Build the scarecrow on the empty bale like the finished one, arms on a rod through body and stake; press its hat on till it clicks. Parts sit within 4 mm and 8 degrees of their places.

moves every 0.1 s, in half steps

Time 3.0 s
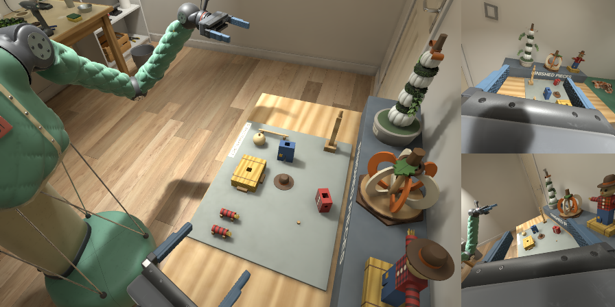C548 R493605292561507579578513438110e358670218 L505601478583507444444499417110e374687531

R498498501 L498498501500500500488
L510506492501500504500
L528518478505498509474
L552530461509496514500
L569540447512494517488
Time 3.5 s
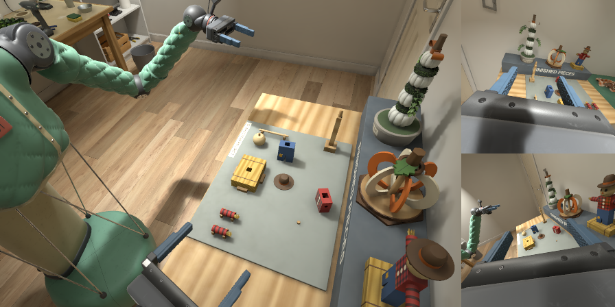C548 R493605293561507579578513438110e358670218 L513606472583516446446499416071e379684531

L580546439513494521500
L582548436513494521492e590480471
R496496499 L580548439513494521500e592484460
L580546437514494523493
L580546437514494523500
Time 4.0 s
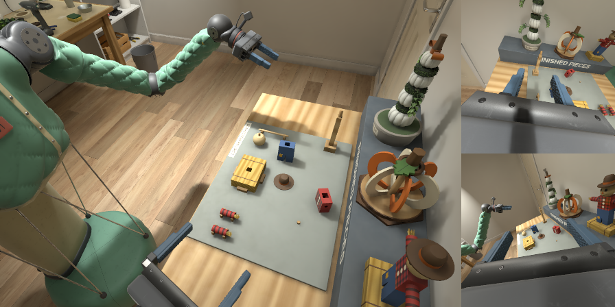C548 R493605292561507579578513438110e358670218 L534619455580538454451500413054e400679524

L579546439512494521496
L580548437512494523500
L580548439512494523497e592480430
L580548439512494523500e589480425
L579550439512492523500e585476422
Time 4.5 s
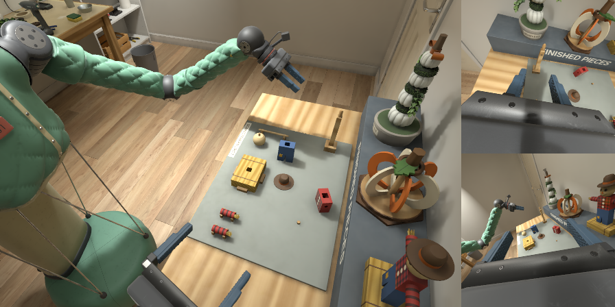C548 R493606292561507579578513438110e358670218 L556633439573558463455500411047e422673509

L577550442512492523500e582470423
L575554443510494524497e578468420
L573558448511494526500e574466420
L569558455511492526500e568464422
L552550467509494520500e554470435
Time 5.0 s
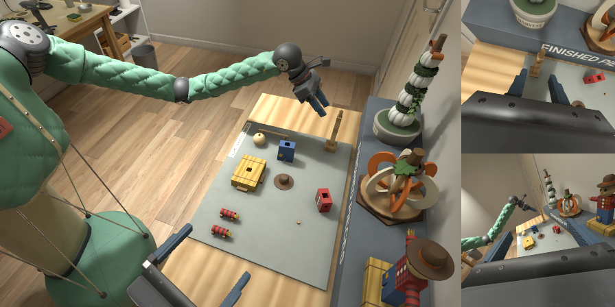C548 R493606292561507579578513438110e358670217 L575648425560576475461500408044e441665491

L535540479507496514500
L518524492503498509500
L506508498501498504500
hold
hold
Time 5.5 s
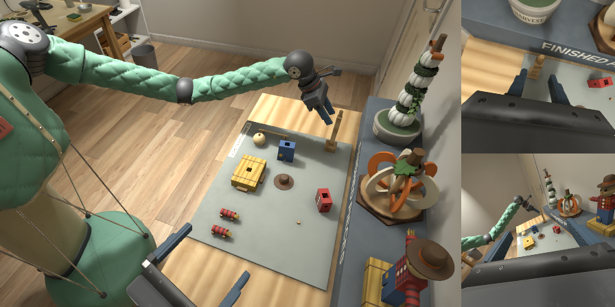C548 R492605292561507579578513438110e358670217 L579653423556580478463500407044e445662485

hold
hold
L499496503
L498494505
hold
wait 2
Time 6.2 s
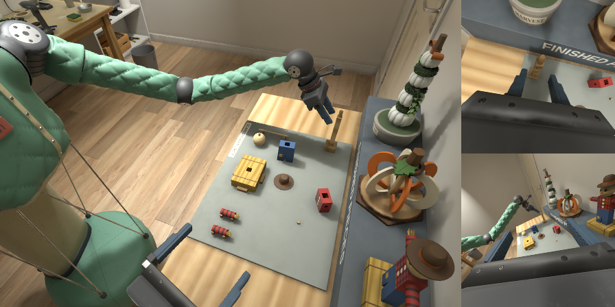C548 R493605292561507579578513438110e358670217 L579652423556580478463500407044e445662485

L498496505500508500500
L497494510500518500500
L497488516500526500500
L495488516498532501500
L499496511498530501500
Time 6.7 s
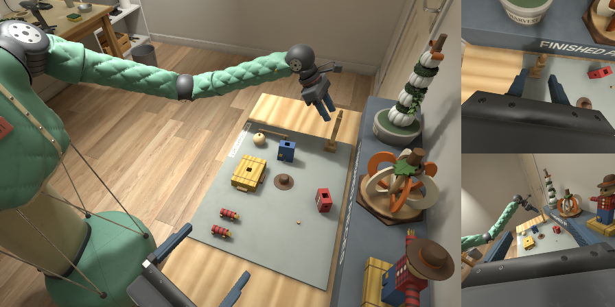C548 R493605292561507579578513438110e358670217 L579651425551580469448500415044e445660489

L507510502500526500500
L516526490
L522536484500506500500e513504464
L523540481
L521538482
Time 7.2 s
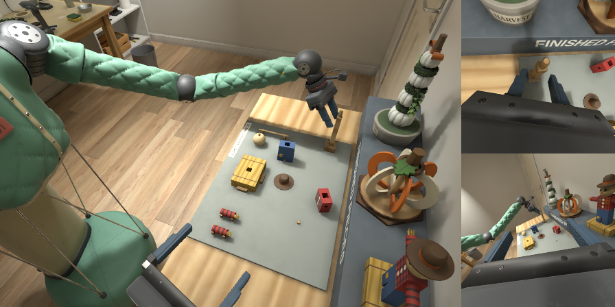C548 R493606292561507579578513438110e358670217 L583659423546580463437500422044e447659485

L517530488
L512524492500498500460
L507514496500498500460
L501504497499500498460
L500498500499500498464
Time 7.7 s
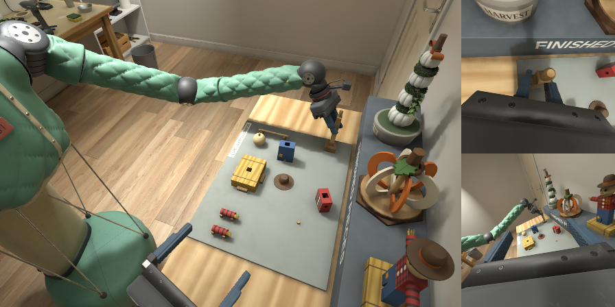C548 R493605292561507579578513438110e358670217 L586665420547580463438500422018e448660482

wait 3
L498498501500502500500
hold
hold
L498480501
L498462501
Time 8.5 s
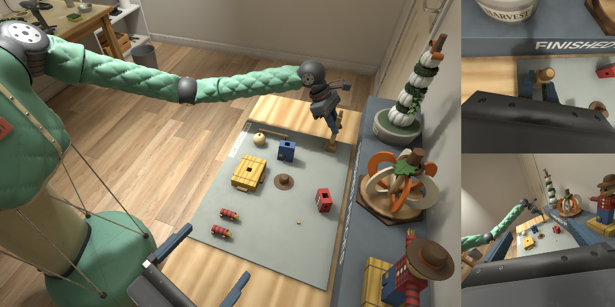C548 R493606292561507579578513438110e358670217 L587664420547580464439501421016e448660482

L499444503
L495436504498504501500
L487434500498516501500e520472489
L475432494498528501500
L459438486496536501500
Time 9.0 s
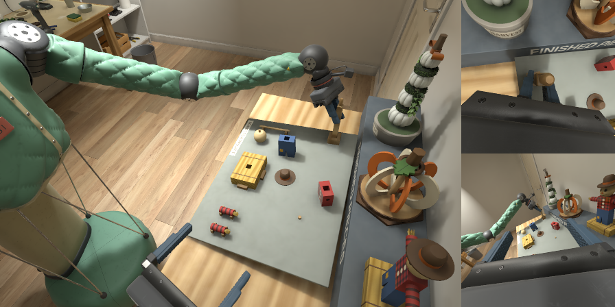C548 R493605292561507579578513438110e357670217 L584651419544580459430502429019e450655483

L442446478497540503500
L427454472497542503500
L412460467497544503500e496506501
L402472462496544506500
L402488460498542505500
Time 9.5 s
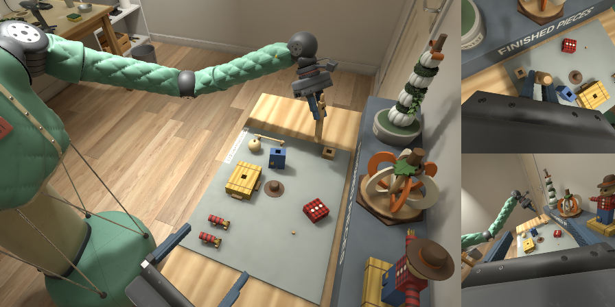C548 R492605292561507579578513438110e357670217 L563641410526580446409502458015e448656487

L398492461499542503500
L391494459499542503500e484524501
L389494460499540503500e484526497
L386500458499540503500e484528495
L390506462499540503500e482526498
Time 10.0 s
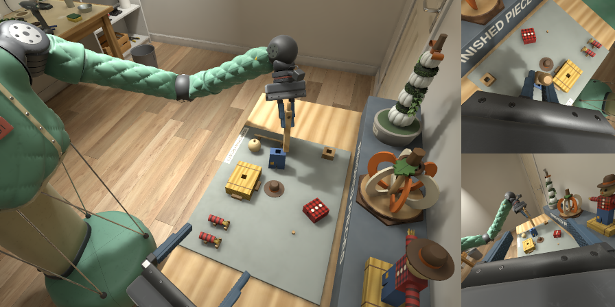C548 R493605292561507579578513438110e358670217 L535641400505580441400501493015e443662490

L392512461501542502500e486512513
L399518465500540500500e488498525
L404526467500540500500e488502521
L419534475499538503500e491494524
L439540481499534503500e496490520
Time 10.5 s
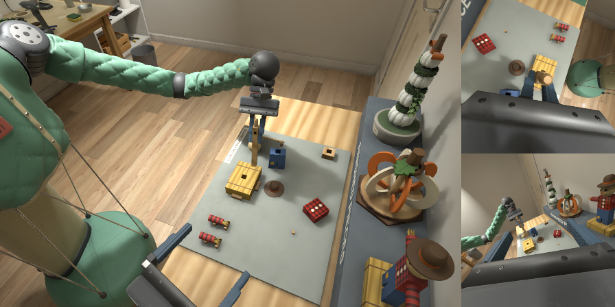C548 R493606292561507579578513438110e358670217 L512647391484580443404501528015e439663497

L461536492499526503500
L477528495501518502500
L489516499500510500500
hold
hold
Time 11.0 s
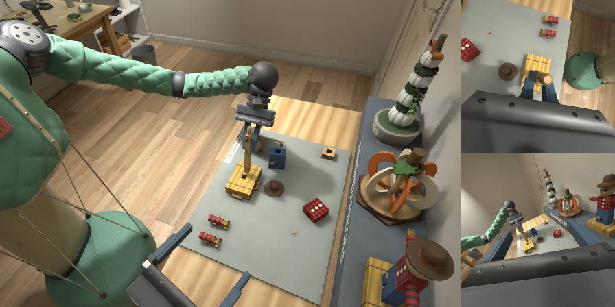C548 R493606292561507579578513438110e358670218 L508653390477580445408500538015e438663499

hold
L500496506509500497500
L501496510517500494500e522464507
L501494510518500492500e525452517
L501496510514500493500e520456516
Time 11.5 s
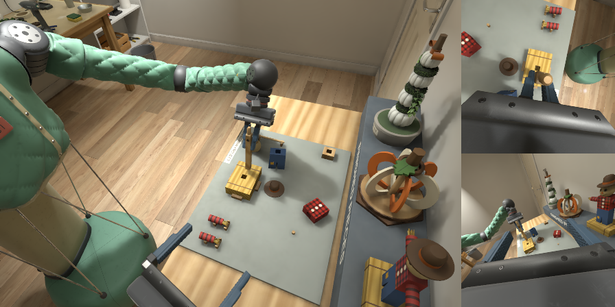C548 R493606292561507579578513438110e358670217 L508653391481586453408500538015e441657501

hold
L499496504504500499500
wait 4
L496496501
hold
hold
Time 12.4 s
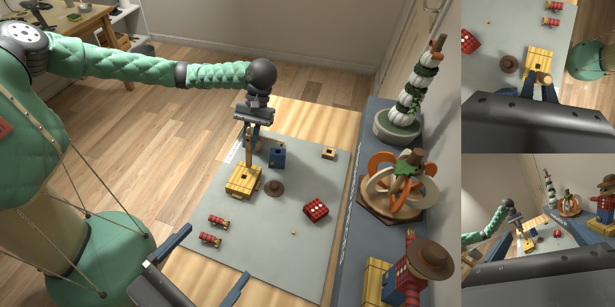C548 R493605292561507579578513438110e358670217 L509652392482588456408500538015e442654503

hold
L497504503498500501500
L493512504
L493516504
L495516504
L499518503
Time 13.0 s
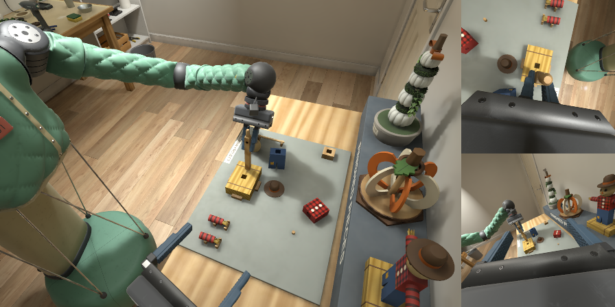C548 R493605292561507579578513438110e358670217 L508655392481587455408500538015e441655504

L498524501
L498534501
L500540500
L500530500
hold
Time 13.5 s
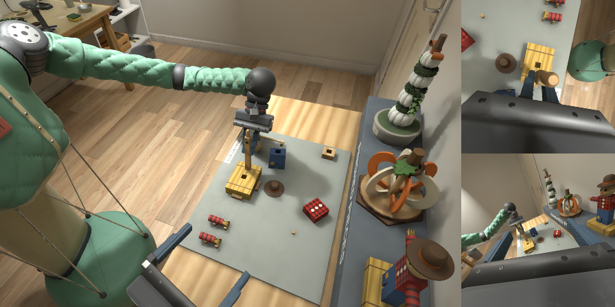C548 R493606292561507579578513438110e358670218 L508659392481587455408500539015e439657504

hold
hold
L498498501
L495484498
L487478481500502500500
L480480467
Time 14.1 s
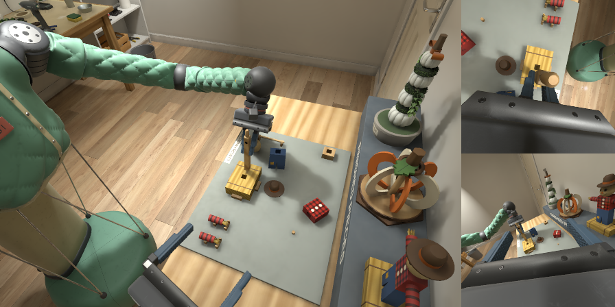C548 R493606292561507579578513438110e358670218 L507657389481587455408500539015e440656503

L477488463
L481492470
L490496484
hold
hold
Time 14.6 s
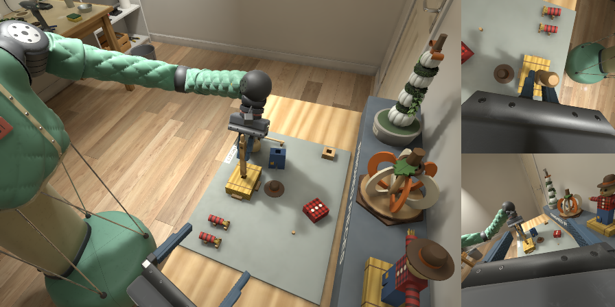C548 R493605292561507579578513438110e358670217 L504656384481587455408500539015e442657500

hold
L498504501
L498512501499498498500
L498516501
L499516503
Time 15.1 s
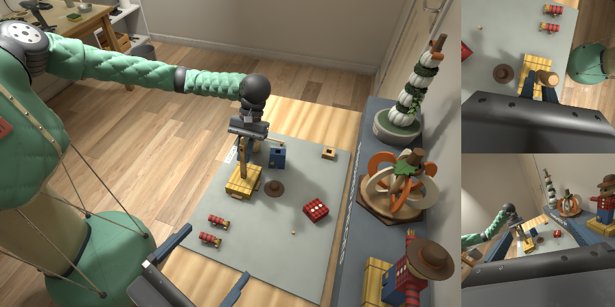C548 R493605292561507579578513438110e358670217 L504659384482587455408501538015e441658500

L499518503
L499522503
L499524503e494518489
L498522501
L498514501
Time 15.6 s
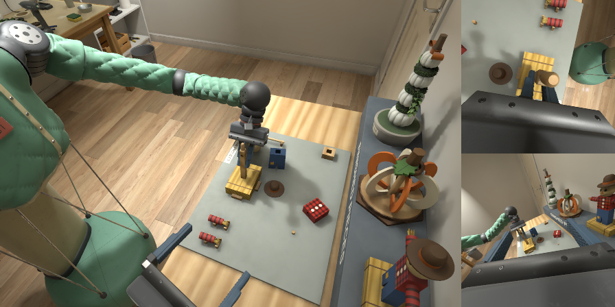C548 R493605292561507579578513438110e358670217 L504665384482587455408500538015e439661500

hold
hold
L499498503500500500519
hold
hold
hold
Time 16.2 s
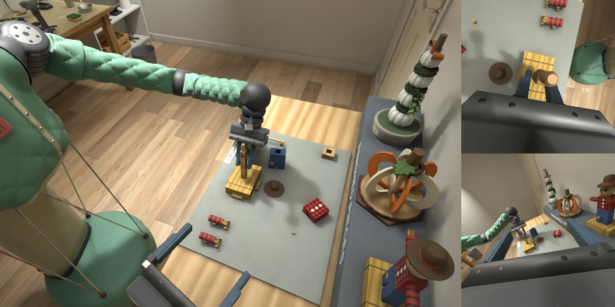C548 R493606292561507579578513438110e358670217 L504666384482587455408500538034e439661500

hold
hold
L497494503
L502486512
L505478521
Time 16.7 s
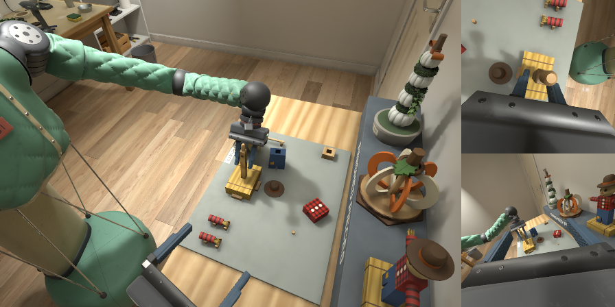C548 R493605292561507579578513438110e358670217 L504665385482587455408500538034e439661501

L510472530
L515468537500498500531
L534464550496492501500
L555466562491484503540
L575480565489480504540
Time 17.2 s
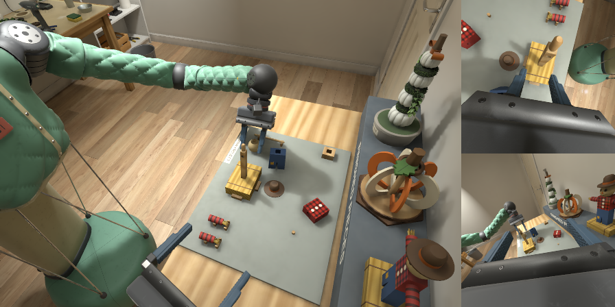C548 R493605292561507579578513438110e358670217 L512657395483586451406500533057e439656506

L585496564489480504525
L588514554489480504500
L579526541490482501500e504510482
L555534519492484501500
L528532503494488500500
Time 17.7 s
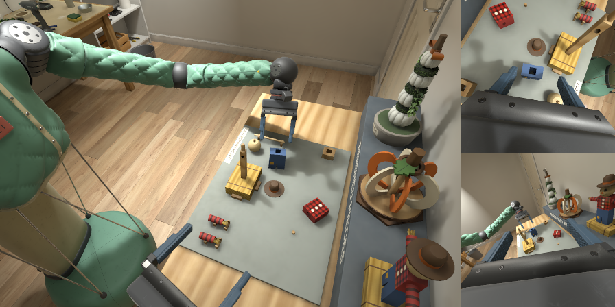C548 R493606292561507579578513438110e358670217 L533661407489580441402499517082e439656506

L509522497
hold
hold
hold
hold
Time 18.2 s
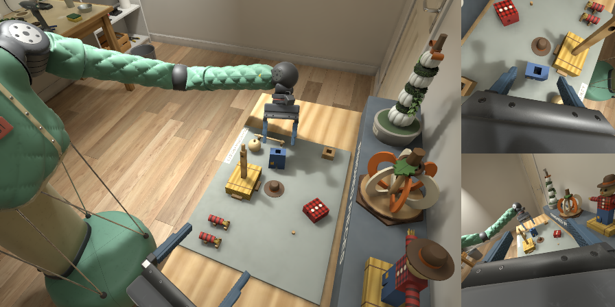C548 R493605292561507579578513438110e358670217 L534664406491580440401500515082e438658505

L497514492
L497530484499500498500
L495538480
L496534482
L497528484
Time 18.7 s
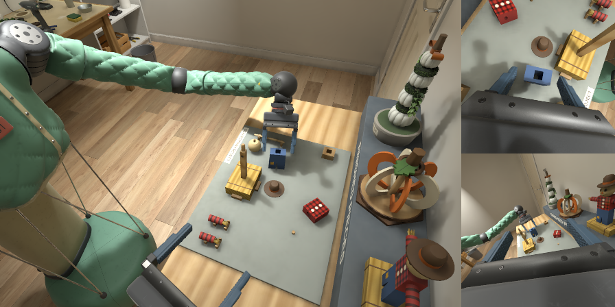C548 R493606292561507579578513438110e358670217 L534671402491580440401501515082e437661503

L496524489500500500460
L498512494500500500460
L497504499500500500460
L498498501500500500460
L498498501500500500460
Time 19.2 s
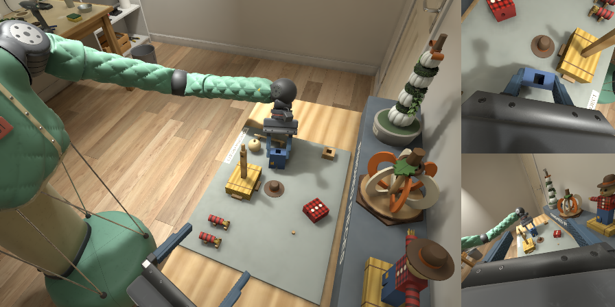C548 R493605292561507579578513438110e358670217 L533675400491580440401500515052e437662502

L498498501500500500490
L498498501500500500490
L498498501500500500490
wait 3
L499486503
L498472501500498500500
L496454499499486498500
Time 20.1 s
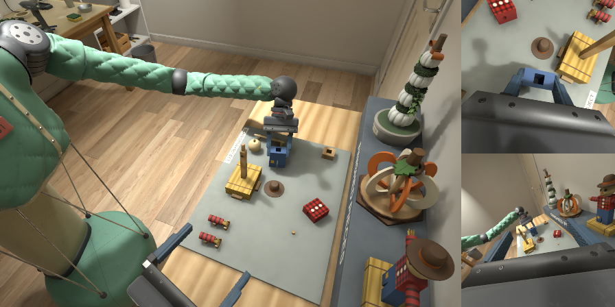C548 R493606292561507579578513438110e358670218 L533672400492580440401500513053e437661502

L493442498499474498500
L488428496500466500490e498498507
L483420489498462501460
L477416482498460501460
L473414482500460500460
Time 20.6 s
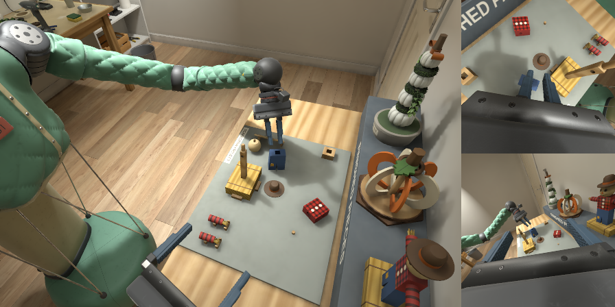C548 R493605292561507579578513438110e358670217 L530653397512580441402501481009e436660506

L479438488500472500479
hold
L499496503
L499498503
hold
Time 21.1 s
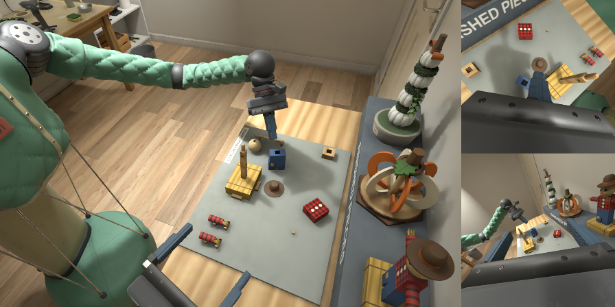C548 R493606292561507579578513438110e358670217 L528648396517580442404500472000e437658507

hold
L502510512500506500540
L508524523500514500540
L517540537500522500540
L519546542500528500540
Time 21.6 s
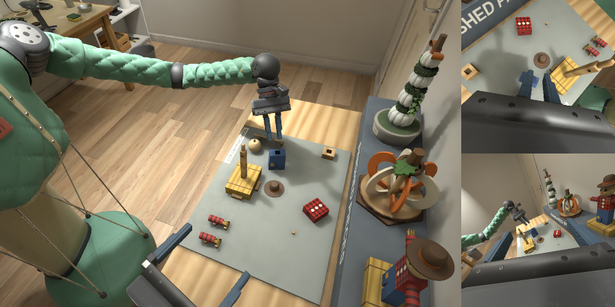C548 R493605292561507579578513438110e358670217 L530654401510580441401500483031e436658508

L517550538500528500540
L512546530500526500540
L507538514500520500522
L503526503500512500500
L499514498500506500500
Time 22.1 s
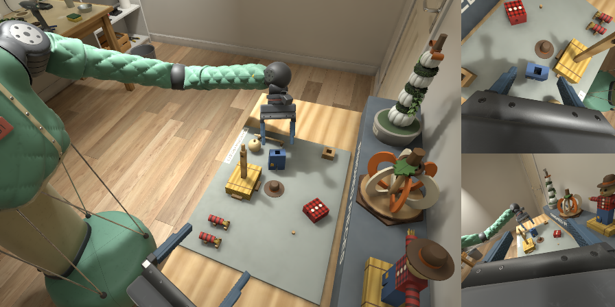C548 R493606292561507579578513438110e358670217 L533664405499580440400500501082e435659508

hold
hold
hold
hold
L500514494
L499530484
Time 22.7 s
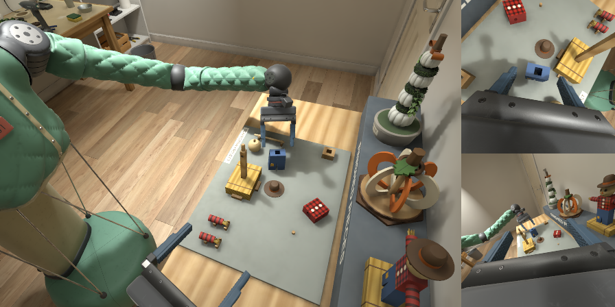C548 R493605292561507579578513438110e358670217 L533667404499580440400500502082e435659508

L497538480
L499532484499500498500
L499528485
L498524488499500498460
L497514492500500500460
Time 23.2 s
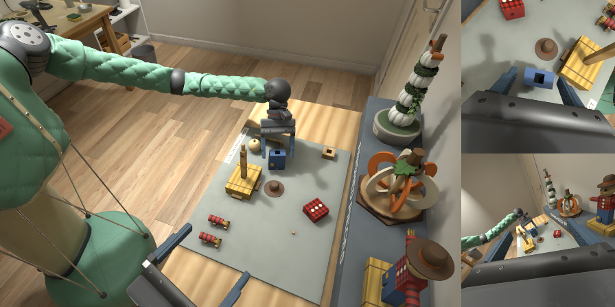C548 R493605292561507579578513438110e358670217 L533675400500580440400501502070e435663505

L497504499500500500460
L498498501500500500460e503508484
L498498501500500500490
L498498501498500501490
L499498503500500500490
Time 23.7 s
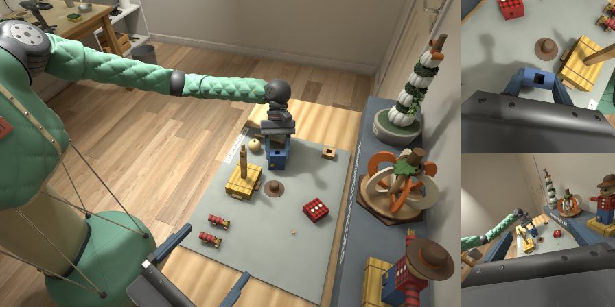C548 R493605292561507579578513438110e358670217 L533675399499579439400500502052e434664504

hold
hold
hold
L499486503
L499472503500498500500
L497454499497488499500
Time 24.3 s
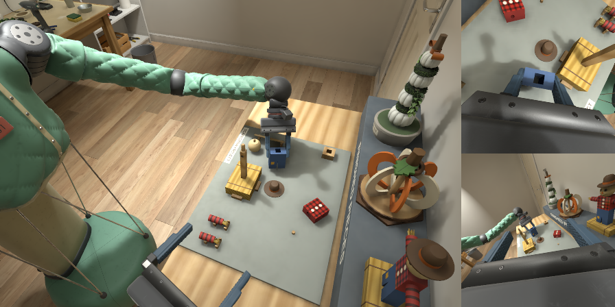C548 R493606292561507579578513438110e358670217 L533672399500580440400500500052e435663504

L494442496497476499500
L487430494500468500500
L482418491500466500500
L476414487500464500500
L473412484500464500500e513488495
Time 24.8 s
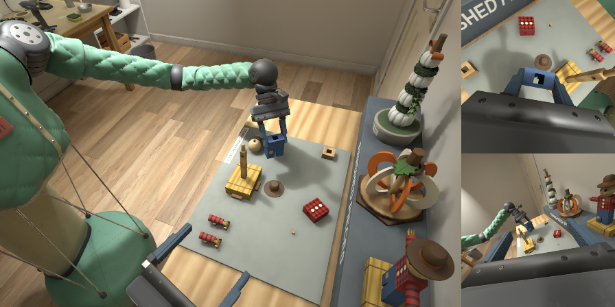C548 R493605292561507579578513438110e358670217 L529653396518580442404501471052e435660508

L468410481500464500500e516488490
L463410479500464500500e519486487
L461414479500464500500
L461416478498464501500
L461422479498464501500
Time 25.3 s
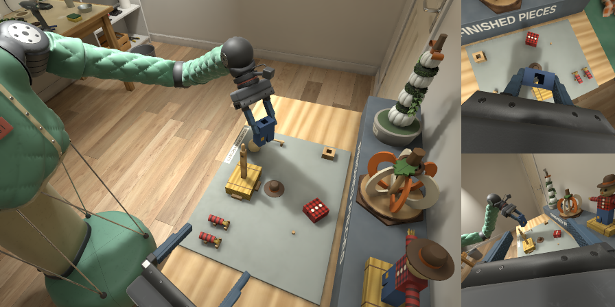C548 R493605292561507579578513438110e358670217 L520631391536579451419500442052e440655506

L459430480500464500500
L459436478500464500500
L459446480500464500500
L462462481500464500500e526494459
L465478484500464500500e521500461
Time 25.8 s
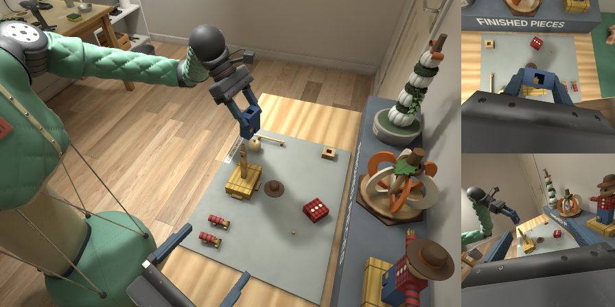C548 R493606292561507579578513438110e358670217 L510618385550579465442500419052e446650499

L471502489500466500500e514492480
L479520494500470500500e508482504
L487532498501476502500e503488508
L492526501500484500500e501490508
L494518502500492500500e499492509
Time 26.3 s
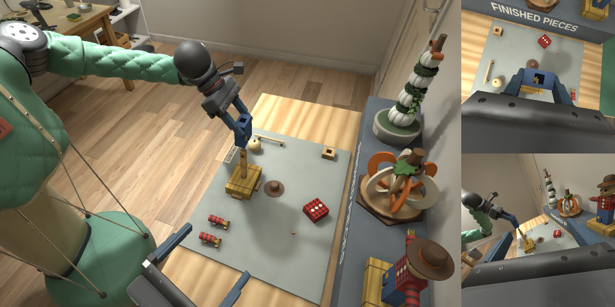C548 R493606292561507579578513438110e358670217 L507624384556579477461501408052e448647498

hold
hold
hold
L498506501498500501500
L498514501
L496524501
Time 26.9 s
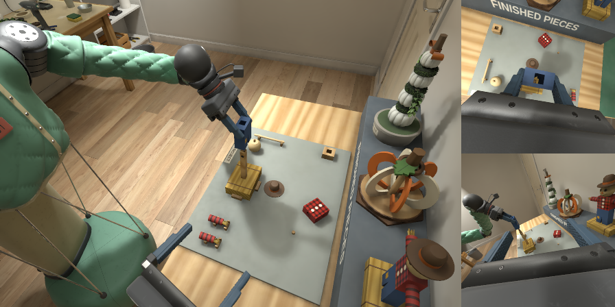C548 R493606292561507579578513438110e358670217 L506626383556580477461500408052e447648500

L497526503
L497528503
L499528503
L499534503
L499540503
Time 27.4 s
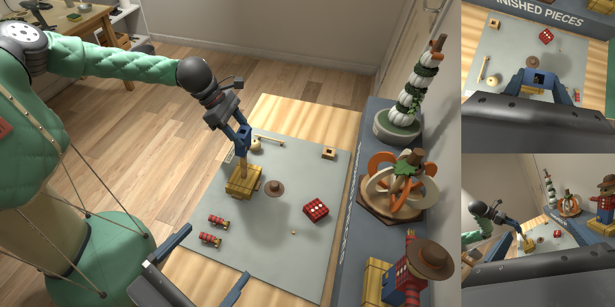C548 R493605292561507579578513438110e358670217 L506635383556580477461500408052e444652502

L499554503
L499568503
L497576503
L497576503
L498574501
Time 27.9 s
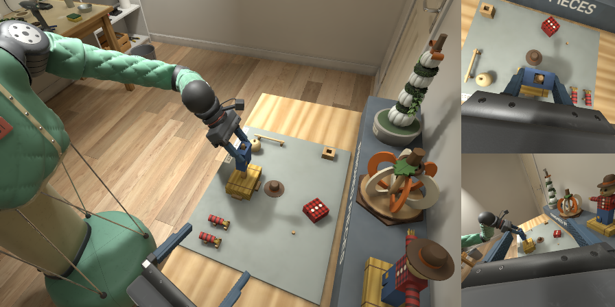C548 R493605292561507579578513438110e358670217 L506652384556580477461500408052e437659505

L498572501
L499560503
L499542503
L497524503
hold
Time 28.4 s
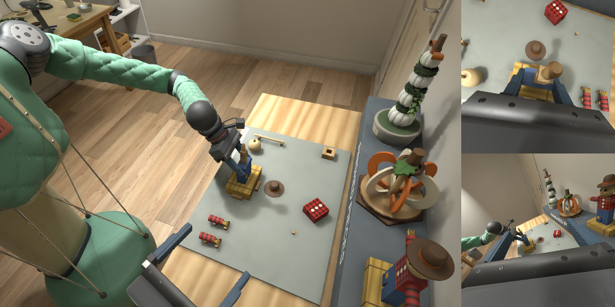C548 R493605292561507579578513438110e358670217 L506666384556579477461500408052e432665506

hold
hold
L499498503500500500520
hold
hold
hold
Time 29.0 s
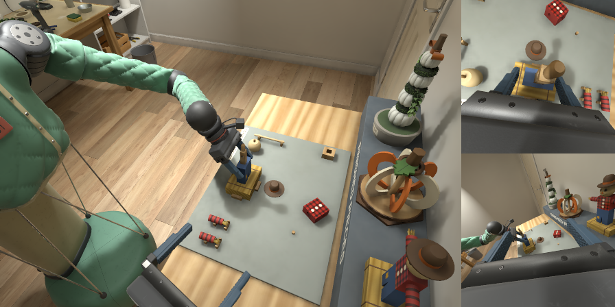C548 R493606292561507579578513438110e358670218 L506667384556579477461500408072e432665507

L498496501
hold
L491492503
L476482510
L463472517
L454466520
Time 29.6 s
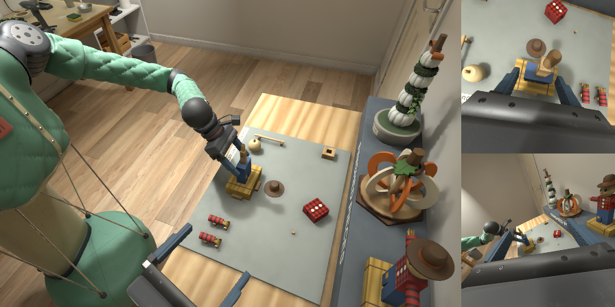C548 R493606292561507579578513438110e358670218 L502664385556579477461500408072e431664509

R506504511496500501495 L452462531500496500500
R521518525490502508500 L450458553500490500500
R538534542481502513489 L456458576499488498500
R553548556472504518500 L462460593499488498500
R562554565469504521494 L472464603498490501500
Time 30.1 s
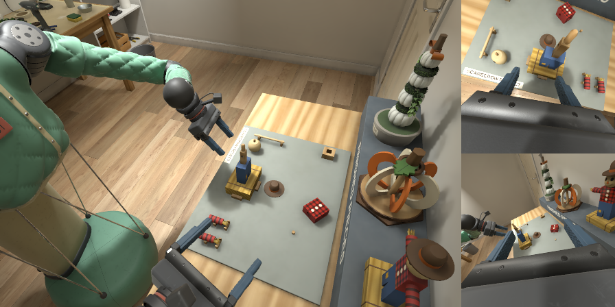C548 R500613300561521576576512436099e366664216 L491654400559579481468500405072e424660521

R566558568467506522500e601470525 L477466607500490500500
R568558568468506524496e607480540 L482470608499490498500
R568556568468506524500 L486470606499490498500
R566554568470506523500 L488470608500492500504
R567558572470506525500 L487472610500492500500
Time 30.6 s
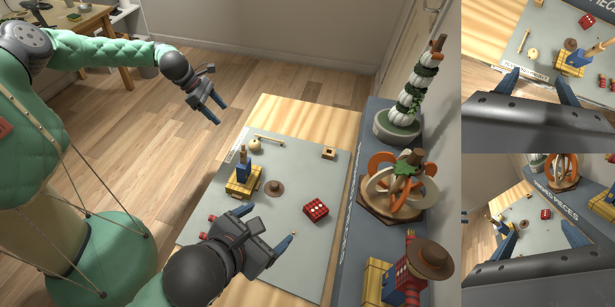C548 R519628317556553563571509430089e392657224 L487646428561578485476500403072e408648544

R566556568470506525495 L488474608499492498511
R568554568470506525500 L491474609499492498500e418424577
R564552563470506525500 L491474609500492500507e417414573
R562554563471508527500 L491472609502492499500e415406567
R561554560471508527497 L490472607501492497506
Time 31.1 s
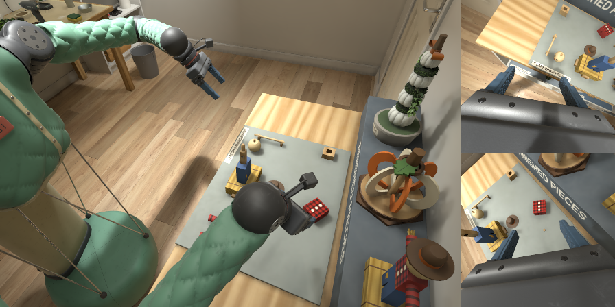C548 R536643334543579544565506424084e418650242 L486640456562578489483500401090e385625565

R558556558471508527500 L492474606499492498500
R554554553473508526500 L492474606500492500507
R549554551476508527500 L491474604500492500500
R545552544476508527500 L489474599499492498507
R541554541476508527500 L490474594499492498500
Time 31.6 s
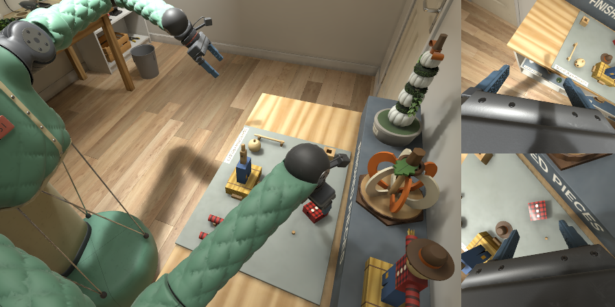C548 R551659348523595521559503419081e439640266 L484635484563577493490499400110e360588577

R535556535476508527500 L490476582501494497500
R524556526477508527500 L492482562502496499500e463440498
R514546516480506522500 L493488536500498500500e484476497
R507534508486504515500 L496492514500498500500e502500499
R503520501491504510500 L496496501e510518503
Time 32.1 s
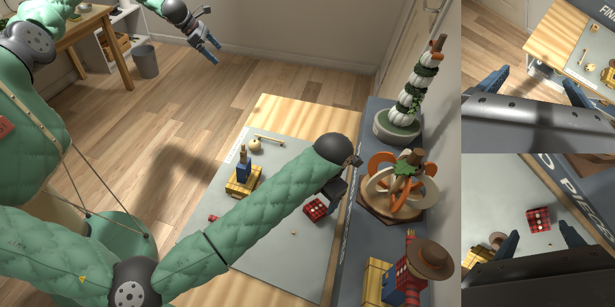C548 R557672355502600502553500415081e450634286 L483631498564577496494500400110e349566576

hold
R497498499
hold
hold
hold
hold
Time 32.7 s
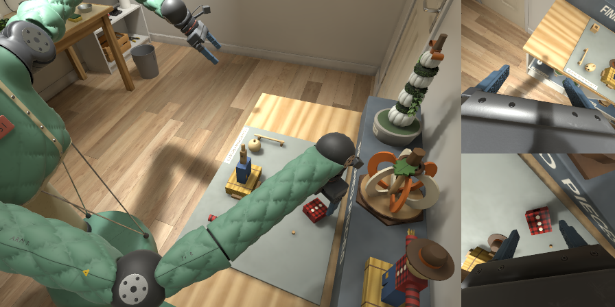C548 R558673355500600500552500415081e450634288 L483631498564577496494500400110e349567576

R495494498 L499496496
hold
hold
L497496497
hold
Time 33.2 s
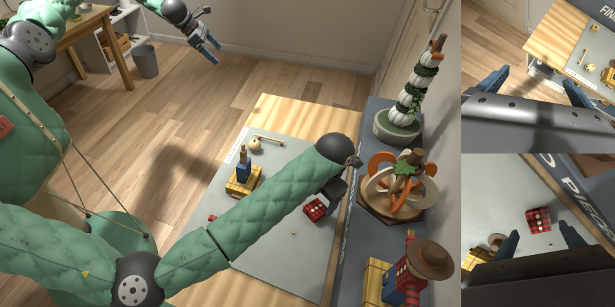C548 R557673355500600500552500415081e450634288 L483631498564577496494500400110e349567576

R499498498
R499516498
R501536496
R499546496501498502500
R499544496
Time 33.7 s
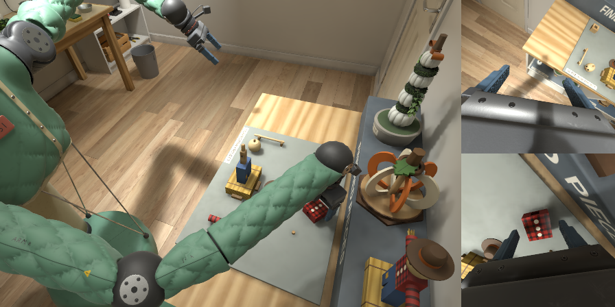C548 R558681354499600500553500415081e450636289 L483631498564577496494500400110e349568576

R497536499e498520526
R497528499500500500460
R497518499500500500460
R499506498499500498460
R497500499501500497460
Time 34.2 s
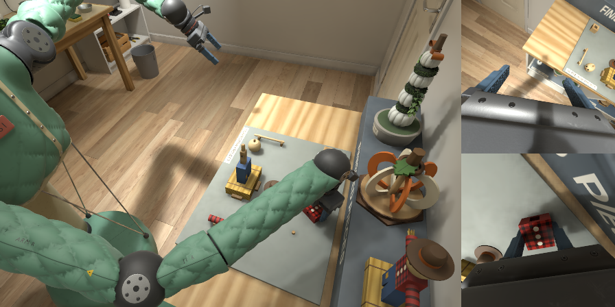C548 R558687354500600500553500415052e449639290 L483631498564577496494500400110e349567576

R497498499502500499490
R497500499500500500490
R497500499500500500490
hold
hold
R497480499
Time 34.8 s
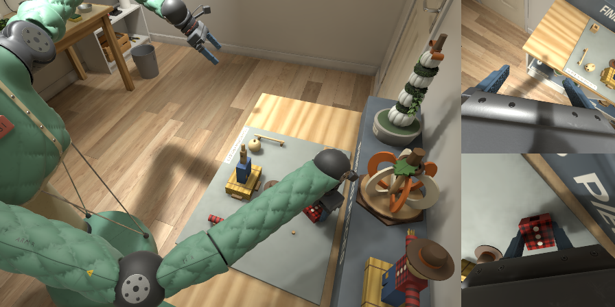C548 R558687354499600500553501415052e449639290 L483631498564577496494500400110e350568576

R497460499501502497500
R498450501505508490500
R493454504511514482500
R488454508515516476500
R485448511516518471500
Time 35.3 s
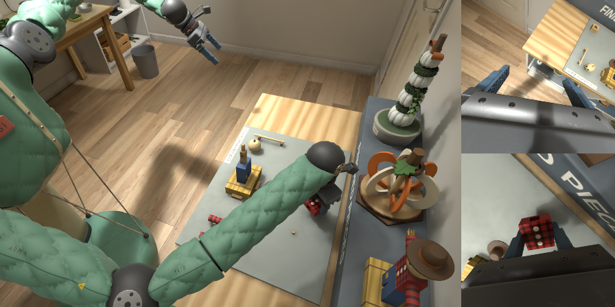C548 R557676356511599506546500411052e446640282 L483631498564577496494500400110e349567576

R479446518515520470500
R473444520515520470500
R467444522512520468500e476532474
R465444522511520469500
R460446524511520469500
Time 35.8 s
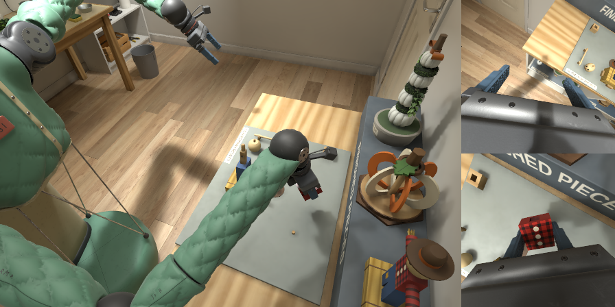C548 R550663361540591512529500404052e439647272 L483631498564577496494500400110e349568576

R458442525509518470500
R453444524508520468500
R454444526505520466500
R451446525504520467500
R450446526504518467500
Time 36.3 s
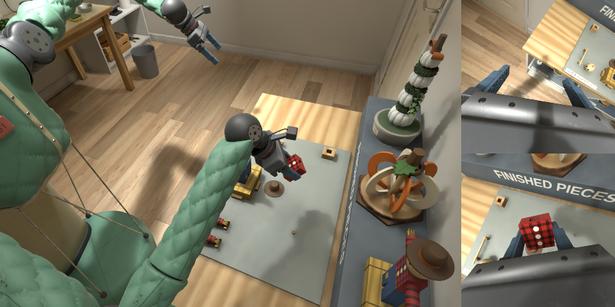C548 R539649368567574507511499401052e434652268 L483631498564577496494500400110e350568576

R448448526504520467500e498508507
R449452524502520470500e510480499
R455458522499516473500e521448488
R463466517499512477500e533408474
R469470515500512481500e543372471 L497496499
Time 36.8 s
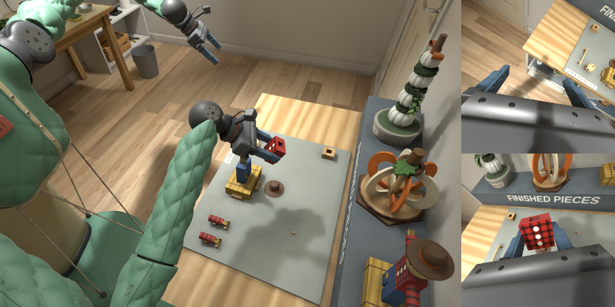C548 R527638375584554496496499400052e437643264 L483631498564577496494500400110e350568576

R468472513501512483500e547348478
R468474513499510484500e545340489
R468478511499510484500e541346507
R468476511498512482500e537358528
R466476512497514480500e536358549
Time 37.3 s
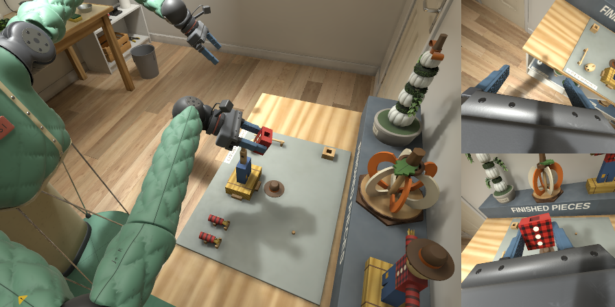C548 R519632379591539487486500401052e447603262 L483631498564577496494500400110e349568576

R463476515495514479500e533360567
R460478514493516475500e532368582 Le513516500
R460484514493518473500e529390596
R462488513492520471500e527408609
R467504509493520473500e523438611
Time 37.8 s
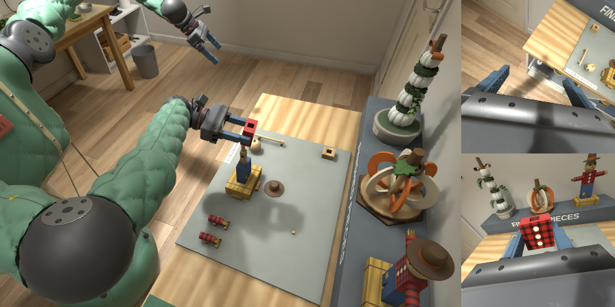C548 R510628382595515471471499404052e455570282 L483631498564577496494500400110e350567576

R477508506492518475500e518464597
R486508503494514481500e514484571
R491508499496508489500e509500545
hold
hold
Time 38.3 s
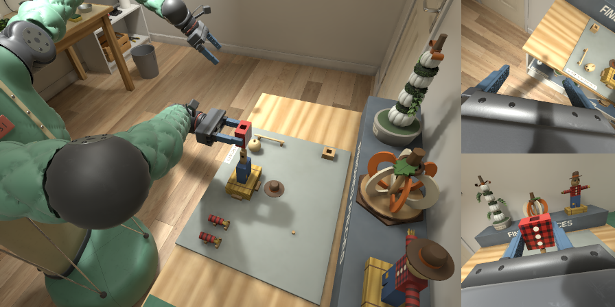C548 R507630383592500462462499408052e457564296 L484631498564577496494500400110e350568576

hold
hold
hold
R496506499e503502516
R496514499e503494522
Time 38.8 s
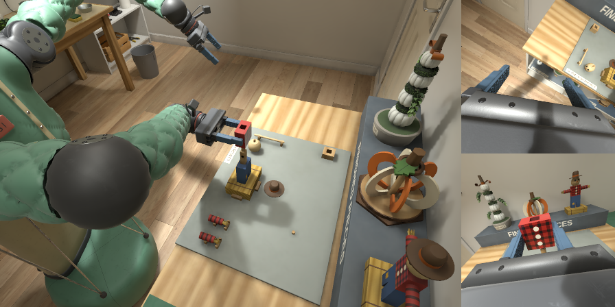C548 R507631383592500462462499408052e457564297 L483631498564577496494500400110e350567576

R496522499e503488535
R497526499503500501500e502484544
R497530499e502480548
R497530499e502480548
R497532499e502486550
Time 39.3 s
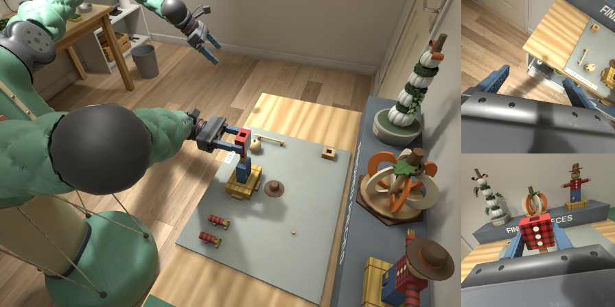C548 R507639384593501462462500407052e457558306 L483631498564577496494500400110e350568576

R497536499e502492556
R497546499e504500560
R497550499e504502560
R497546499e503506558
R496538499e504516543
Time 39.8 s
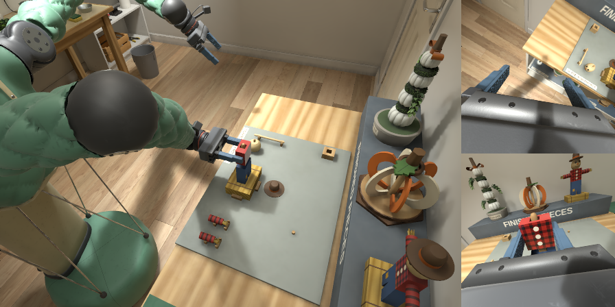C548 R507651384593501462462500407052e458556320 L483631498564577496494500400110e350568576

R497520497e504516524
Re502510512
R499498496500500500500
hold
R497498499500500500518
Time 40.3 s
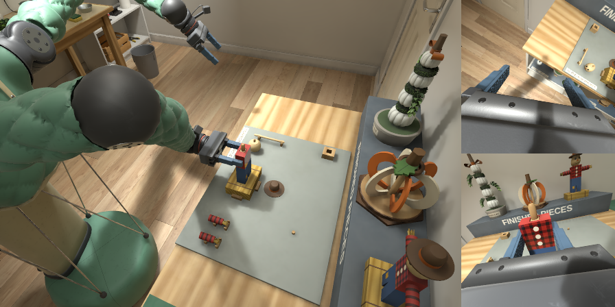C548 R507653384592501462462499408052e458557322 L483631498564577496494500400110e350568576

hold
hold
hold
R496496499
R482494504
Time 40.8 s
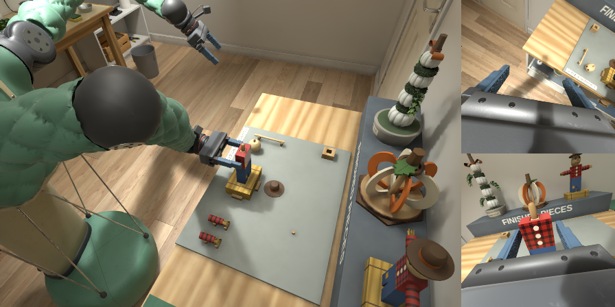C548 R506654384592501462462499408070e458557323 L483631498564577496494500400110e350568576

R468494511
R456492515
R451492519501500502484
R453496529506500513500
R462500536510502524472
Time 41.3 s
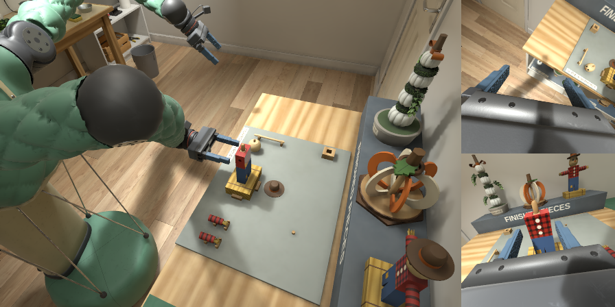C548 R497653389592505462462500407056e458558324 L483631498564577496494500400110e350568576

R478502548514502533500
R494506561515500537491e503516497
R511510570514500535500e504518507
R522512577516500535495
R532514580516500535500
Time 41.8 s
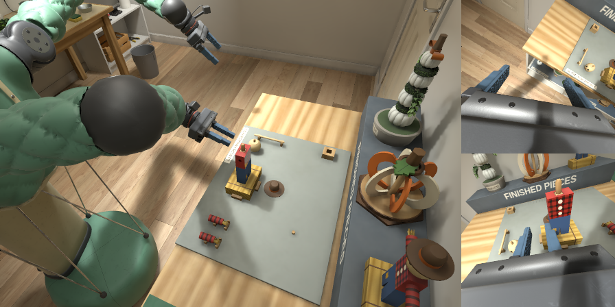C548 R497655405585537464461500408028e459561323 L483631498564577496494500400110e350568576

R540518581517500537496
R547520581515500537500e508548523
R551524580517500537500e507554533
R554530577517500537500e507558532
R554538572517498537500
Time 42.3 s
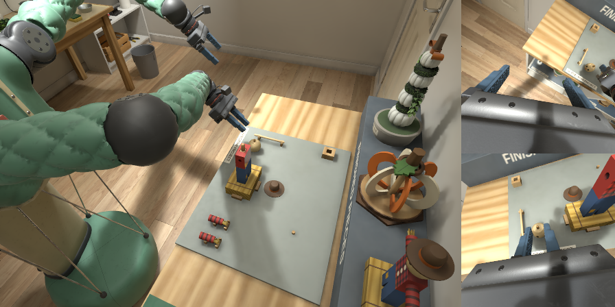C548 R509662426568567470460500408024e461572328 L483631498564577496494500400110e350568576

R551544557515498533500
R546546541514500529500
R533540523510500524500
R518532509508498516500
R506516500
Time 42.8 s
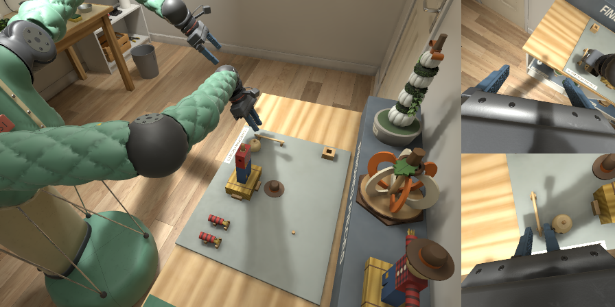C548 R520673436549585479460500408024e462586331 L483631498564577496494500400110e350568576

R501504497503500501500
hold
hold
R505512496
R510528492
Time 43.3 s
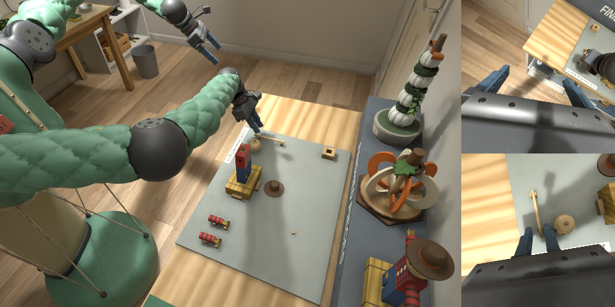C548 R521676436548585479460500408024e462588331 L483631498564577496494500400110e350567576

R512536492
R512532492500500500500
R511524494
R506520494500500500476
R502512495
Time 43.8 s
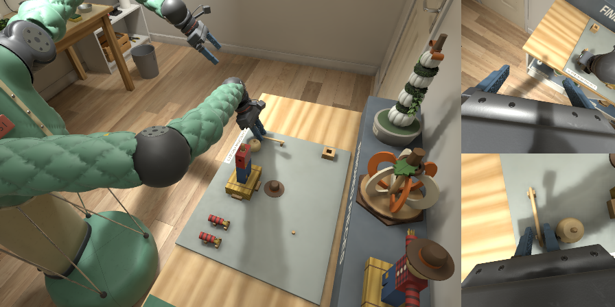C548 R524684435548585479460500408024e462593332 L483631498564577496494500400110e350567576

hold
hold
hold
hold
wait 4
R499496498500500500510
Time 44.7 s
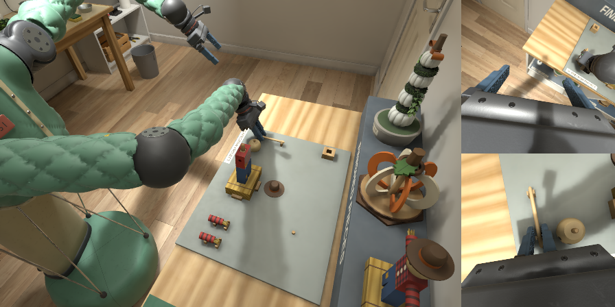C548 R524684435548585479460500408016e462594332 L483631498564577496494500400110e350567576

R499496498500500500506
hold
hold
R499498498
R504498494
R504496494500500500478
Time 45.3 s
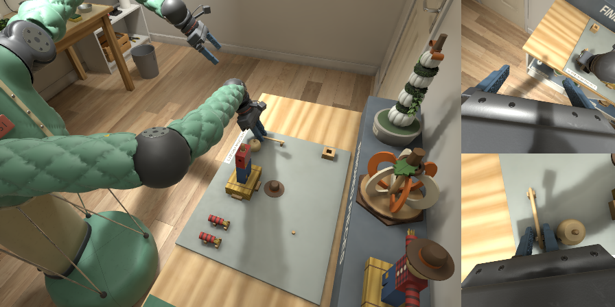C548 R525684434548585479460500408022e462594332 L483631498564577496494500400110e350567576

hold
hold
hold
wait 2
R499484498
R499466498500498500500
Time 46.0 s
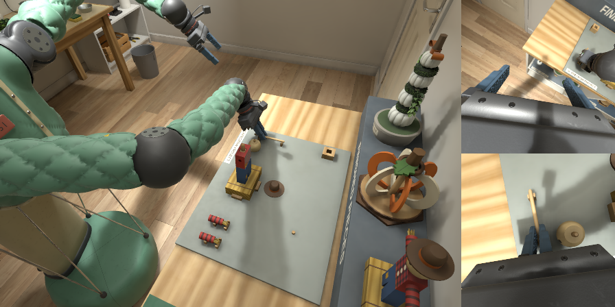C548 R525683434548585479460500408007e462593331 L483631498564577496494500400110e350567576

R498438494498490501500e501468497
R494416487496482501500e501450485
R491398480494474502500e500438468
R486396471494470502500e498436456
R482398460494468502500e495438442
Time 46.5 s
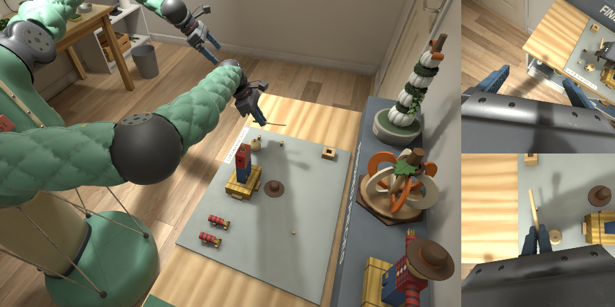C548 R523660429551585486480496402007e462578322 L483631498564577496494500400110e350568576

R479406446492466501500
R475416433492464501500
R470426426492464501500
R468438418492462501500
R465448415492462501500e475464401
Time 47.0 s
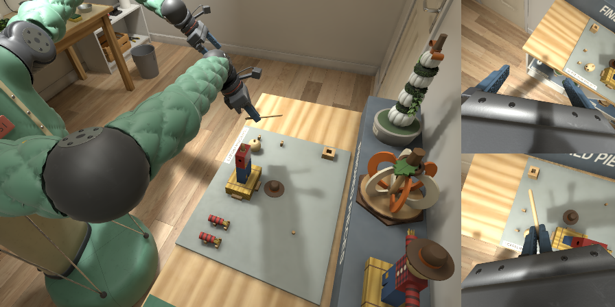C548 R516641411553584497513488402007e457562297 L483631498564577496494500400110e350568576

R465456409491462499500e469466397
R462466407491464499500e465476398
R461476404491464499500e460484395
R461482405493464498500e456490395
R462490407492462496500e454500395
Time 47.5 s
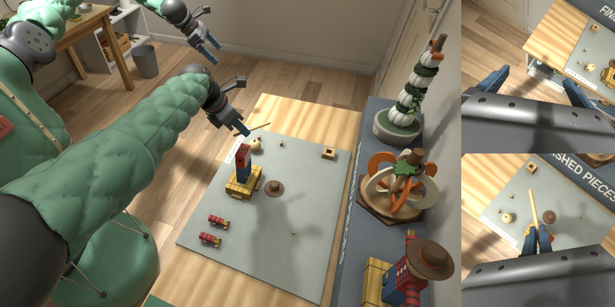C548 R506634388554584509544481412007e445554268 L483631498564577496494500400110e350567576

R462496407492462496500e450506397
R462504407494462496500e445508400
R465512415494464496500e446514409
R467518422494464496500e446518417
R469526428494464496500e449524424
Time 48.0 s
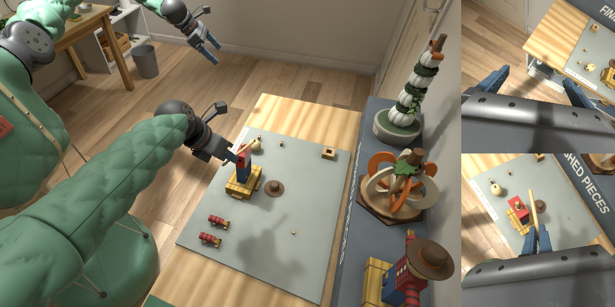C548 R497637366552582522570473434007e430556241 L483631498564577496494500400110e350567576

R473534439494462494500e454524433
R479542450496464493500e463526447
R486550471496466493500
R494552487496468495500
R499546503499474496500
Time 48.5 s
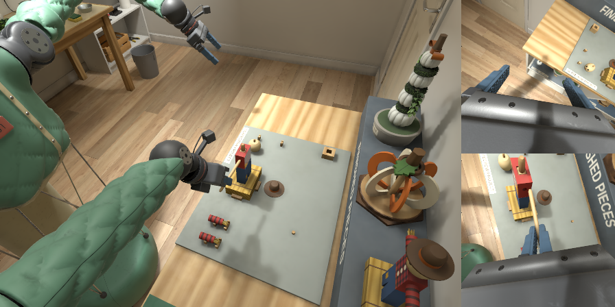C548 R493650357548581535585467459007e421563229 L483631498564577496494500400110e350567576

R500530506499482496500
R498514505
hold
hold
hold
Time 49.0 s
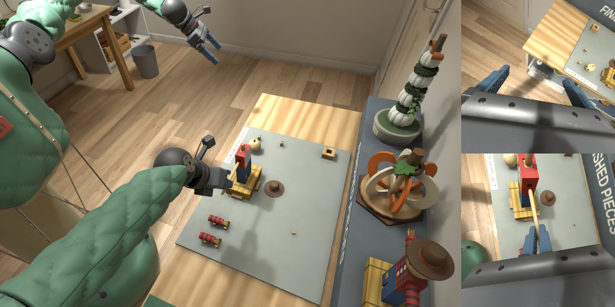C548 R494653358547580537587465464007e421565229 L483631498564577496494500400110e350567576

R502498506
R505500515
R508500523e526500527
R508498525502500499500e524496526
R512496530
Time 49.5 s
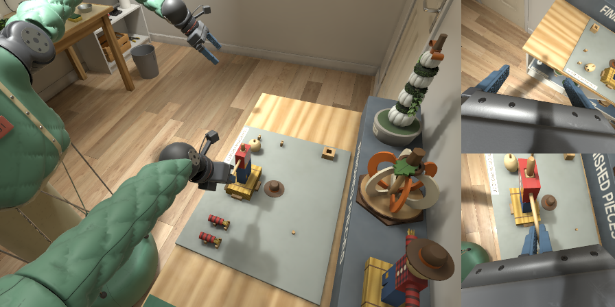C548 R496653363547580537587466464007e425565232 L483631498564577496494500400110e350567576

R512496536
R514496542
R514498542
R515498537e534500543
R512496534
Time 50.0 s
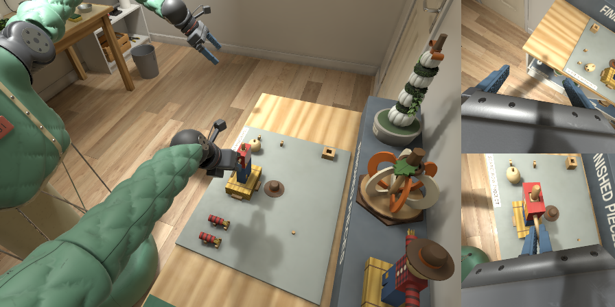C548 R500653374547580537587466464007e432565241 L483631498564577496494500400110e350567576

R506496519
hold
hold
hold
R497498499500500500515
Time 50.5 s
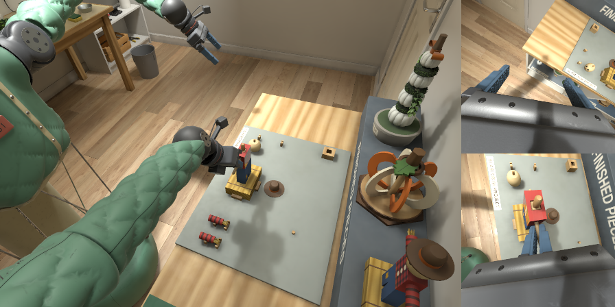C548 R501653375547580537587466464007e434565243 L483631498564577496494500400110e350567576

hold
hold
hold
R497494497
R489478491
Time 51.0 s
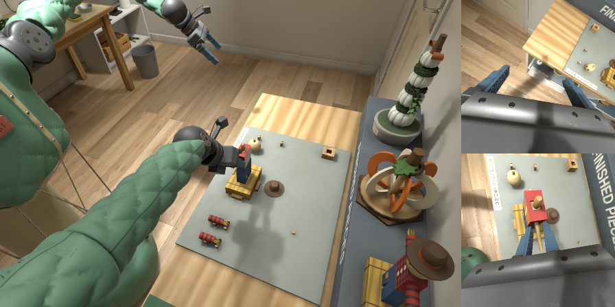C548 R501653375547580537587466464022e434565243 L483631498564577496494500400110e350567576

R480464484500498500504
R477464482495490504500
R478478486491480510500
R482486489487476511500e499456517
R482492485483472512505
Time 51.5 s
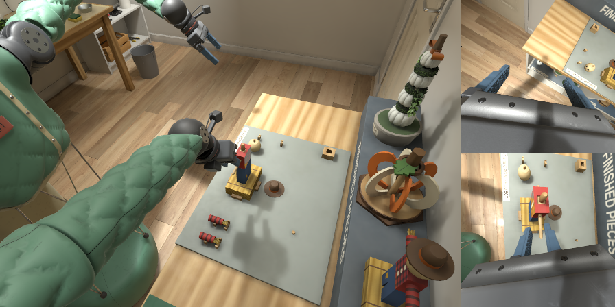C548 R496647372537585537593469479031e430557242 L483631498564577496494500400110e350567576

R481494481482472510500
R480496479482470510500
R478500478482472508500
R480500477481472506503
R481502477481470506500
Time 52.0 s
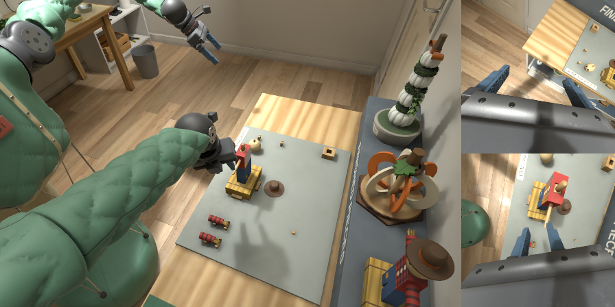C548 R491647367521593530597475509034e429551243 L483631498564577496494500400110e350567576

R481506477481470506500e510494516
R481508477480470505500
R481510475479470501500
R483512474479470501500
R485514474481470500503
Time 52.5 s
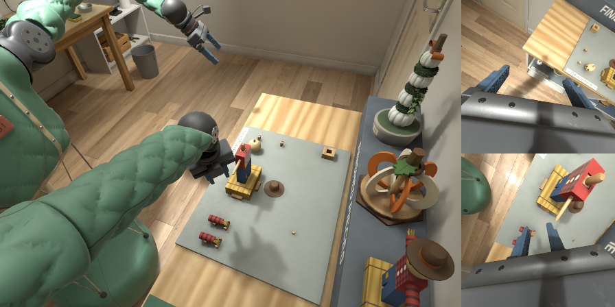C548 R487650361512598517591482538034e430549245 L483631498564577496494500400110e350567576

R487516473480470498500
R487518473480470496500
R487518475480470496500e512492523
R488520477479468494500e512490523
R490524476480468492500e514496523
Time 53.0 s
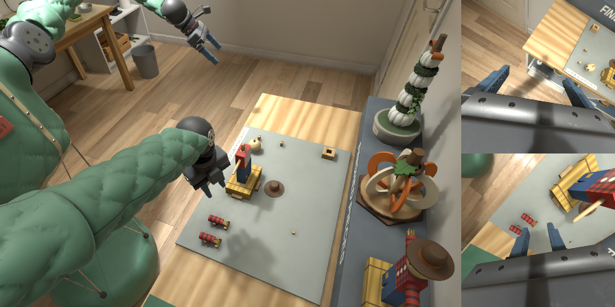C548 R484656355513599502576489565037e432547248 L483631498564577496494500400110e350567576

R490526476482468491500e513500519
R492530475482468491500
R494532477482468491500
R495536480482468489500
R496538482483468487500e518528511
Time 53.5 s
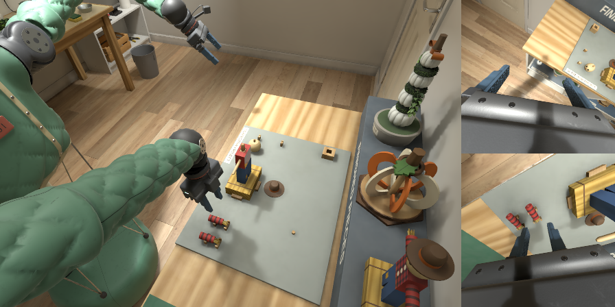C548 R483665349522597491553496585037e434546251 L483631498564577496494500400110e350567576

R499540485485468488500e518552498
R502542487487470487500e516548499
R503534490490478491500
R502522495493484492500
R499510498
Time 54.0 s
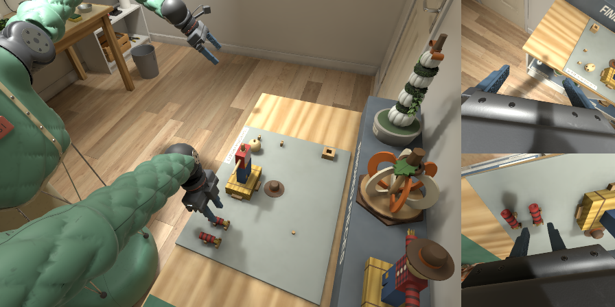C548 R484674347532594488533501594037e436554251 L483631498564577496494500400110e350567576

hold
hold
hold
R505514496502500499500e506536494
R509530495e509568482
R510538492e511568488
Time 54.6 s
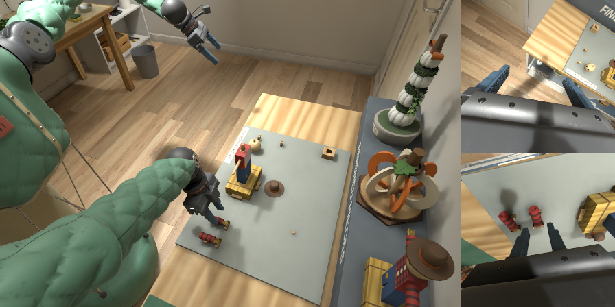C548 R485677347533594488533500594037e437561249 L483631498564577496494500400110e350567576

R508532493e512538504
R507528496
R504522499499500498463
R502512499
R499504498
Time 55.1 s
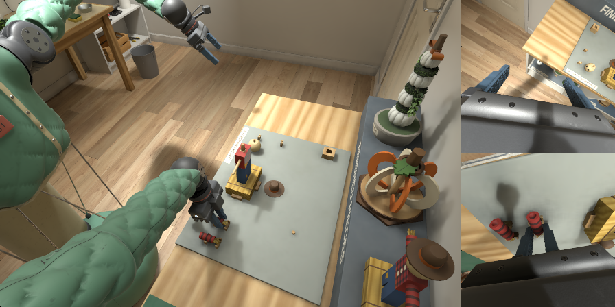C548 R487684346533594488533500594019e439567249 L483631498564577496494500400110e350567576

hold
hold
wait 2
R499482496
R499466496502502499500
R499464498506512498500
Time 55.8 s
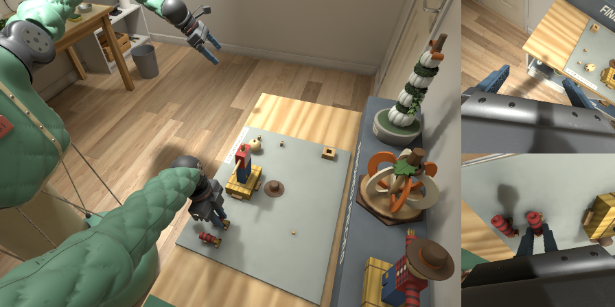C548 R487682346533594488534500594019e437565248 L484631498564577496494500400110e350567576

R497472499507524496500
R498476501508532493500
R500474500510536492500
R500472500510538492500e503502503
R502470499509538490500e504500507
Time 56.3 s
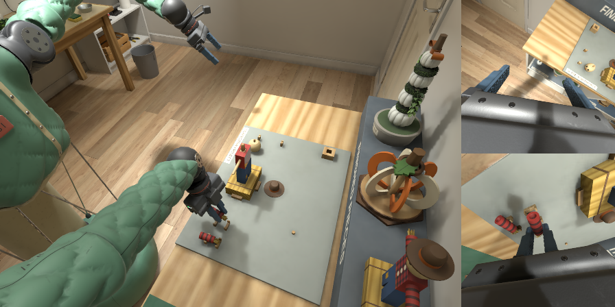C548 R487675346535593486558490581019e436565246 L483631498564577496494500400110e350567576

R503470501507536489500e506498511
R501472502507536489500e508506510
R501472502507538489500e508502512
R503472501507538489500
R503474501506538487500
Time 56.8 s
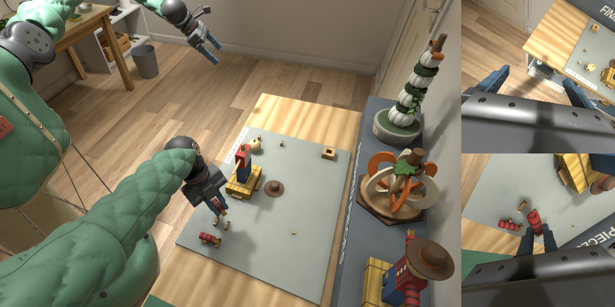C548 R488668347538590479580479556019e437564248 L483631498564577496494500400110e350568576

R503470503504538486500
R501472504504538486500
R503472503504536488500
R503474503502536489500
R503476503500538487500e521494537
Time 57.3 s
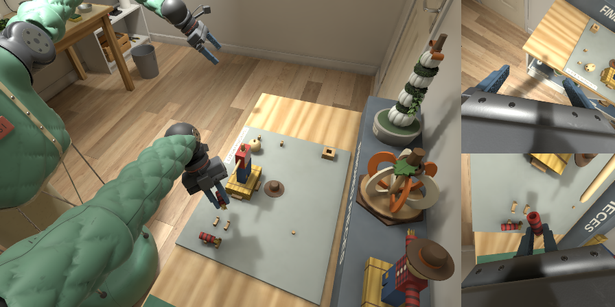C548 R489662348539587469591468526019e439564252 L483631498564577496494500400110e350568576

R502476506499538485500
R503474508499538485500
R503476508500538487500
R503478508498538488500
R503480508495538487500
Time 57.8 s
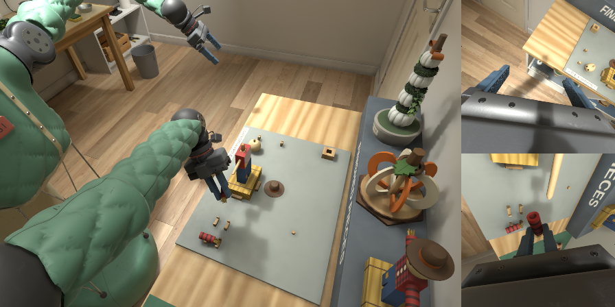C548 R491656350536582455590457495019e444562261 L483631498564577496494500400110e350568576

R504480511495538487500
R505484513496536489500
R503488514496532489500
R502490512497526491500e519492550
R501492508498516494500e512480542
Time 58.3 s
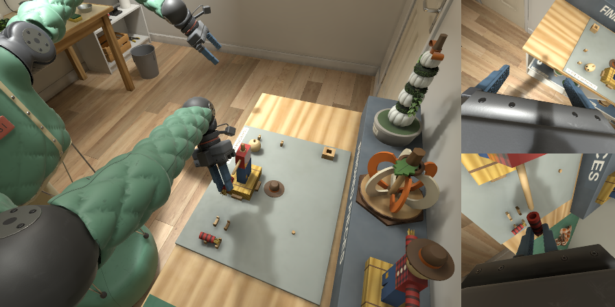C548 R492653354529577442580448470019e449562271 L483631498564577496494500400110e350567576

R499494503499508498500
R497498499
hold
hold
R500498506
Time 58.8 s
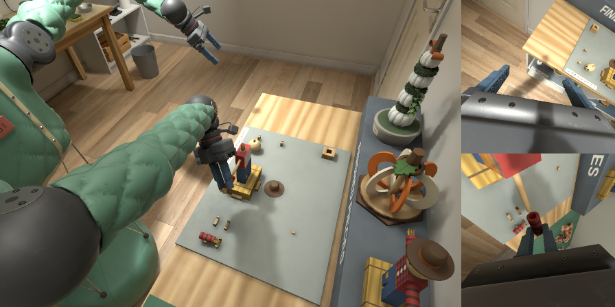C548 R492653354527576441578447468019e450560274 L483631498564577496494500400110e350568576

R503500514499502498500
R504500518
R504498518502500499500
R505496521
R508496523
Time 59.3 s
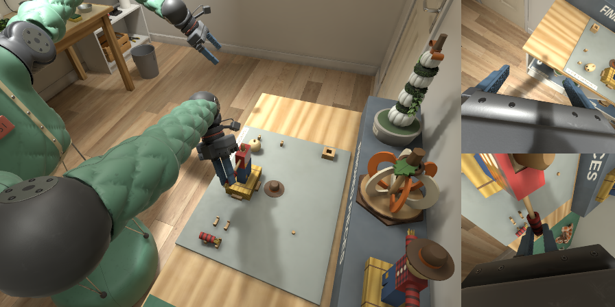C548 R494653359527576441578447467019e451561278 L483631498564577496494500400110e350567576

R508496525
R508496525
R509496526
R510496524
R508496525
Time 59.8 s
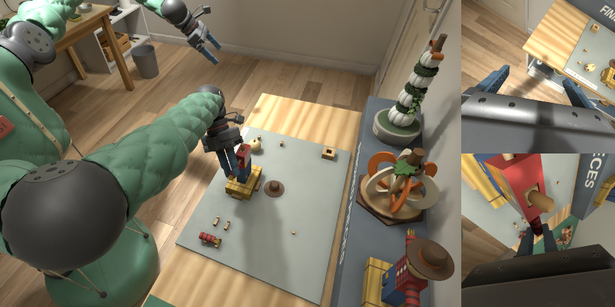C548 R497653366527576441578447467019e454562284 L483631498564577496494500400110e350568576

R507496521
R505496513
hold
hold
R497498497
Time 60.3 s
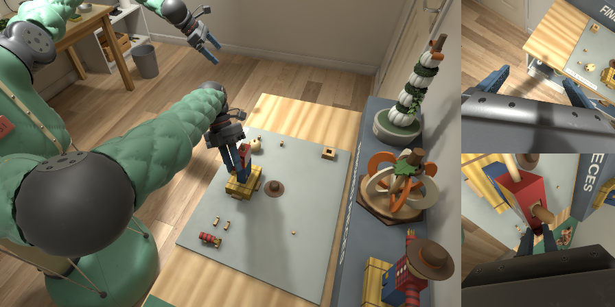C548 R498652369527576441578447467019e455562287 L483631498564577496494500400110e350568576

R497498497500500500515
R497498499
hold
hold
R496494499
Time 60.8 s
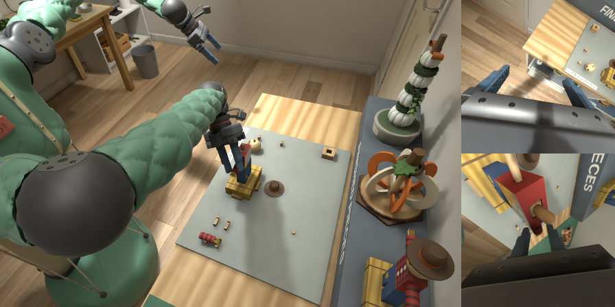C548 R498653369527576441578447467034e455562287 L483631498564577496494500400110e350568576

R492480509e501472529
R487466519500502500500e498446543
R484464520506508500500e498462530
R481474513513516502500
R481482500518522504500
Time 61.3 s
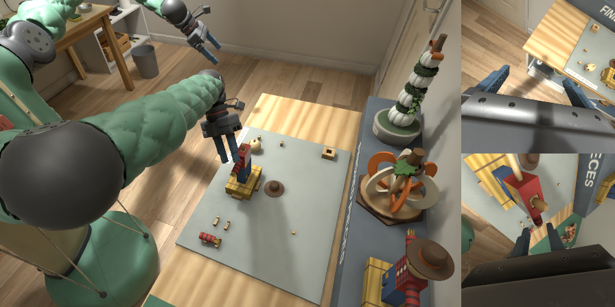C548 R495646373522580444576450458034e454554291 L483631498564577496494500400110e350567576

R481488494520522504503
R479492488520522502500
R478496484519524500500
R476500481521526499500
R477502476520524497500
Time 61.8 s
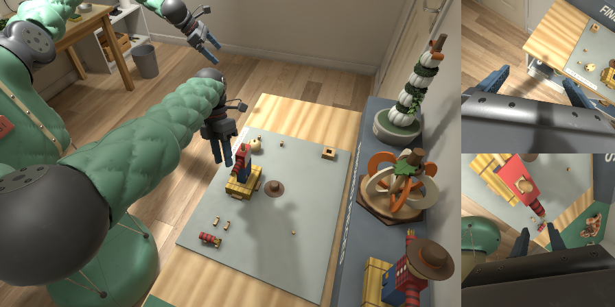C548 R490646370511589456564460435037e451558279 L483631498564577496494500400110e350567576

R478506472520524495500
R479510469520524495500
R479512465520526495500
R479514463519526494500
R478516461518526492500
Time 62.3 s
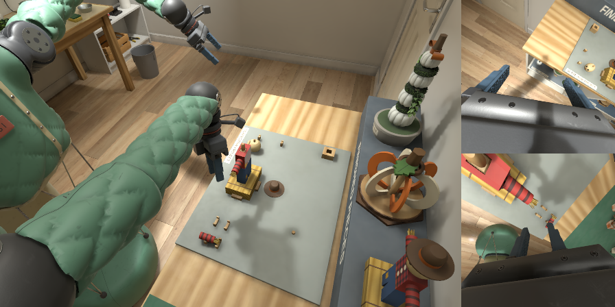C548 R485649361508595470545470416037e445563263 L483631498564577496494500400110e350567576

R478518459518526490500
R479522458518526490500
R481522456517526488500e470524443
R483524455517526488500e469524445
R483526455516528486500
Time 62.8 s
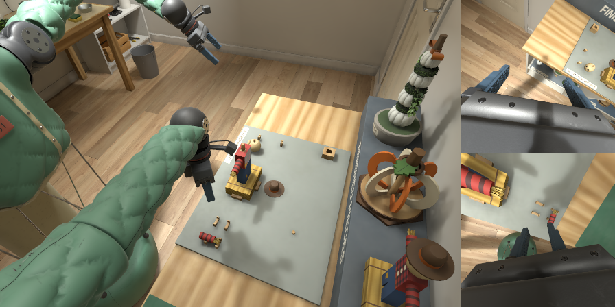C548 R480656351512598482521480404037e436569245 L483631498564577496494500400110e350567576

R485528456514528485500
R487530456514528485500
R487532456514530485500
R490532457511530483500
R493534460511528482500
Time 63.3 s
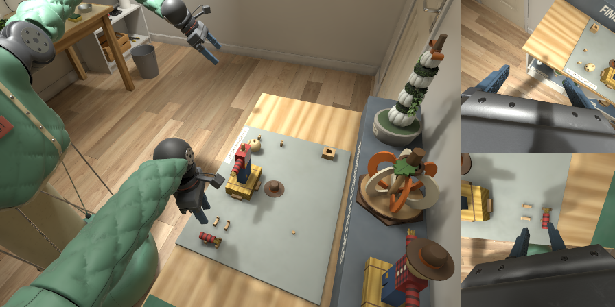C548 R477664340523597489492490401037e426577231 L483631498564577496494500400110e350567576

R494536464509528482500e478530474
R499536471509528482500e486528484
R503534478507526483500
R505528484506520485500
R502520489503514490500
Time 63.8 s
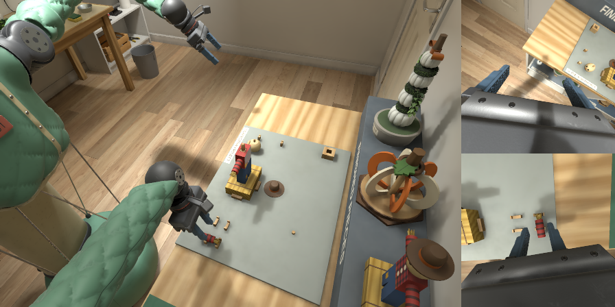C548 R478673334534593489470499405037e421585225 L483631498564577496494500400110e350567576

hold
hold
hold
R497498499
R499502498
R503514497
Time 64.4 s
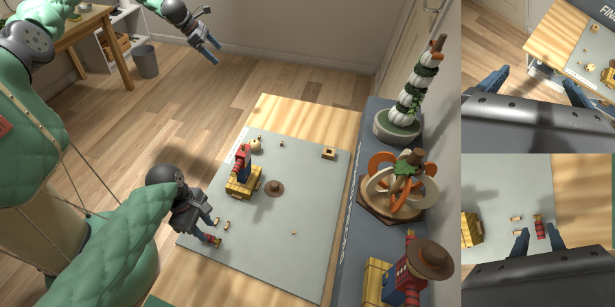C548 R478675333535593488469500405037e421586225 L483631498564577496494500400110e350567576

R505528496
R507536496499500498500
R509536495
R507528496e510514509
R505522496502500499463e506510506
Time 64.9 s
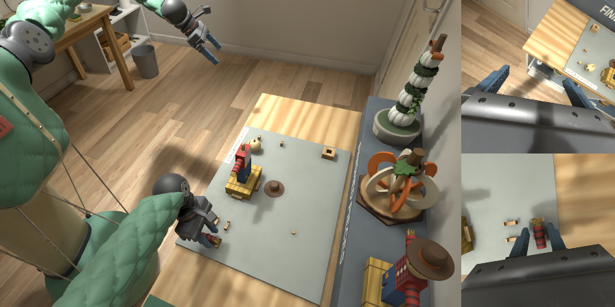C548 R481683332535593488469500405037e422591226 L483631498564577496494500400110e350567576

R501512497
hold
R499500498
hold
hold
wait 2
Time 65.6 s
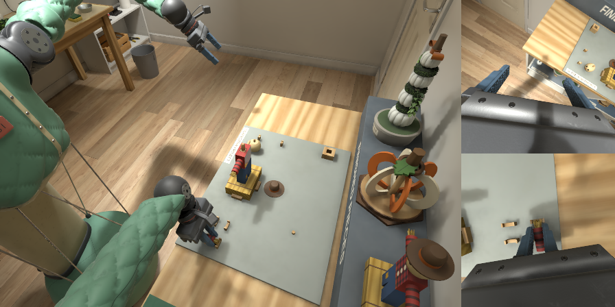C548 R481685332536593488468500405019e422591226 L483631498564577496494500400110e350567576

R497482499
R498462501500498500500
R501436504498492501500e503464503 Le508518504
R503418509494484500500e507450508
R506402517491476499500e508442512
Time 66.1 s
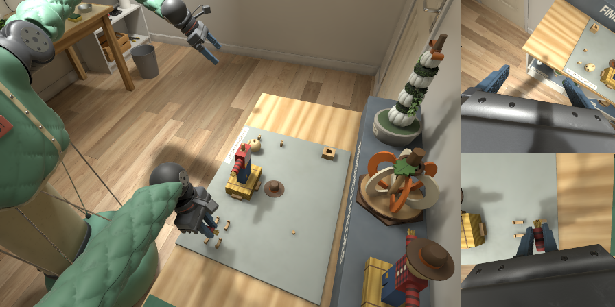C548 R482671334536592489476497403019e422584226 L483631498564577496494500400110e350567576

R509398526491472499500e509440514
R515400539491470499500e517440524
R521402550491468499500e525440536
R527414561491466499500
R530424570490464497500
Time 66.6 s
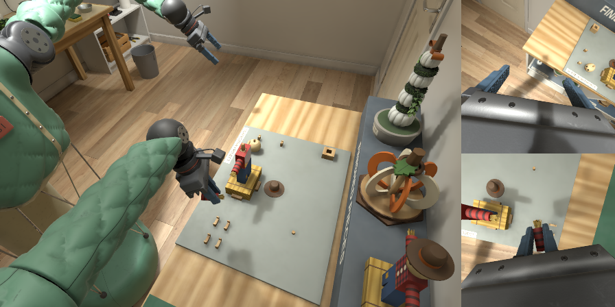C548 R487647346540591492505489401019e426569233 L483631498564577496494500400110e350568576

R532438576490464495500
R535446583490464495500e547466570
R535456585492464494500e547472575
R539462590492464494500e546474579
R539474590492464494500
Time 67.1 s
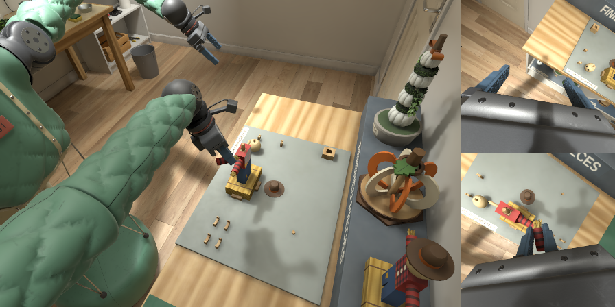C548 R498636369545589498535480409019e437559249 L483631498564577496494500400110e350568576

R538480593493464492500
R539488595493462492500
R537496589493464492500e540506573
R535504585495464491500e535506572
R535510583494464489500e534516569
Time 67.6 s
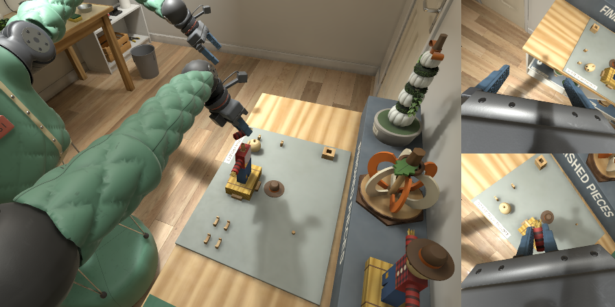C548 R508635393550586508561471427019e447558268 L483631498564577496494500400110e350568576

R533518579494462489500e531522567
R528524571497464491500e528528556
R523536560497464491500e524534545
R519542549499464490500e520540533
R509548526499466490500
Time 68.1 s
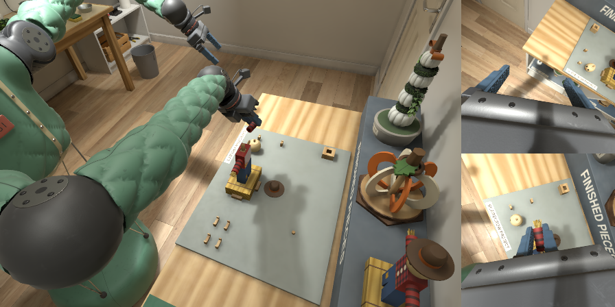C548 R516644409553582521579462451019e453564280 L483631498564577496494500400110e350568576

R501552510499468490500
R497544497499474492500
R496532493501484496500
R496514493499492498500
hold
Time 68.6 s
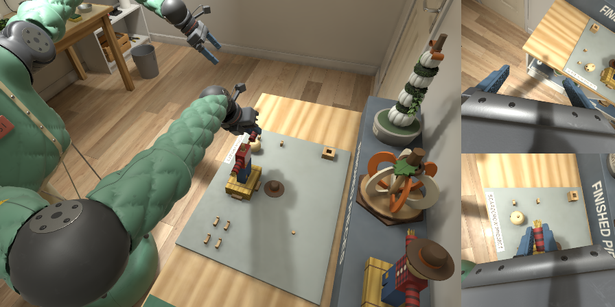C548 R516653409552580529584458465019e453571277 L483631498564577496494500400110e350568576

hold
hold
R494492494500498500500
R488488489
R486490484500498500500
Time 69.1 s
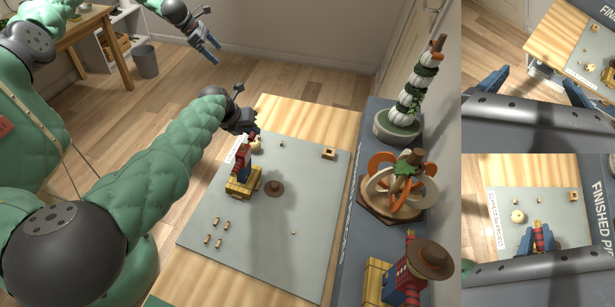C548 R514652408552580529584458466019e452570276 L483631498564577496494500400110e350568576

R488494479e496500489
R488498472e495502485
R488500470e494502483
R487502468e494504481
R488502470e494506483
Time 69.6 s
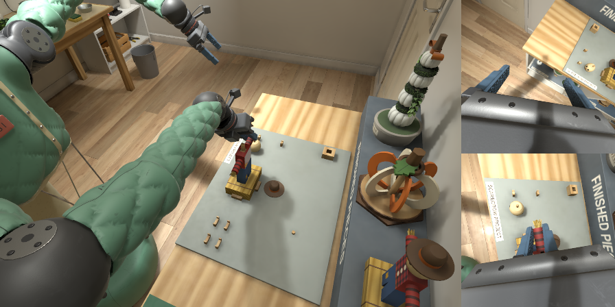C548 R511652401552580530584458467019e450569270 L483631498564577496494500400110e350567576

R492500482e497504492
R496498493e502504506
Re504508505
hold
hold
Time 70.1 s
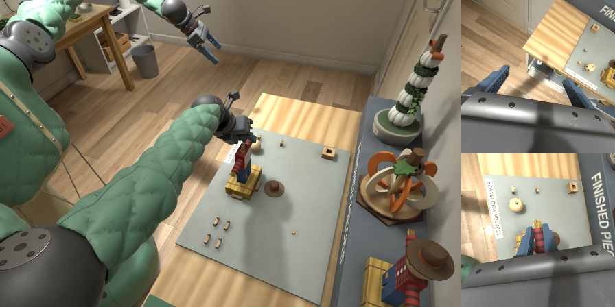C548 R511653400552580530584458467019e449570268 L483631498564577496494500400110e350568576

R497498499502500499515
R497496499
hold
hold
R497494497
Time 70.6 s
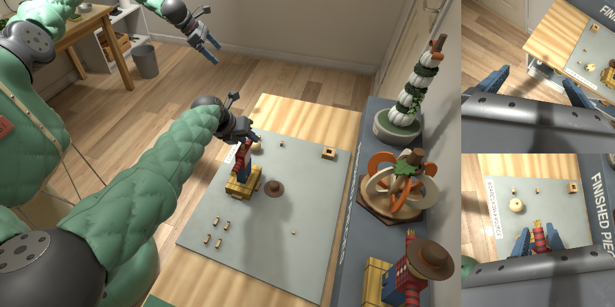C548 R511653400552580530584458466034e449570267 L483631498564577496494500400110e350568576

R489480491
R478464486500502500507
R479464488501512502500e498484501
R485476494503524503507e506490517
R492484501504534505500e512496530
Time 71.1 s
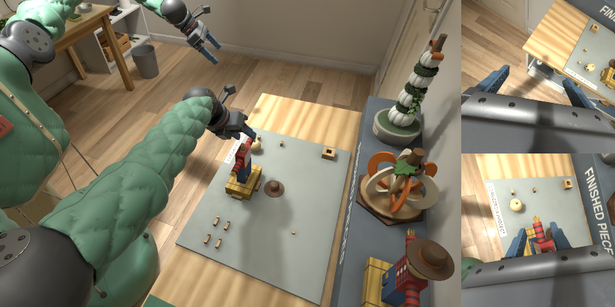C548 R507646398554580525581460457048e448566266 L483631498564577496494500400110e350567576

R492488503506536506506
R493488504506536506500
R492490509508536504505
R494492513508538504500
R494496515508536504503e519508549
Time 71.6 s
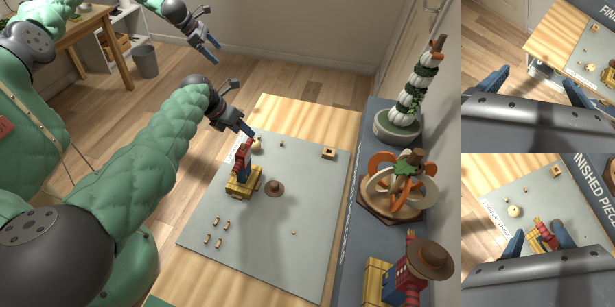C548 R506645401556582512563467430062e451567273 L483631498564577496494500400110e350568576

R496496518507536502500
R496498520507536502504
R497502522507536502500
R499504522507536502500
R500504523509536501500
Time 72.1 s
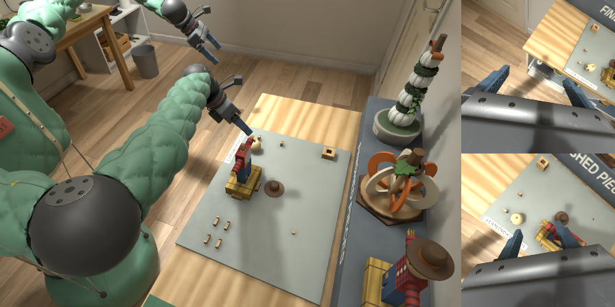C548 R506646407556583499538473411066e455570285 L483631498564577496494500400110e350568576

R498504526508536499504
R500508525508536499500
R499510528508536499500e516524560
R502510525508536497500e514522561
R501512527508536497504e514526565
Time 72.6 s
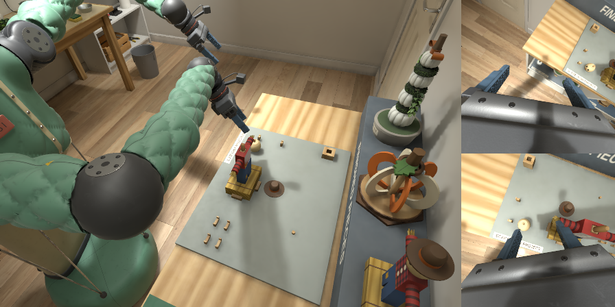C548 R507649414555583487506480402074e459574298 L483631498564577496494500400110e350568576

R501516527508536497500e512532559
R503516527509536497500e511534562
R503518527509538495500
R502520525507536496500
R501520523507536496500
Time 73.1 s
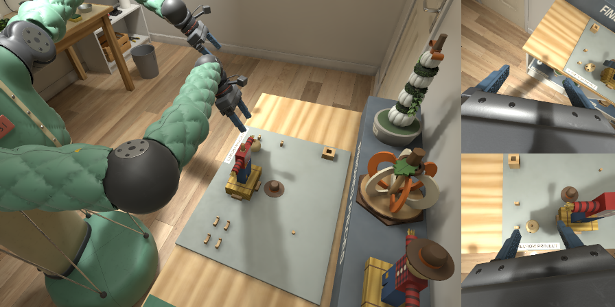C548 R508654421551582475473488404074e462581311 L483631498564577496494500400110e350568576

R503522522507536496500
R503528520506536494500
R505530520506536494503
R503532516506536494500
R506534511506536492500
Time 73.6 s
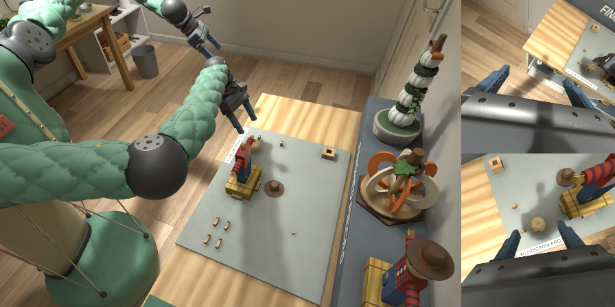C548 R510662427545582464443495418077e462591323 L483631498564577496494500400110e350568576

R504538507504534492500
R504538501504532492500
R501528497502524495500
R501520496501516497500
R499508498501508497500
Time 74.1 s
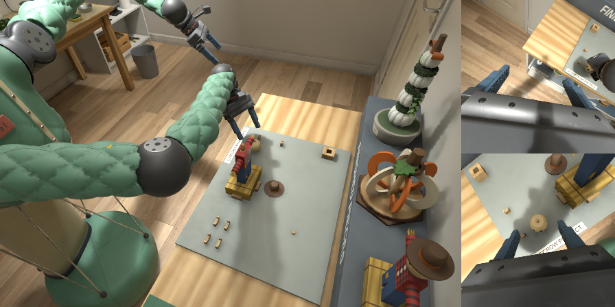C548 R511671427539581456426499433077e462599330 L483631498564577496494500400110e350568576

hold
R497496499
hold
R501500496
R505518490
R511536483501498502500
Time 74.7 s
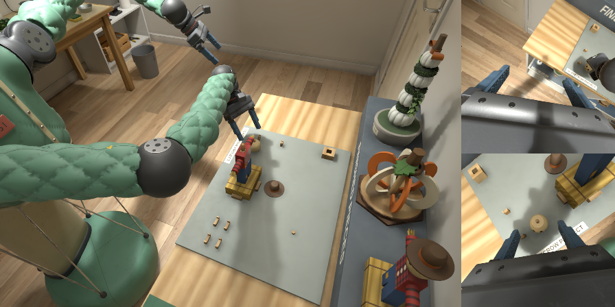C548 R512673426540580456426500433077e462600330 L483631498564577496494500400110e350568576

R515544482
R514542480
R511534483
R508528487502500499460
R506514492502500499460
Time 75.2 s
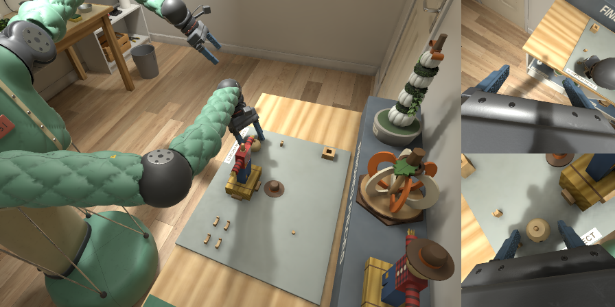C548 R516683423539581457426499432077e461606328 L483631498564577496494500400110e350568576

R501504496500500500460
R499498498499500498460
R497498499499500498460
R497498499500500500490
R497498499501500502490
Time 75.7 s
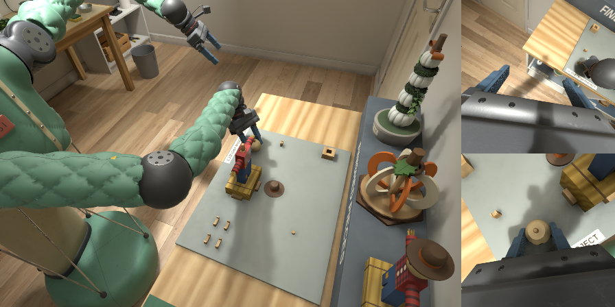C548 R516684422540581456426500432046e461606328 L483631498564577496494500400110e350568576

R497498499500500500490
hold
hold
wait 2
R497482499
R497464499
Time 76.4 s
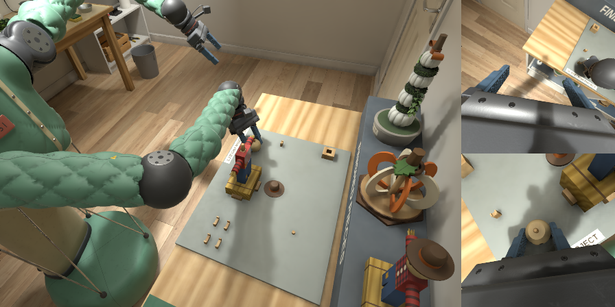C548 R516684422540581456426499432046e461606328 L483631498564577496494500400110e350568576

R499436496502496499500
R498418494500492500500
R497400491500488500500
R496394489500486500500e504438482 Le511516501
R495392480500484500500e502432474
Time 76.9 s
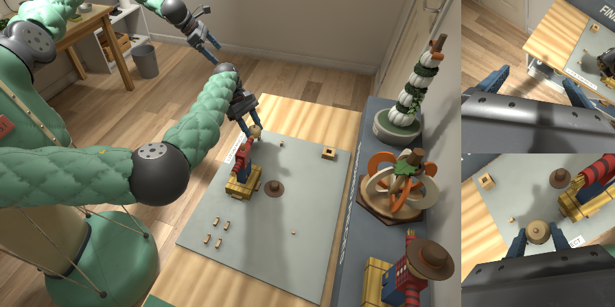C548 R516663421543581460432500427046e462593322 L483631498564577496494500400110e350568576

R492392477500484500500e499438466
R491398467501482502500
R489400462500478500500
R486404448500476500500
R482414441500474500500
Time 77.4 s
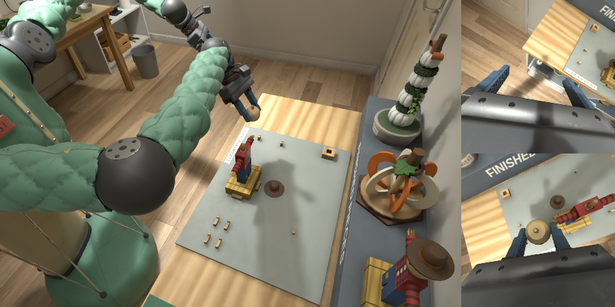C548 R514637412550581469447500415046e461576306 L483631498564577496494500400110e350568576

R480426429500472500500
R479440420500468500500
R477464415500466500500
R475488415500464500500e467494391
R478516429500466500500
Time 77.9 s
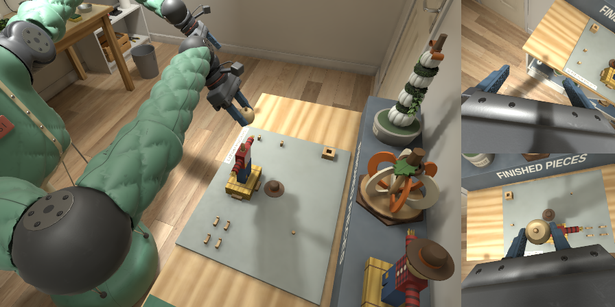C548 R508625392557581485474500404046e453569277 L483631498564577496494500400110e350567576

R483532444498470501500
R488542466499478503500
R495534485501484502500
R496520495
R497506497
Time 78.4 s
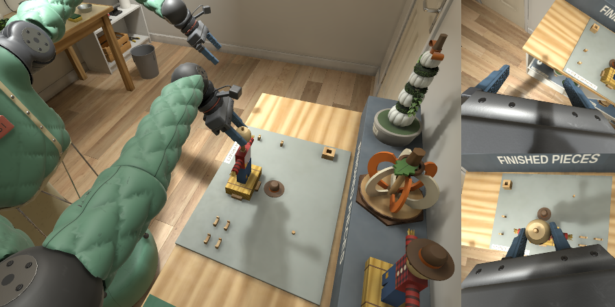C548 R506634384558581495492500400046e448574264 L483631498564577496494500400110e350567576

hold
hold
R497504499499498498500
R497512499
R497516499
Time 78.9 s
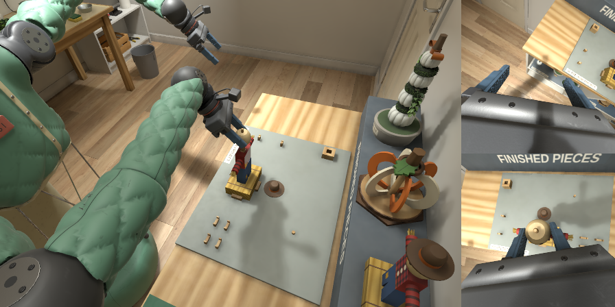C548 R506636384559581495493499400046e448574264 L483631498564577496494500400110e350567576

R497516499
R497518499
R497522497
R497522497e505514509
R497522499
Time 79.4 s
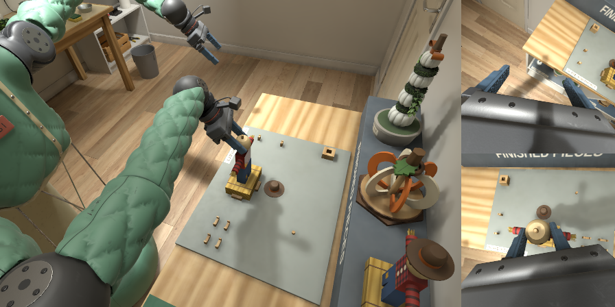C548 R506642384559581495492499400046e449578264 L483631498564577496494500400110e350567576

R497512499
hold
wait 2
R497498499500500500520
hold
hold
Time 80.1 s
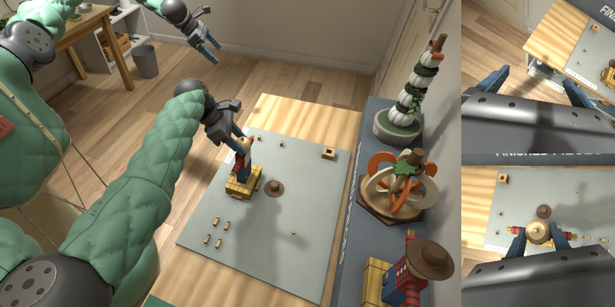C548 R506643384559581495492499400056e449579265 L483631498564577496494500400110e350567576

hold
hold
hold
R493490498
R487478498
R480466498
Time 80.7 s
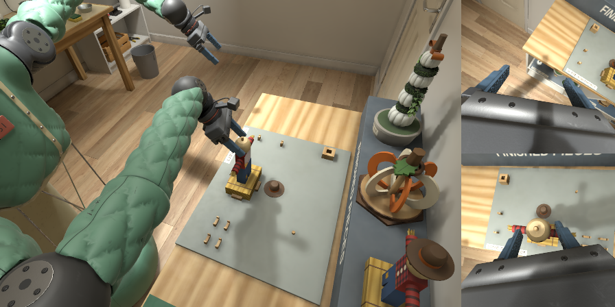C548 R504641384559581495493499400066e449578264 L483631498564577496494500400110e350567576

R475460500
R475452500500492500500
R481446500500478500500e488472483
R490444497502468499497
R497448492502464499500
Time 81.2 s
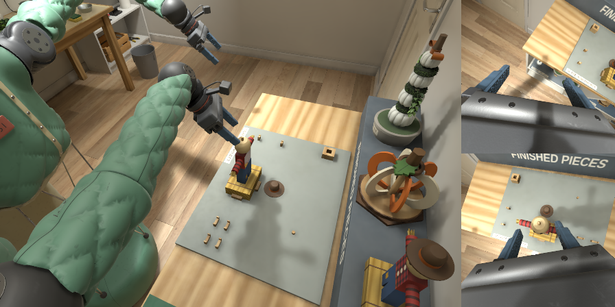C548 R500629385559581505509500400066e445571259 L483631498564577496494500400110e350567576

R505456490500462500500
R514464487500460500497
R520476485500460500500e478504461
R523484481502460499500e479510463
R527492480502462499500e480512467
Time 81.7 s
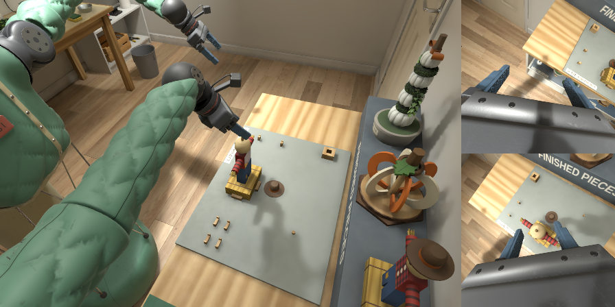C548 R505622381553581525543500410062e438570248 L483631498564577496494500400110e350567576

R531500479500462500500
R533508480500460500500
R537514479502460499500
R537528477502460499497
R537536477500460500497
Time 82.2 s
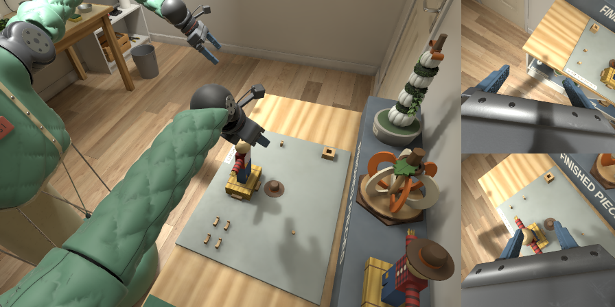C548 R515627376541581542572500430062e434576240 L483631498564577496494500400110e350568576

R535546479500462500500
R536556481500462500500
R537572483500460500500e513564513
R533584486500460500500e515570518
R528598490502462499500e517578526
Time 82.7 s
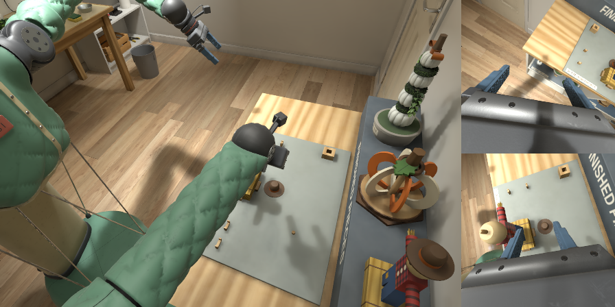C548 R524646372523581554592501460059e435590241 L483631498564577496494500400110e350567576

R523606494501466497500e516584528
R516598499499472498500e518572534
R510602503500476500500e516570535
R504580507500482500500e514560533
R501562504499486498500e512548530
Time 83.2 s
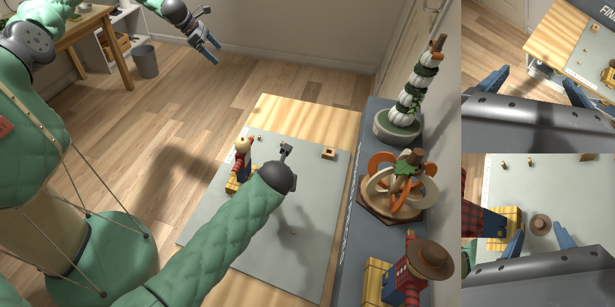C548 R528671372511581558598501481059e438607246 L483631498564577496494500400110e349567576

R499536503499492498500
R497514499
hold
hold
hold
R500514506
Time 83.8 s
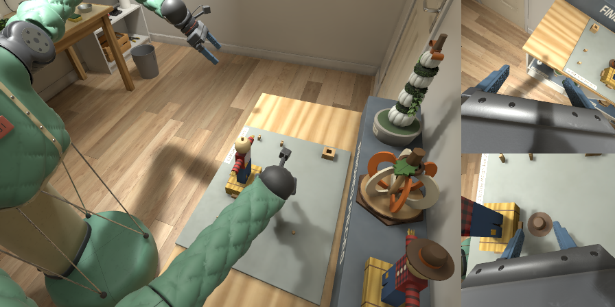C548 R528674373510581558599500483059e438610248 L483631498564577496494500400110e349567576

R503530516
R503538520
R500534519
R498528513
R499522511500500500460
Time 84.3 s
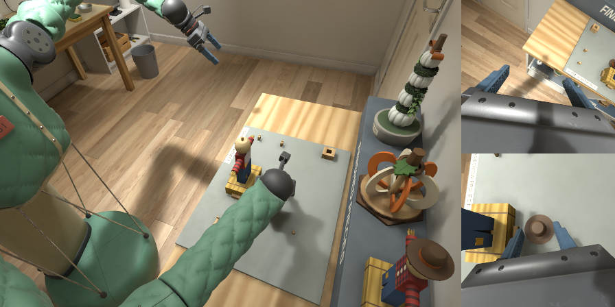C548 R529683377510581558599500483059e440615252 L483631498564577496494500400110e349567576

R500512506500500500460
R499504503500500500460
R497500499500500500467
hold
hold
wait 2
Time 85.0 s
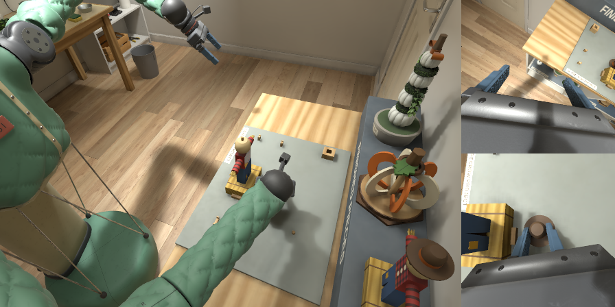C548 R529685378510581558599500483032e440616253 L483631498564577496494500400110e349567576

R498488501
R498472501
R497440499500504500500
R495412498500508500500
R493392498499510498500e506444494
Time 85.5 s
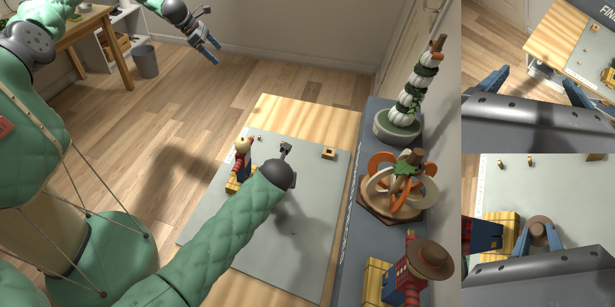C548 R529672378512581557598500479032e440611252 L483631498564577496494500400110e349567576

R490384501500512500500e503436490
R486382503500514500500e504434494
R482382504500516500500e502436495
R477384506500516500500e500436494
R470384506502520499500
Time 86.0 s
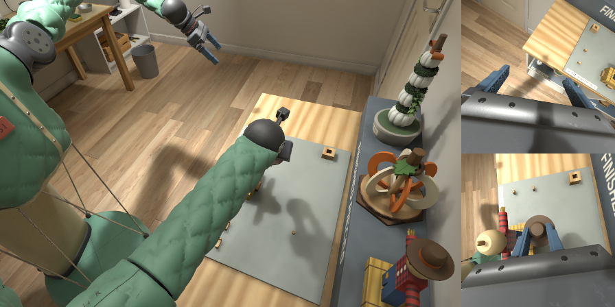C548 R525643380520581555594500466032e439592247 L483631498564577496494500400110e349567576

R460390507500524500500
R451394510500526500500
R439412514500530500500
R434432516500536500500
R437472515500536500500
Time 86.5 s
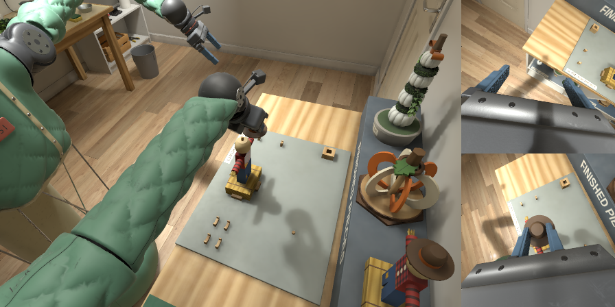C548 R511620383535581547581499442032e436574244 L483631498564577496494500400110e349568576

R447508512500534500500
R464534506501526502500
R482536502501518502500e510506509
R493524498e510508509
R497506497500504500500
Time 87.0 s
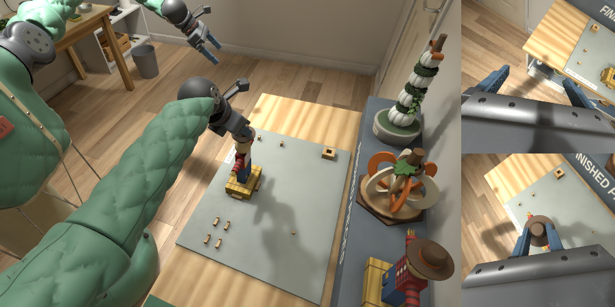C548 R505627385542581541570500429032e436572245 L484631498564577496494500400110e350568576

hold
hold
R495504498501500497500
R493512498
R495516498
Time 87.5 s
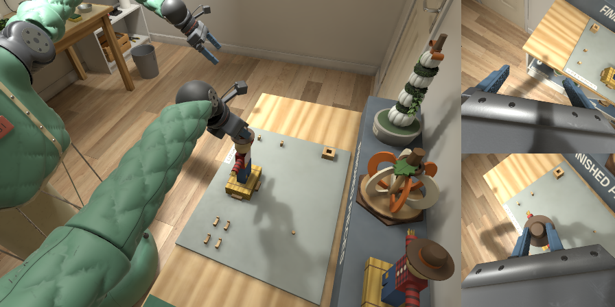C548 R504629385543581541570500428032e436573244 L483631498564577496494500400110e350567576

R497514497
R497514497
R497514499
R497516499
R497516499
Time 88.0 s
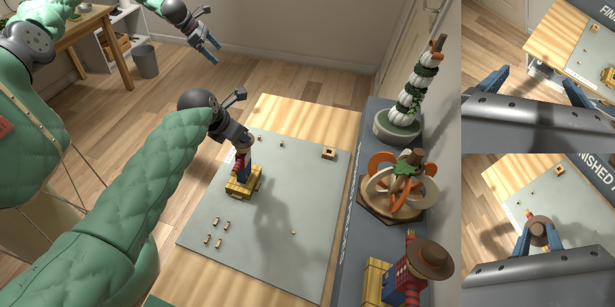C548 R504633385543580541570500428032e437576244 L483631498564577496494500400110e350567576

R497518499
R499524498
R499530498
R500530500e511512513
R500532500e511510513 Le509514501
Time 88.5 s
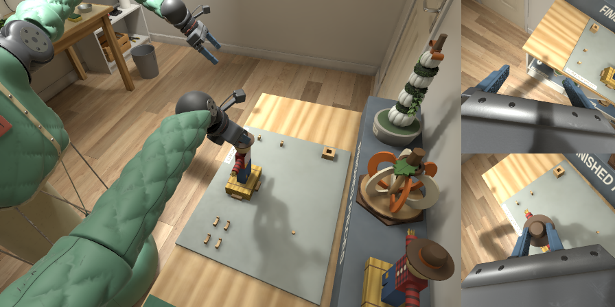C548 R504634385544579542569499428032e436578244 L483631498564577496494500400110e350568576

hold
hold
hold
R499522498497500503500
R497514499499500503500
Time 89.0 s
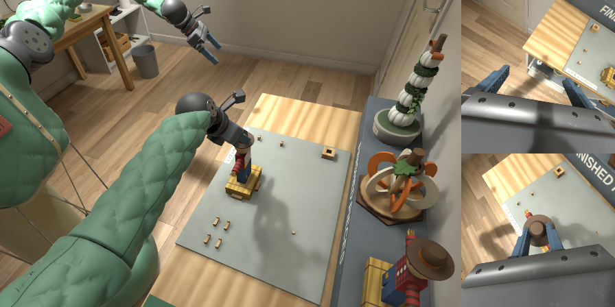C548 R504634385545579543570500428032e436577243 L483631498564577496494500400110e350568576

R497504499500500500500
R497498499499500498518
R497496499
hold
hold
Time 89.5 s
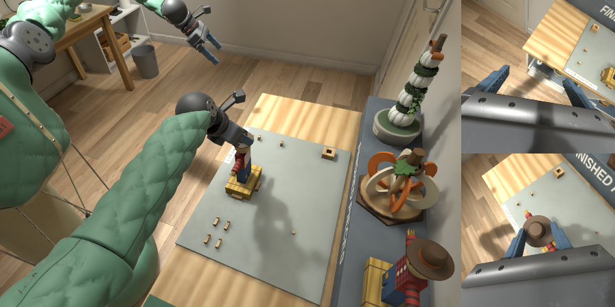C548 R504634385545579542570499428050e436578243 L483631498564577496494500400110e350567576

R495496498
R492488494
R488478489
R482468485
R476464479502502499540e487482486
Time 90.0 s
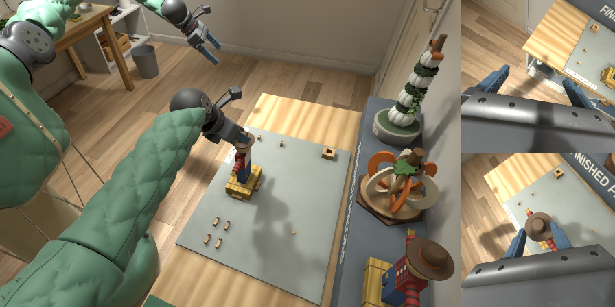C548 R502629383545579542570499428050e434576241 L483631498564577496494500400110e350567576

R456462464505508496540
R432466449508516491540
R417482442509520490537
R415498444509518490500e453526444
R433506457506514494500e465520459 Le511522502
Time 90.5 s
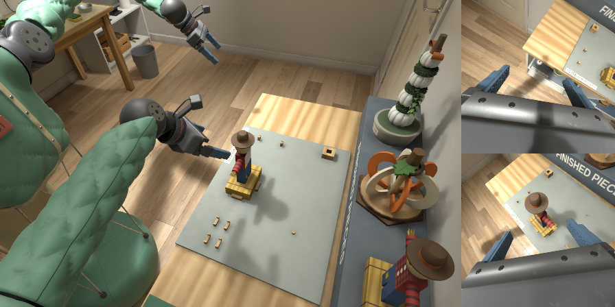C548 R484625370556572541559499419110e423576228 L483631498564577496494500400110e350567576

R452504470504510494500e476516472
R476504485e490512489
Re497502499
hold
hold
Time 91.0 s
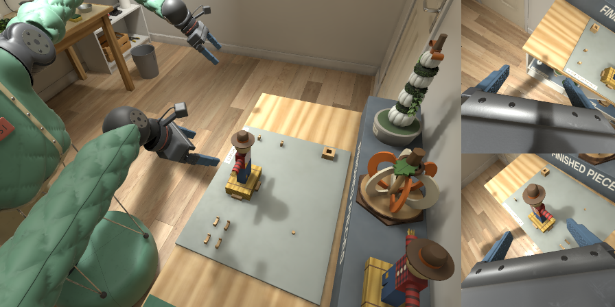C548 R480626368559571540556499417110e419578224 L484631498564577496494500400110e350568576

hold
hold
hold
R497498499
hold
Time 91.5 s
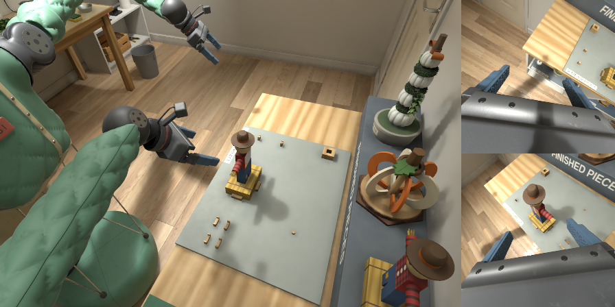C548 R480625368559571540556499417110e418578223 L483631498564577496494500400110e350568576

hold
hold
hold
hold
hold
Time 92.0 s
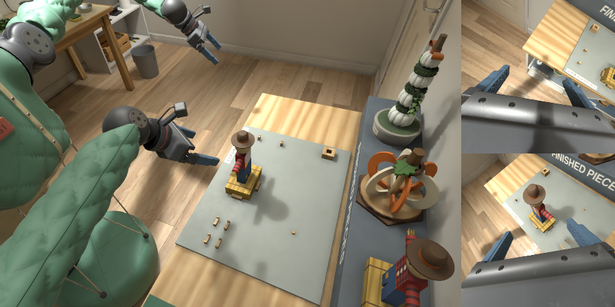C548 R480625368559571540556499417110e419578224 L483631498564577496494500400110e349568576

done
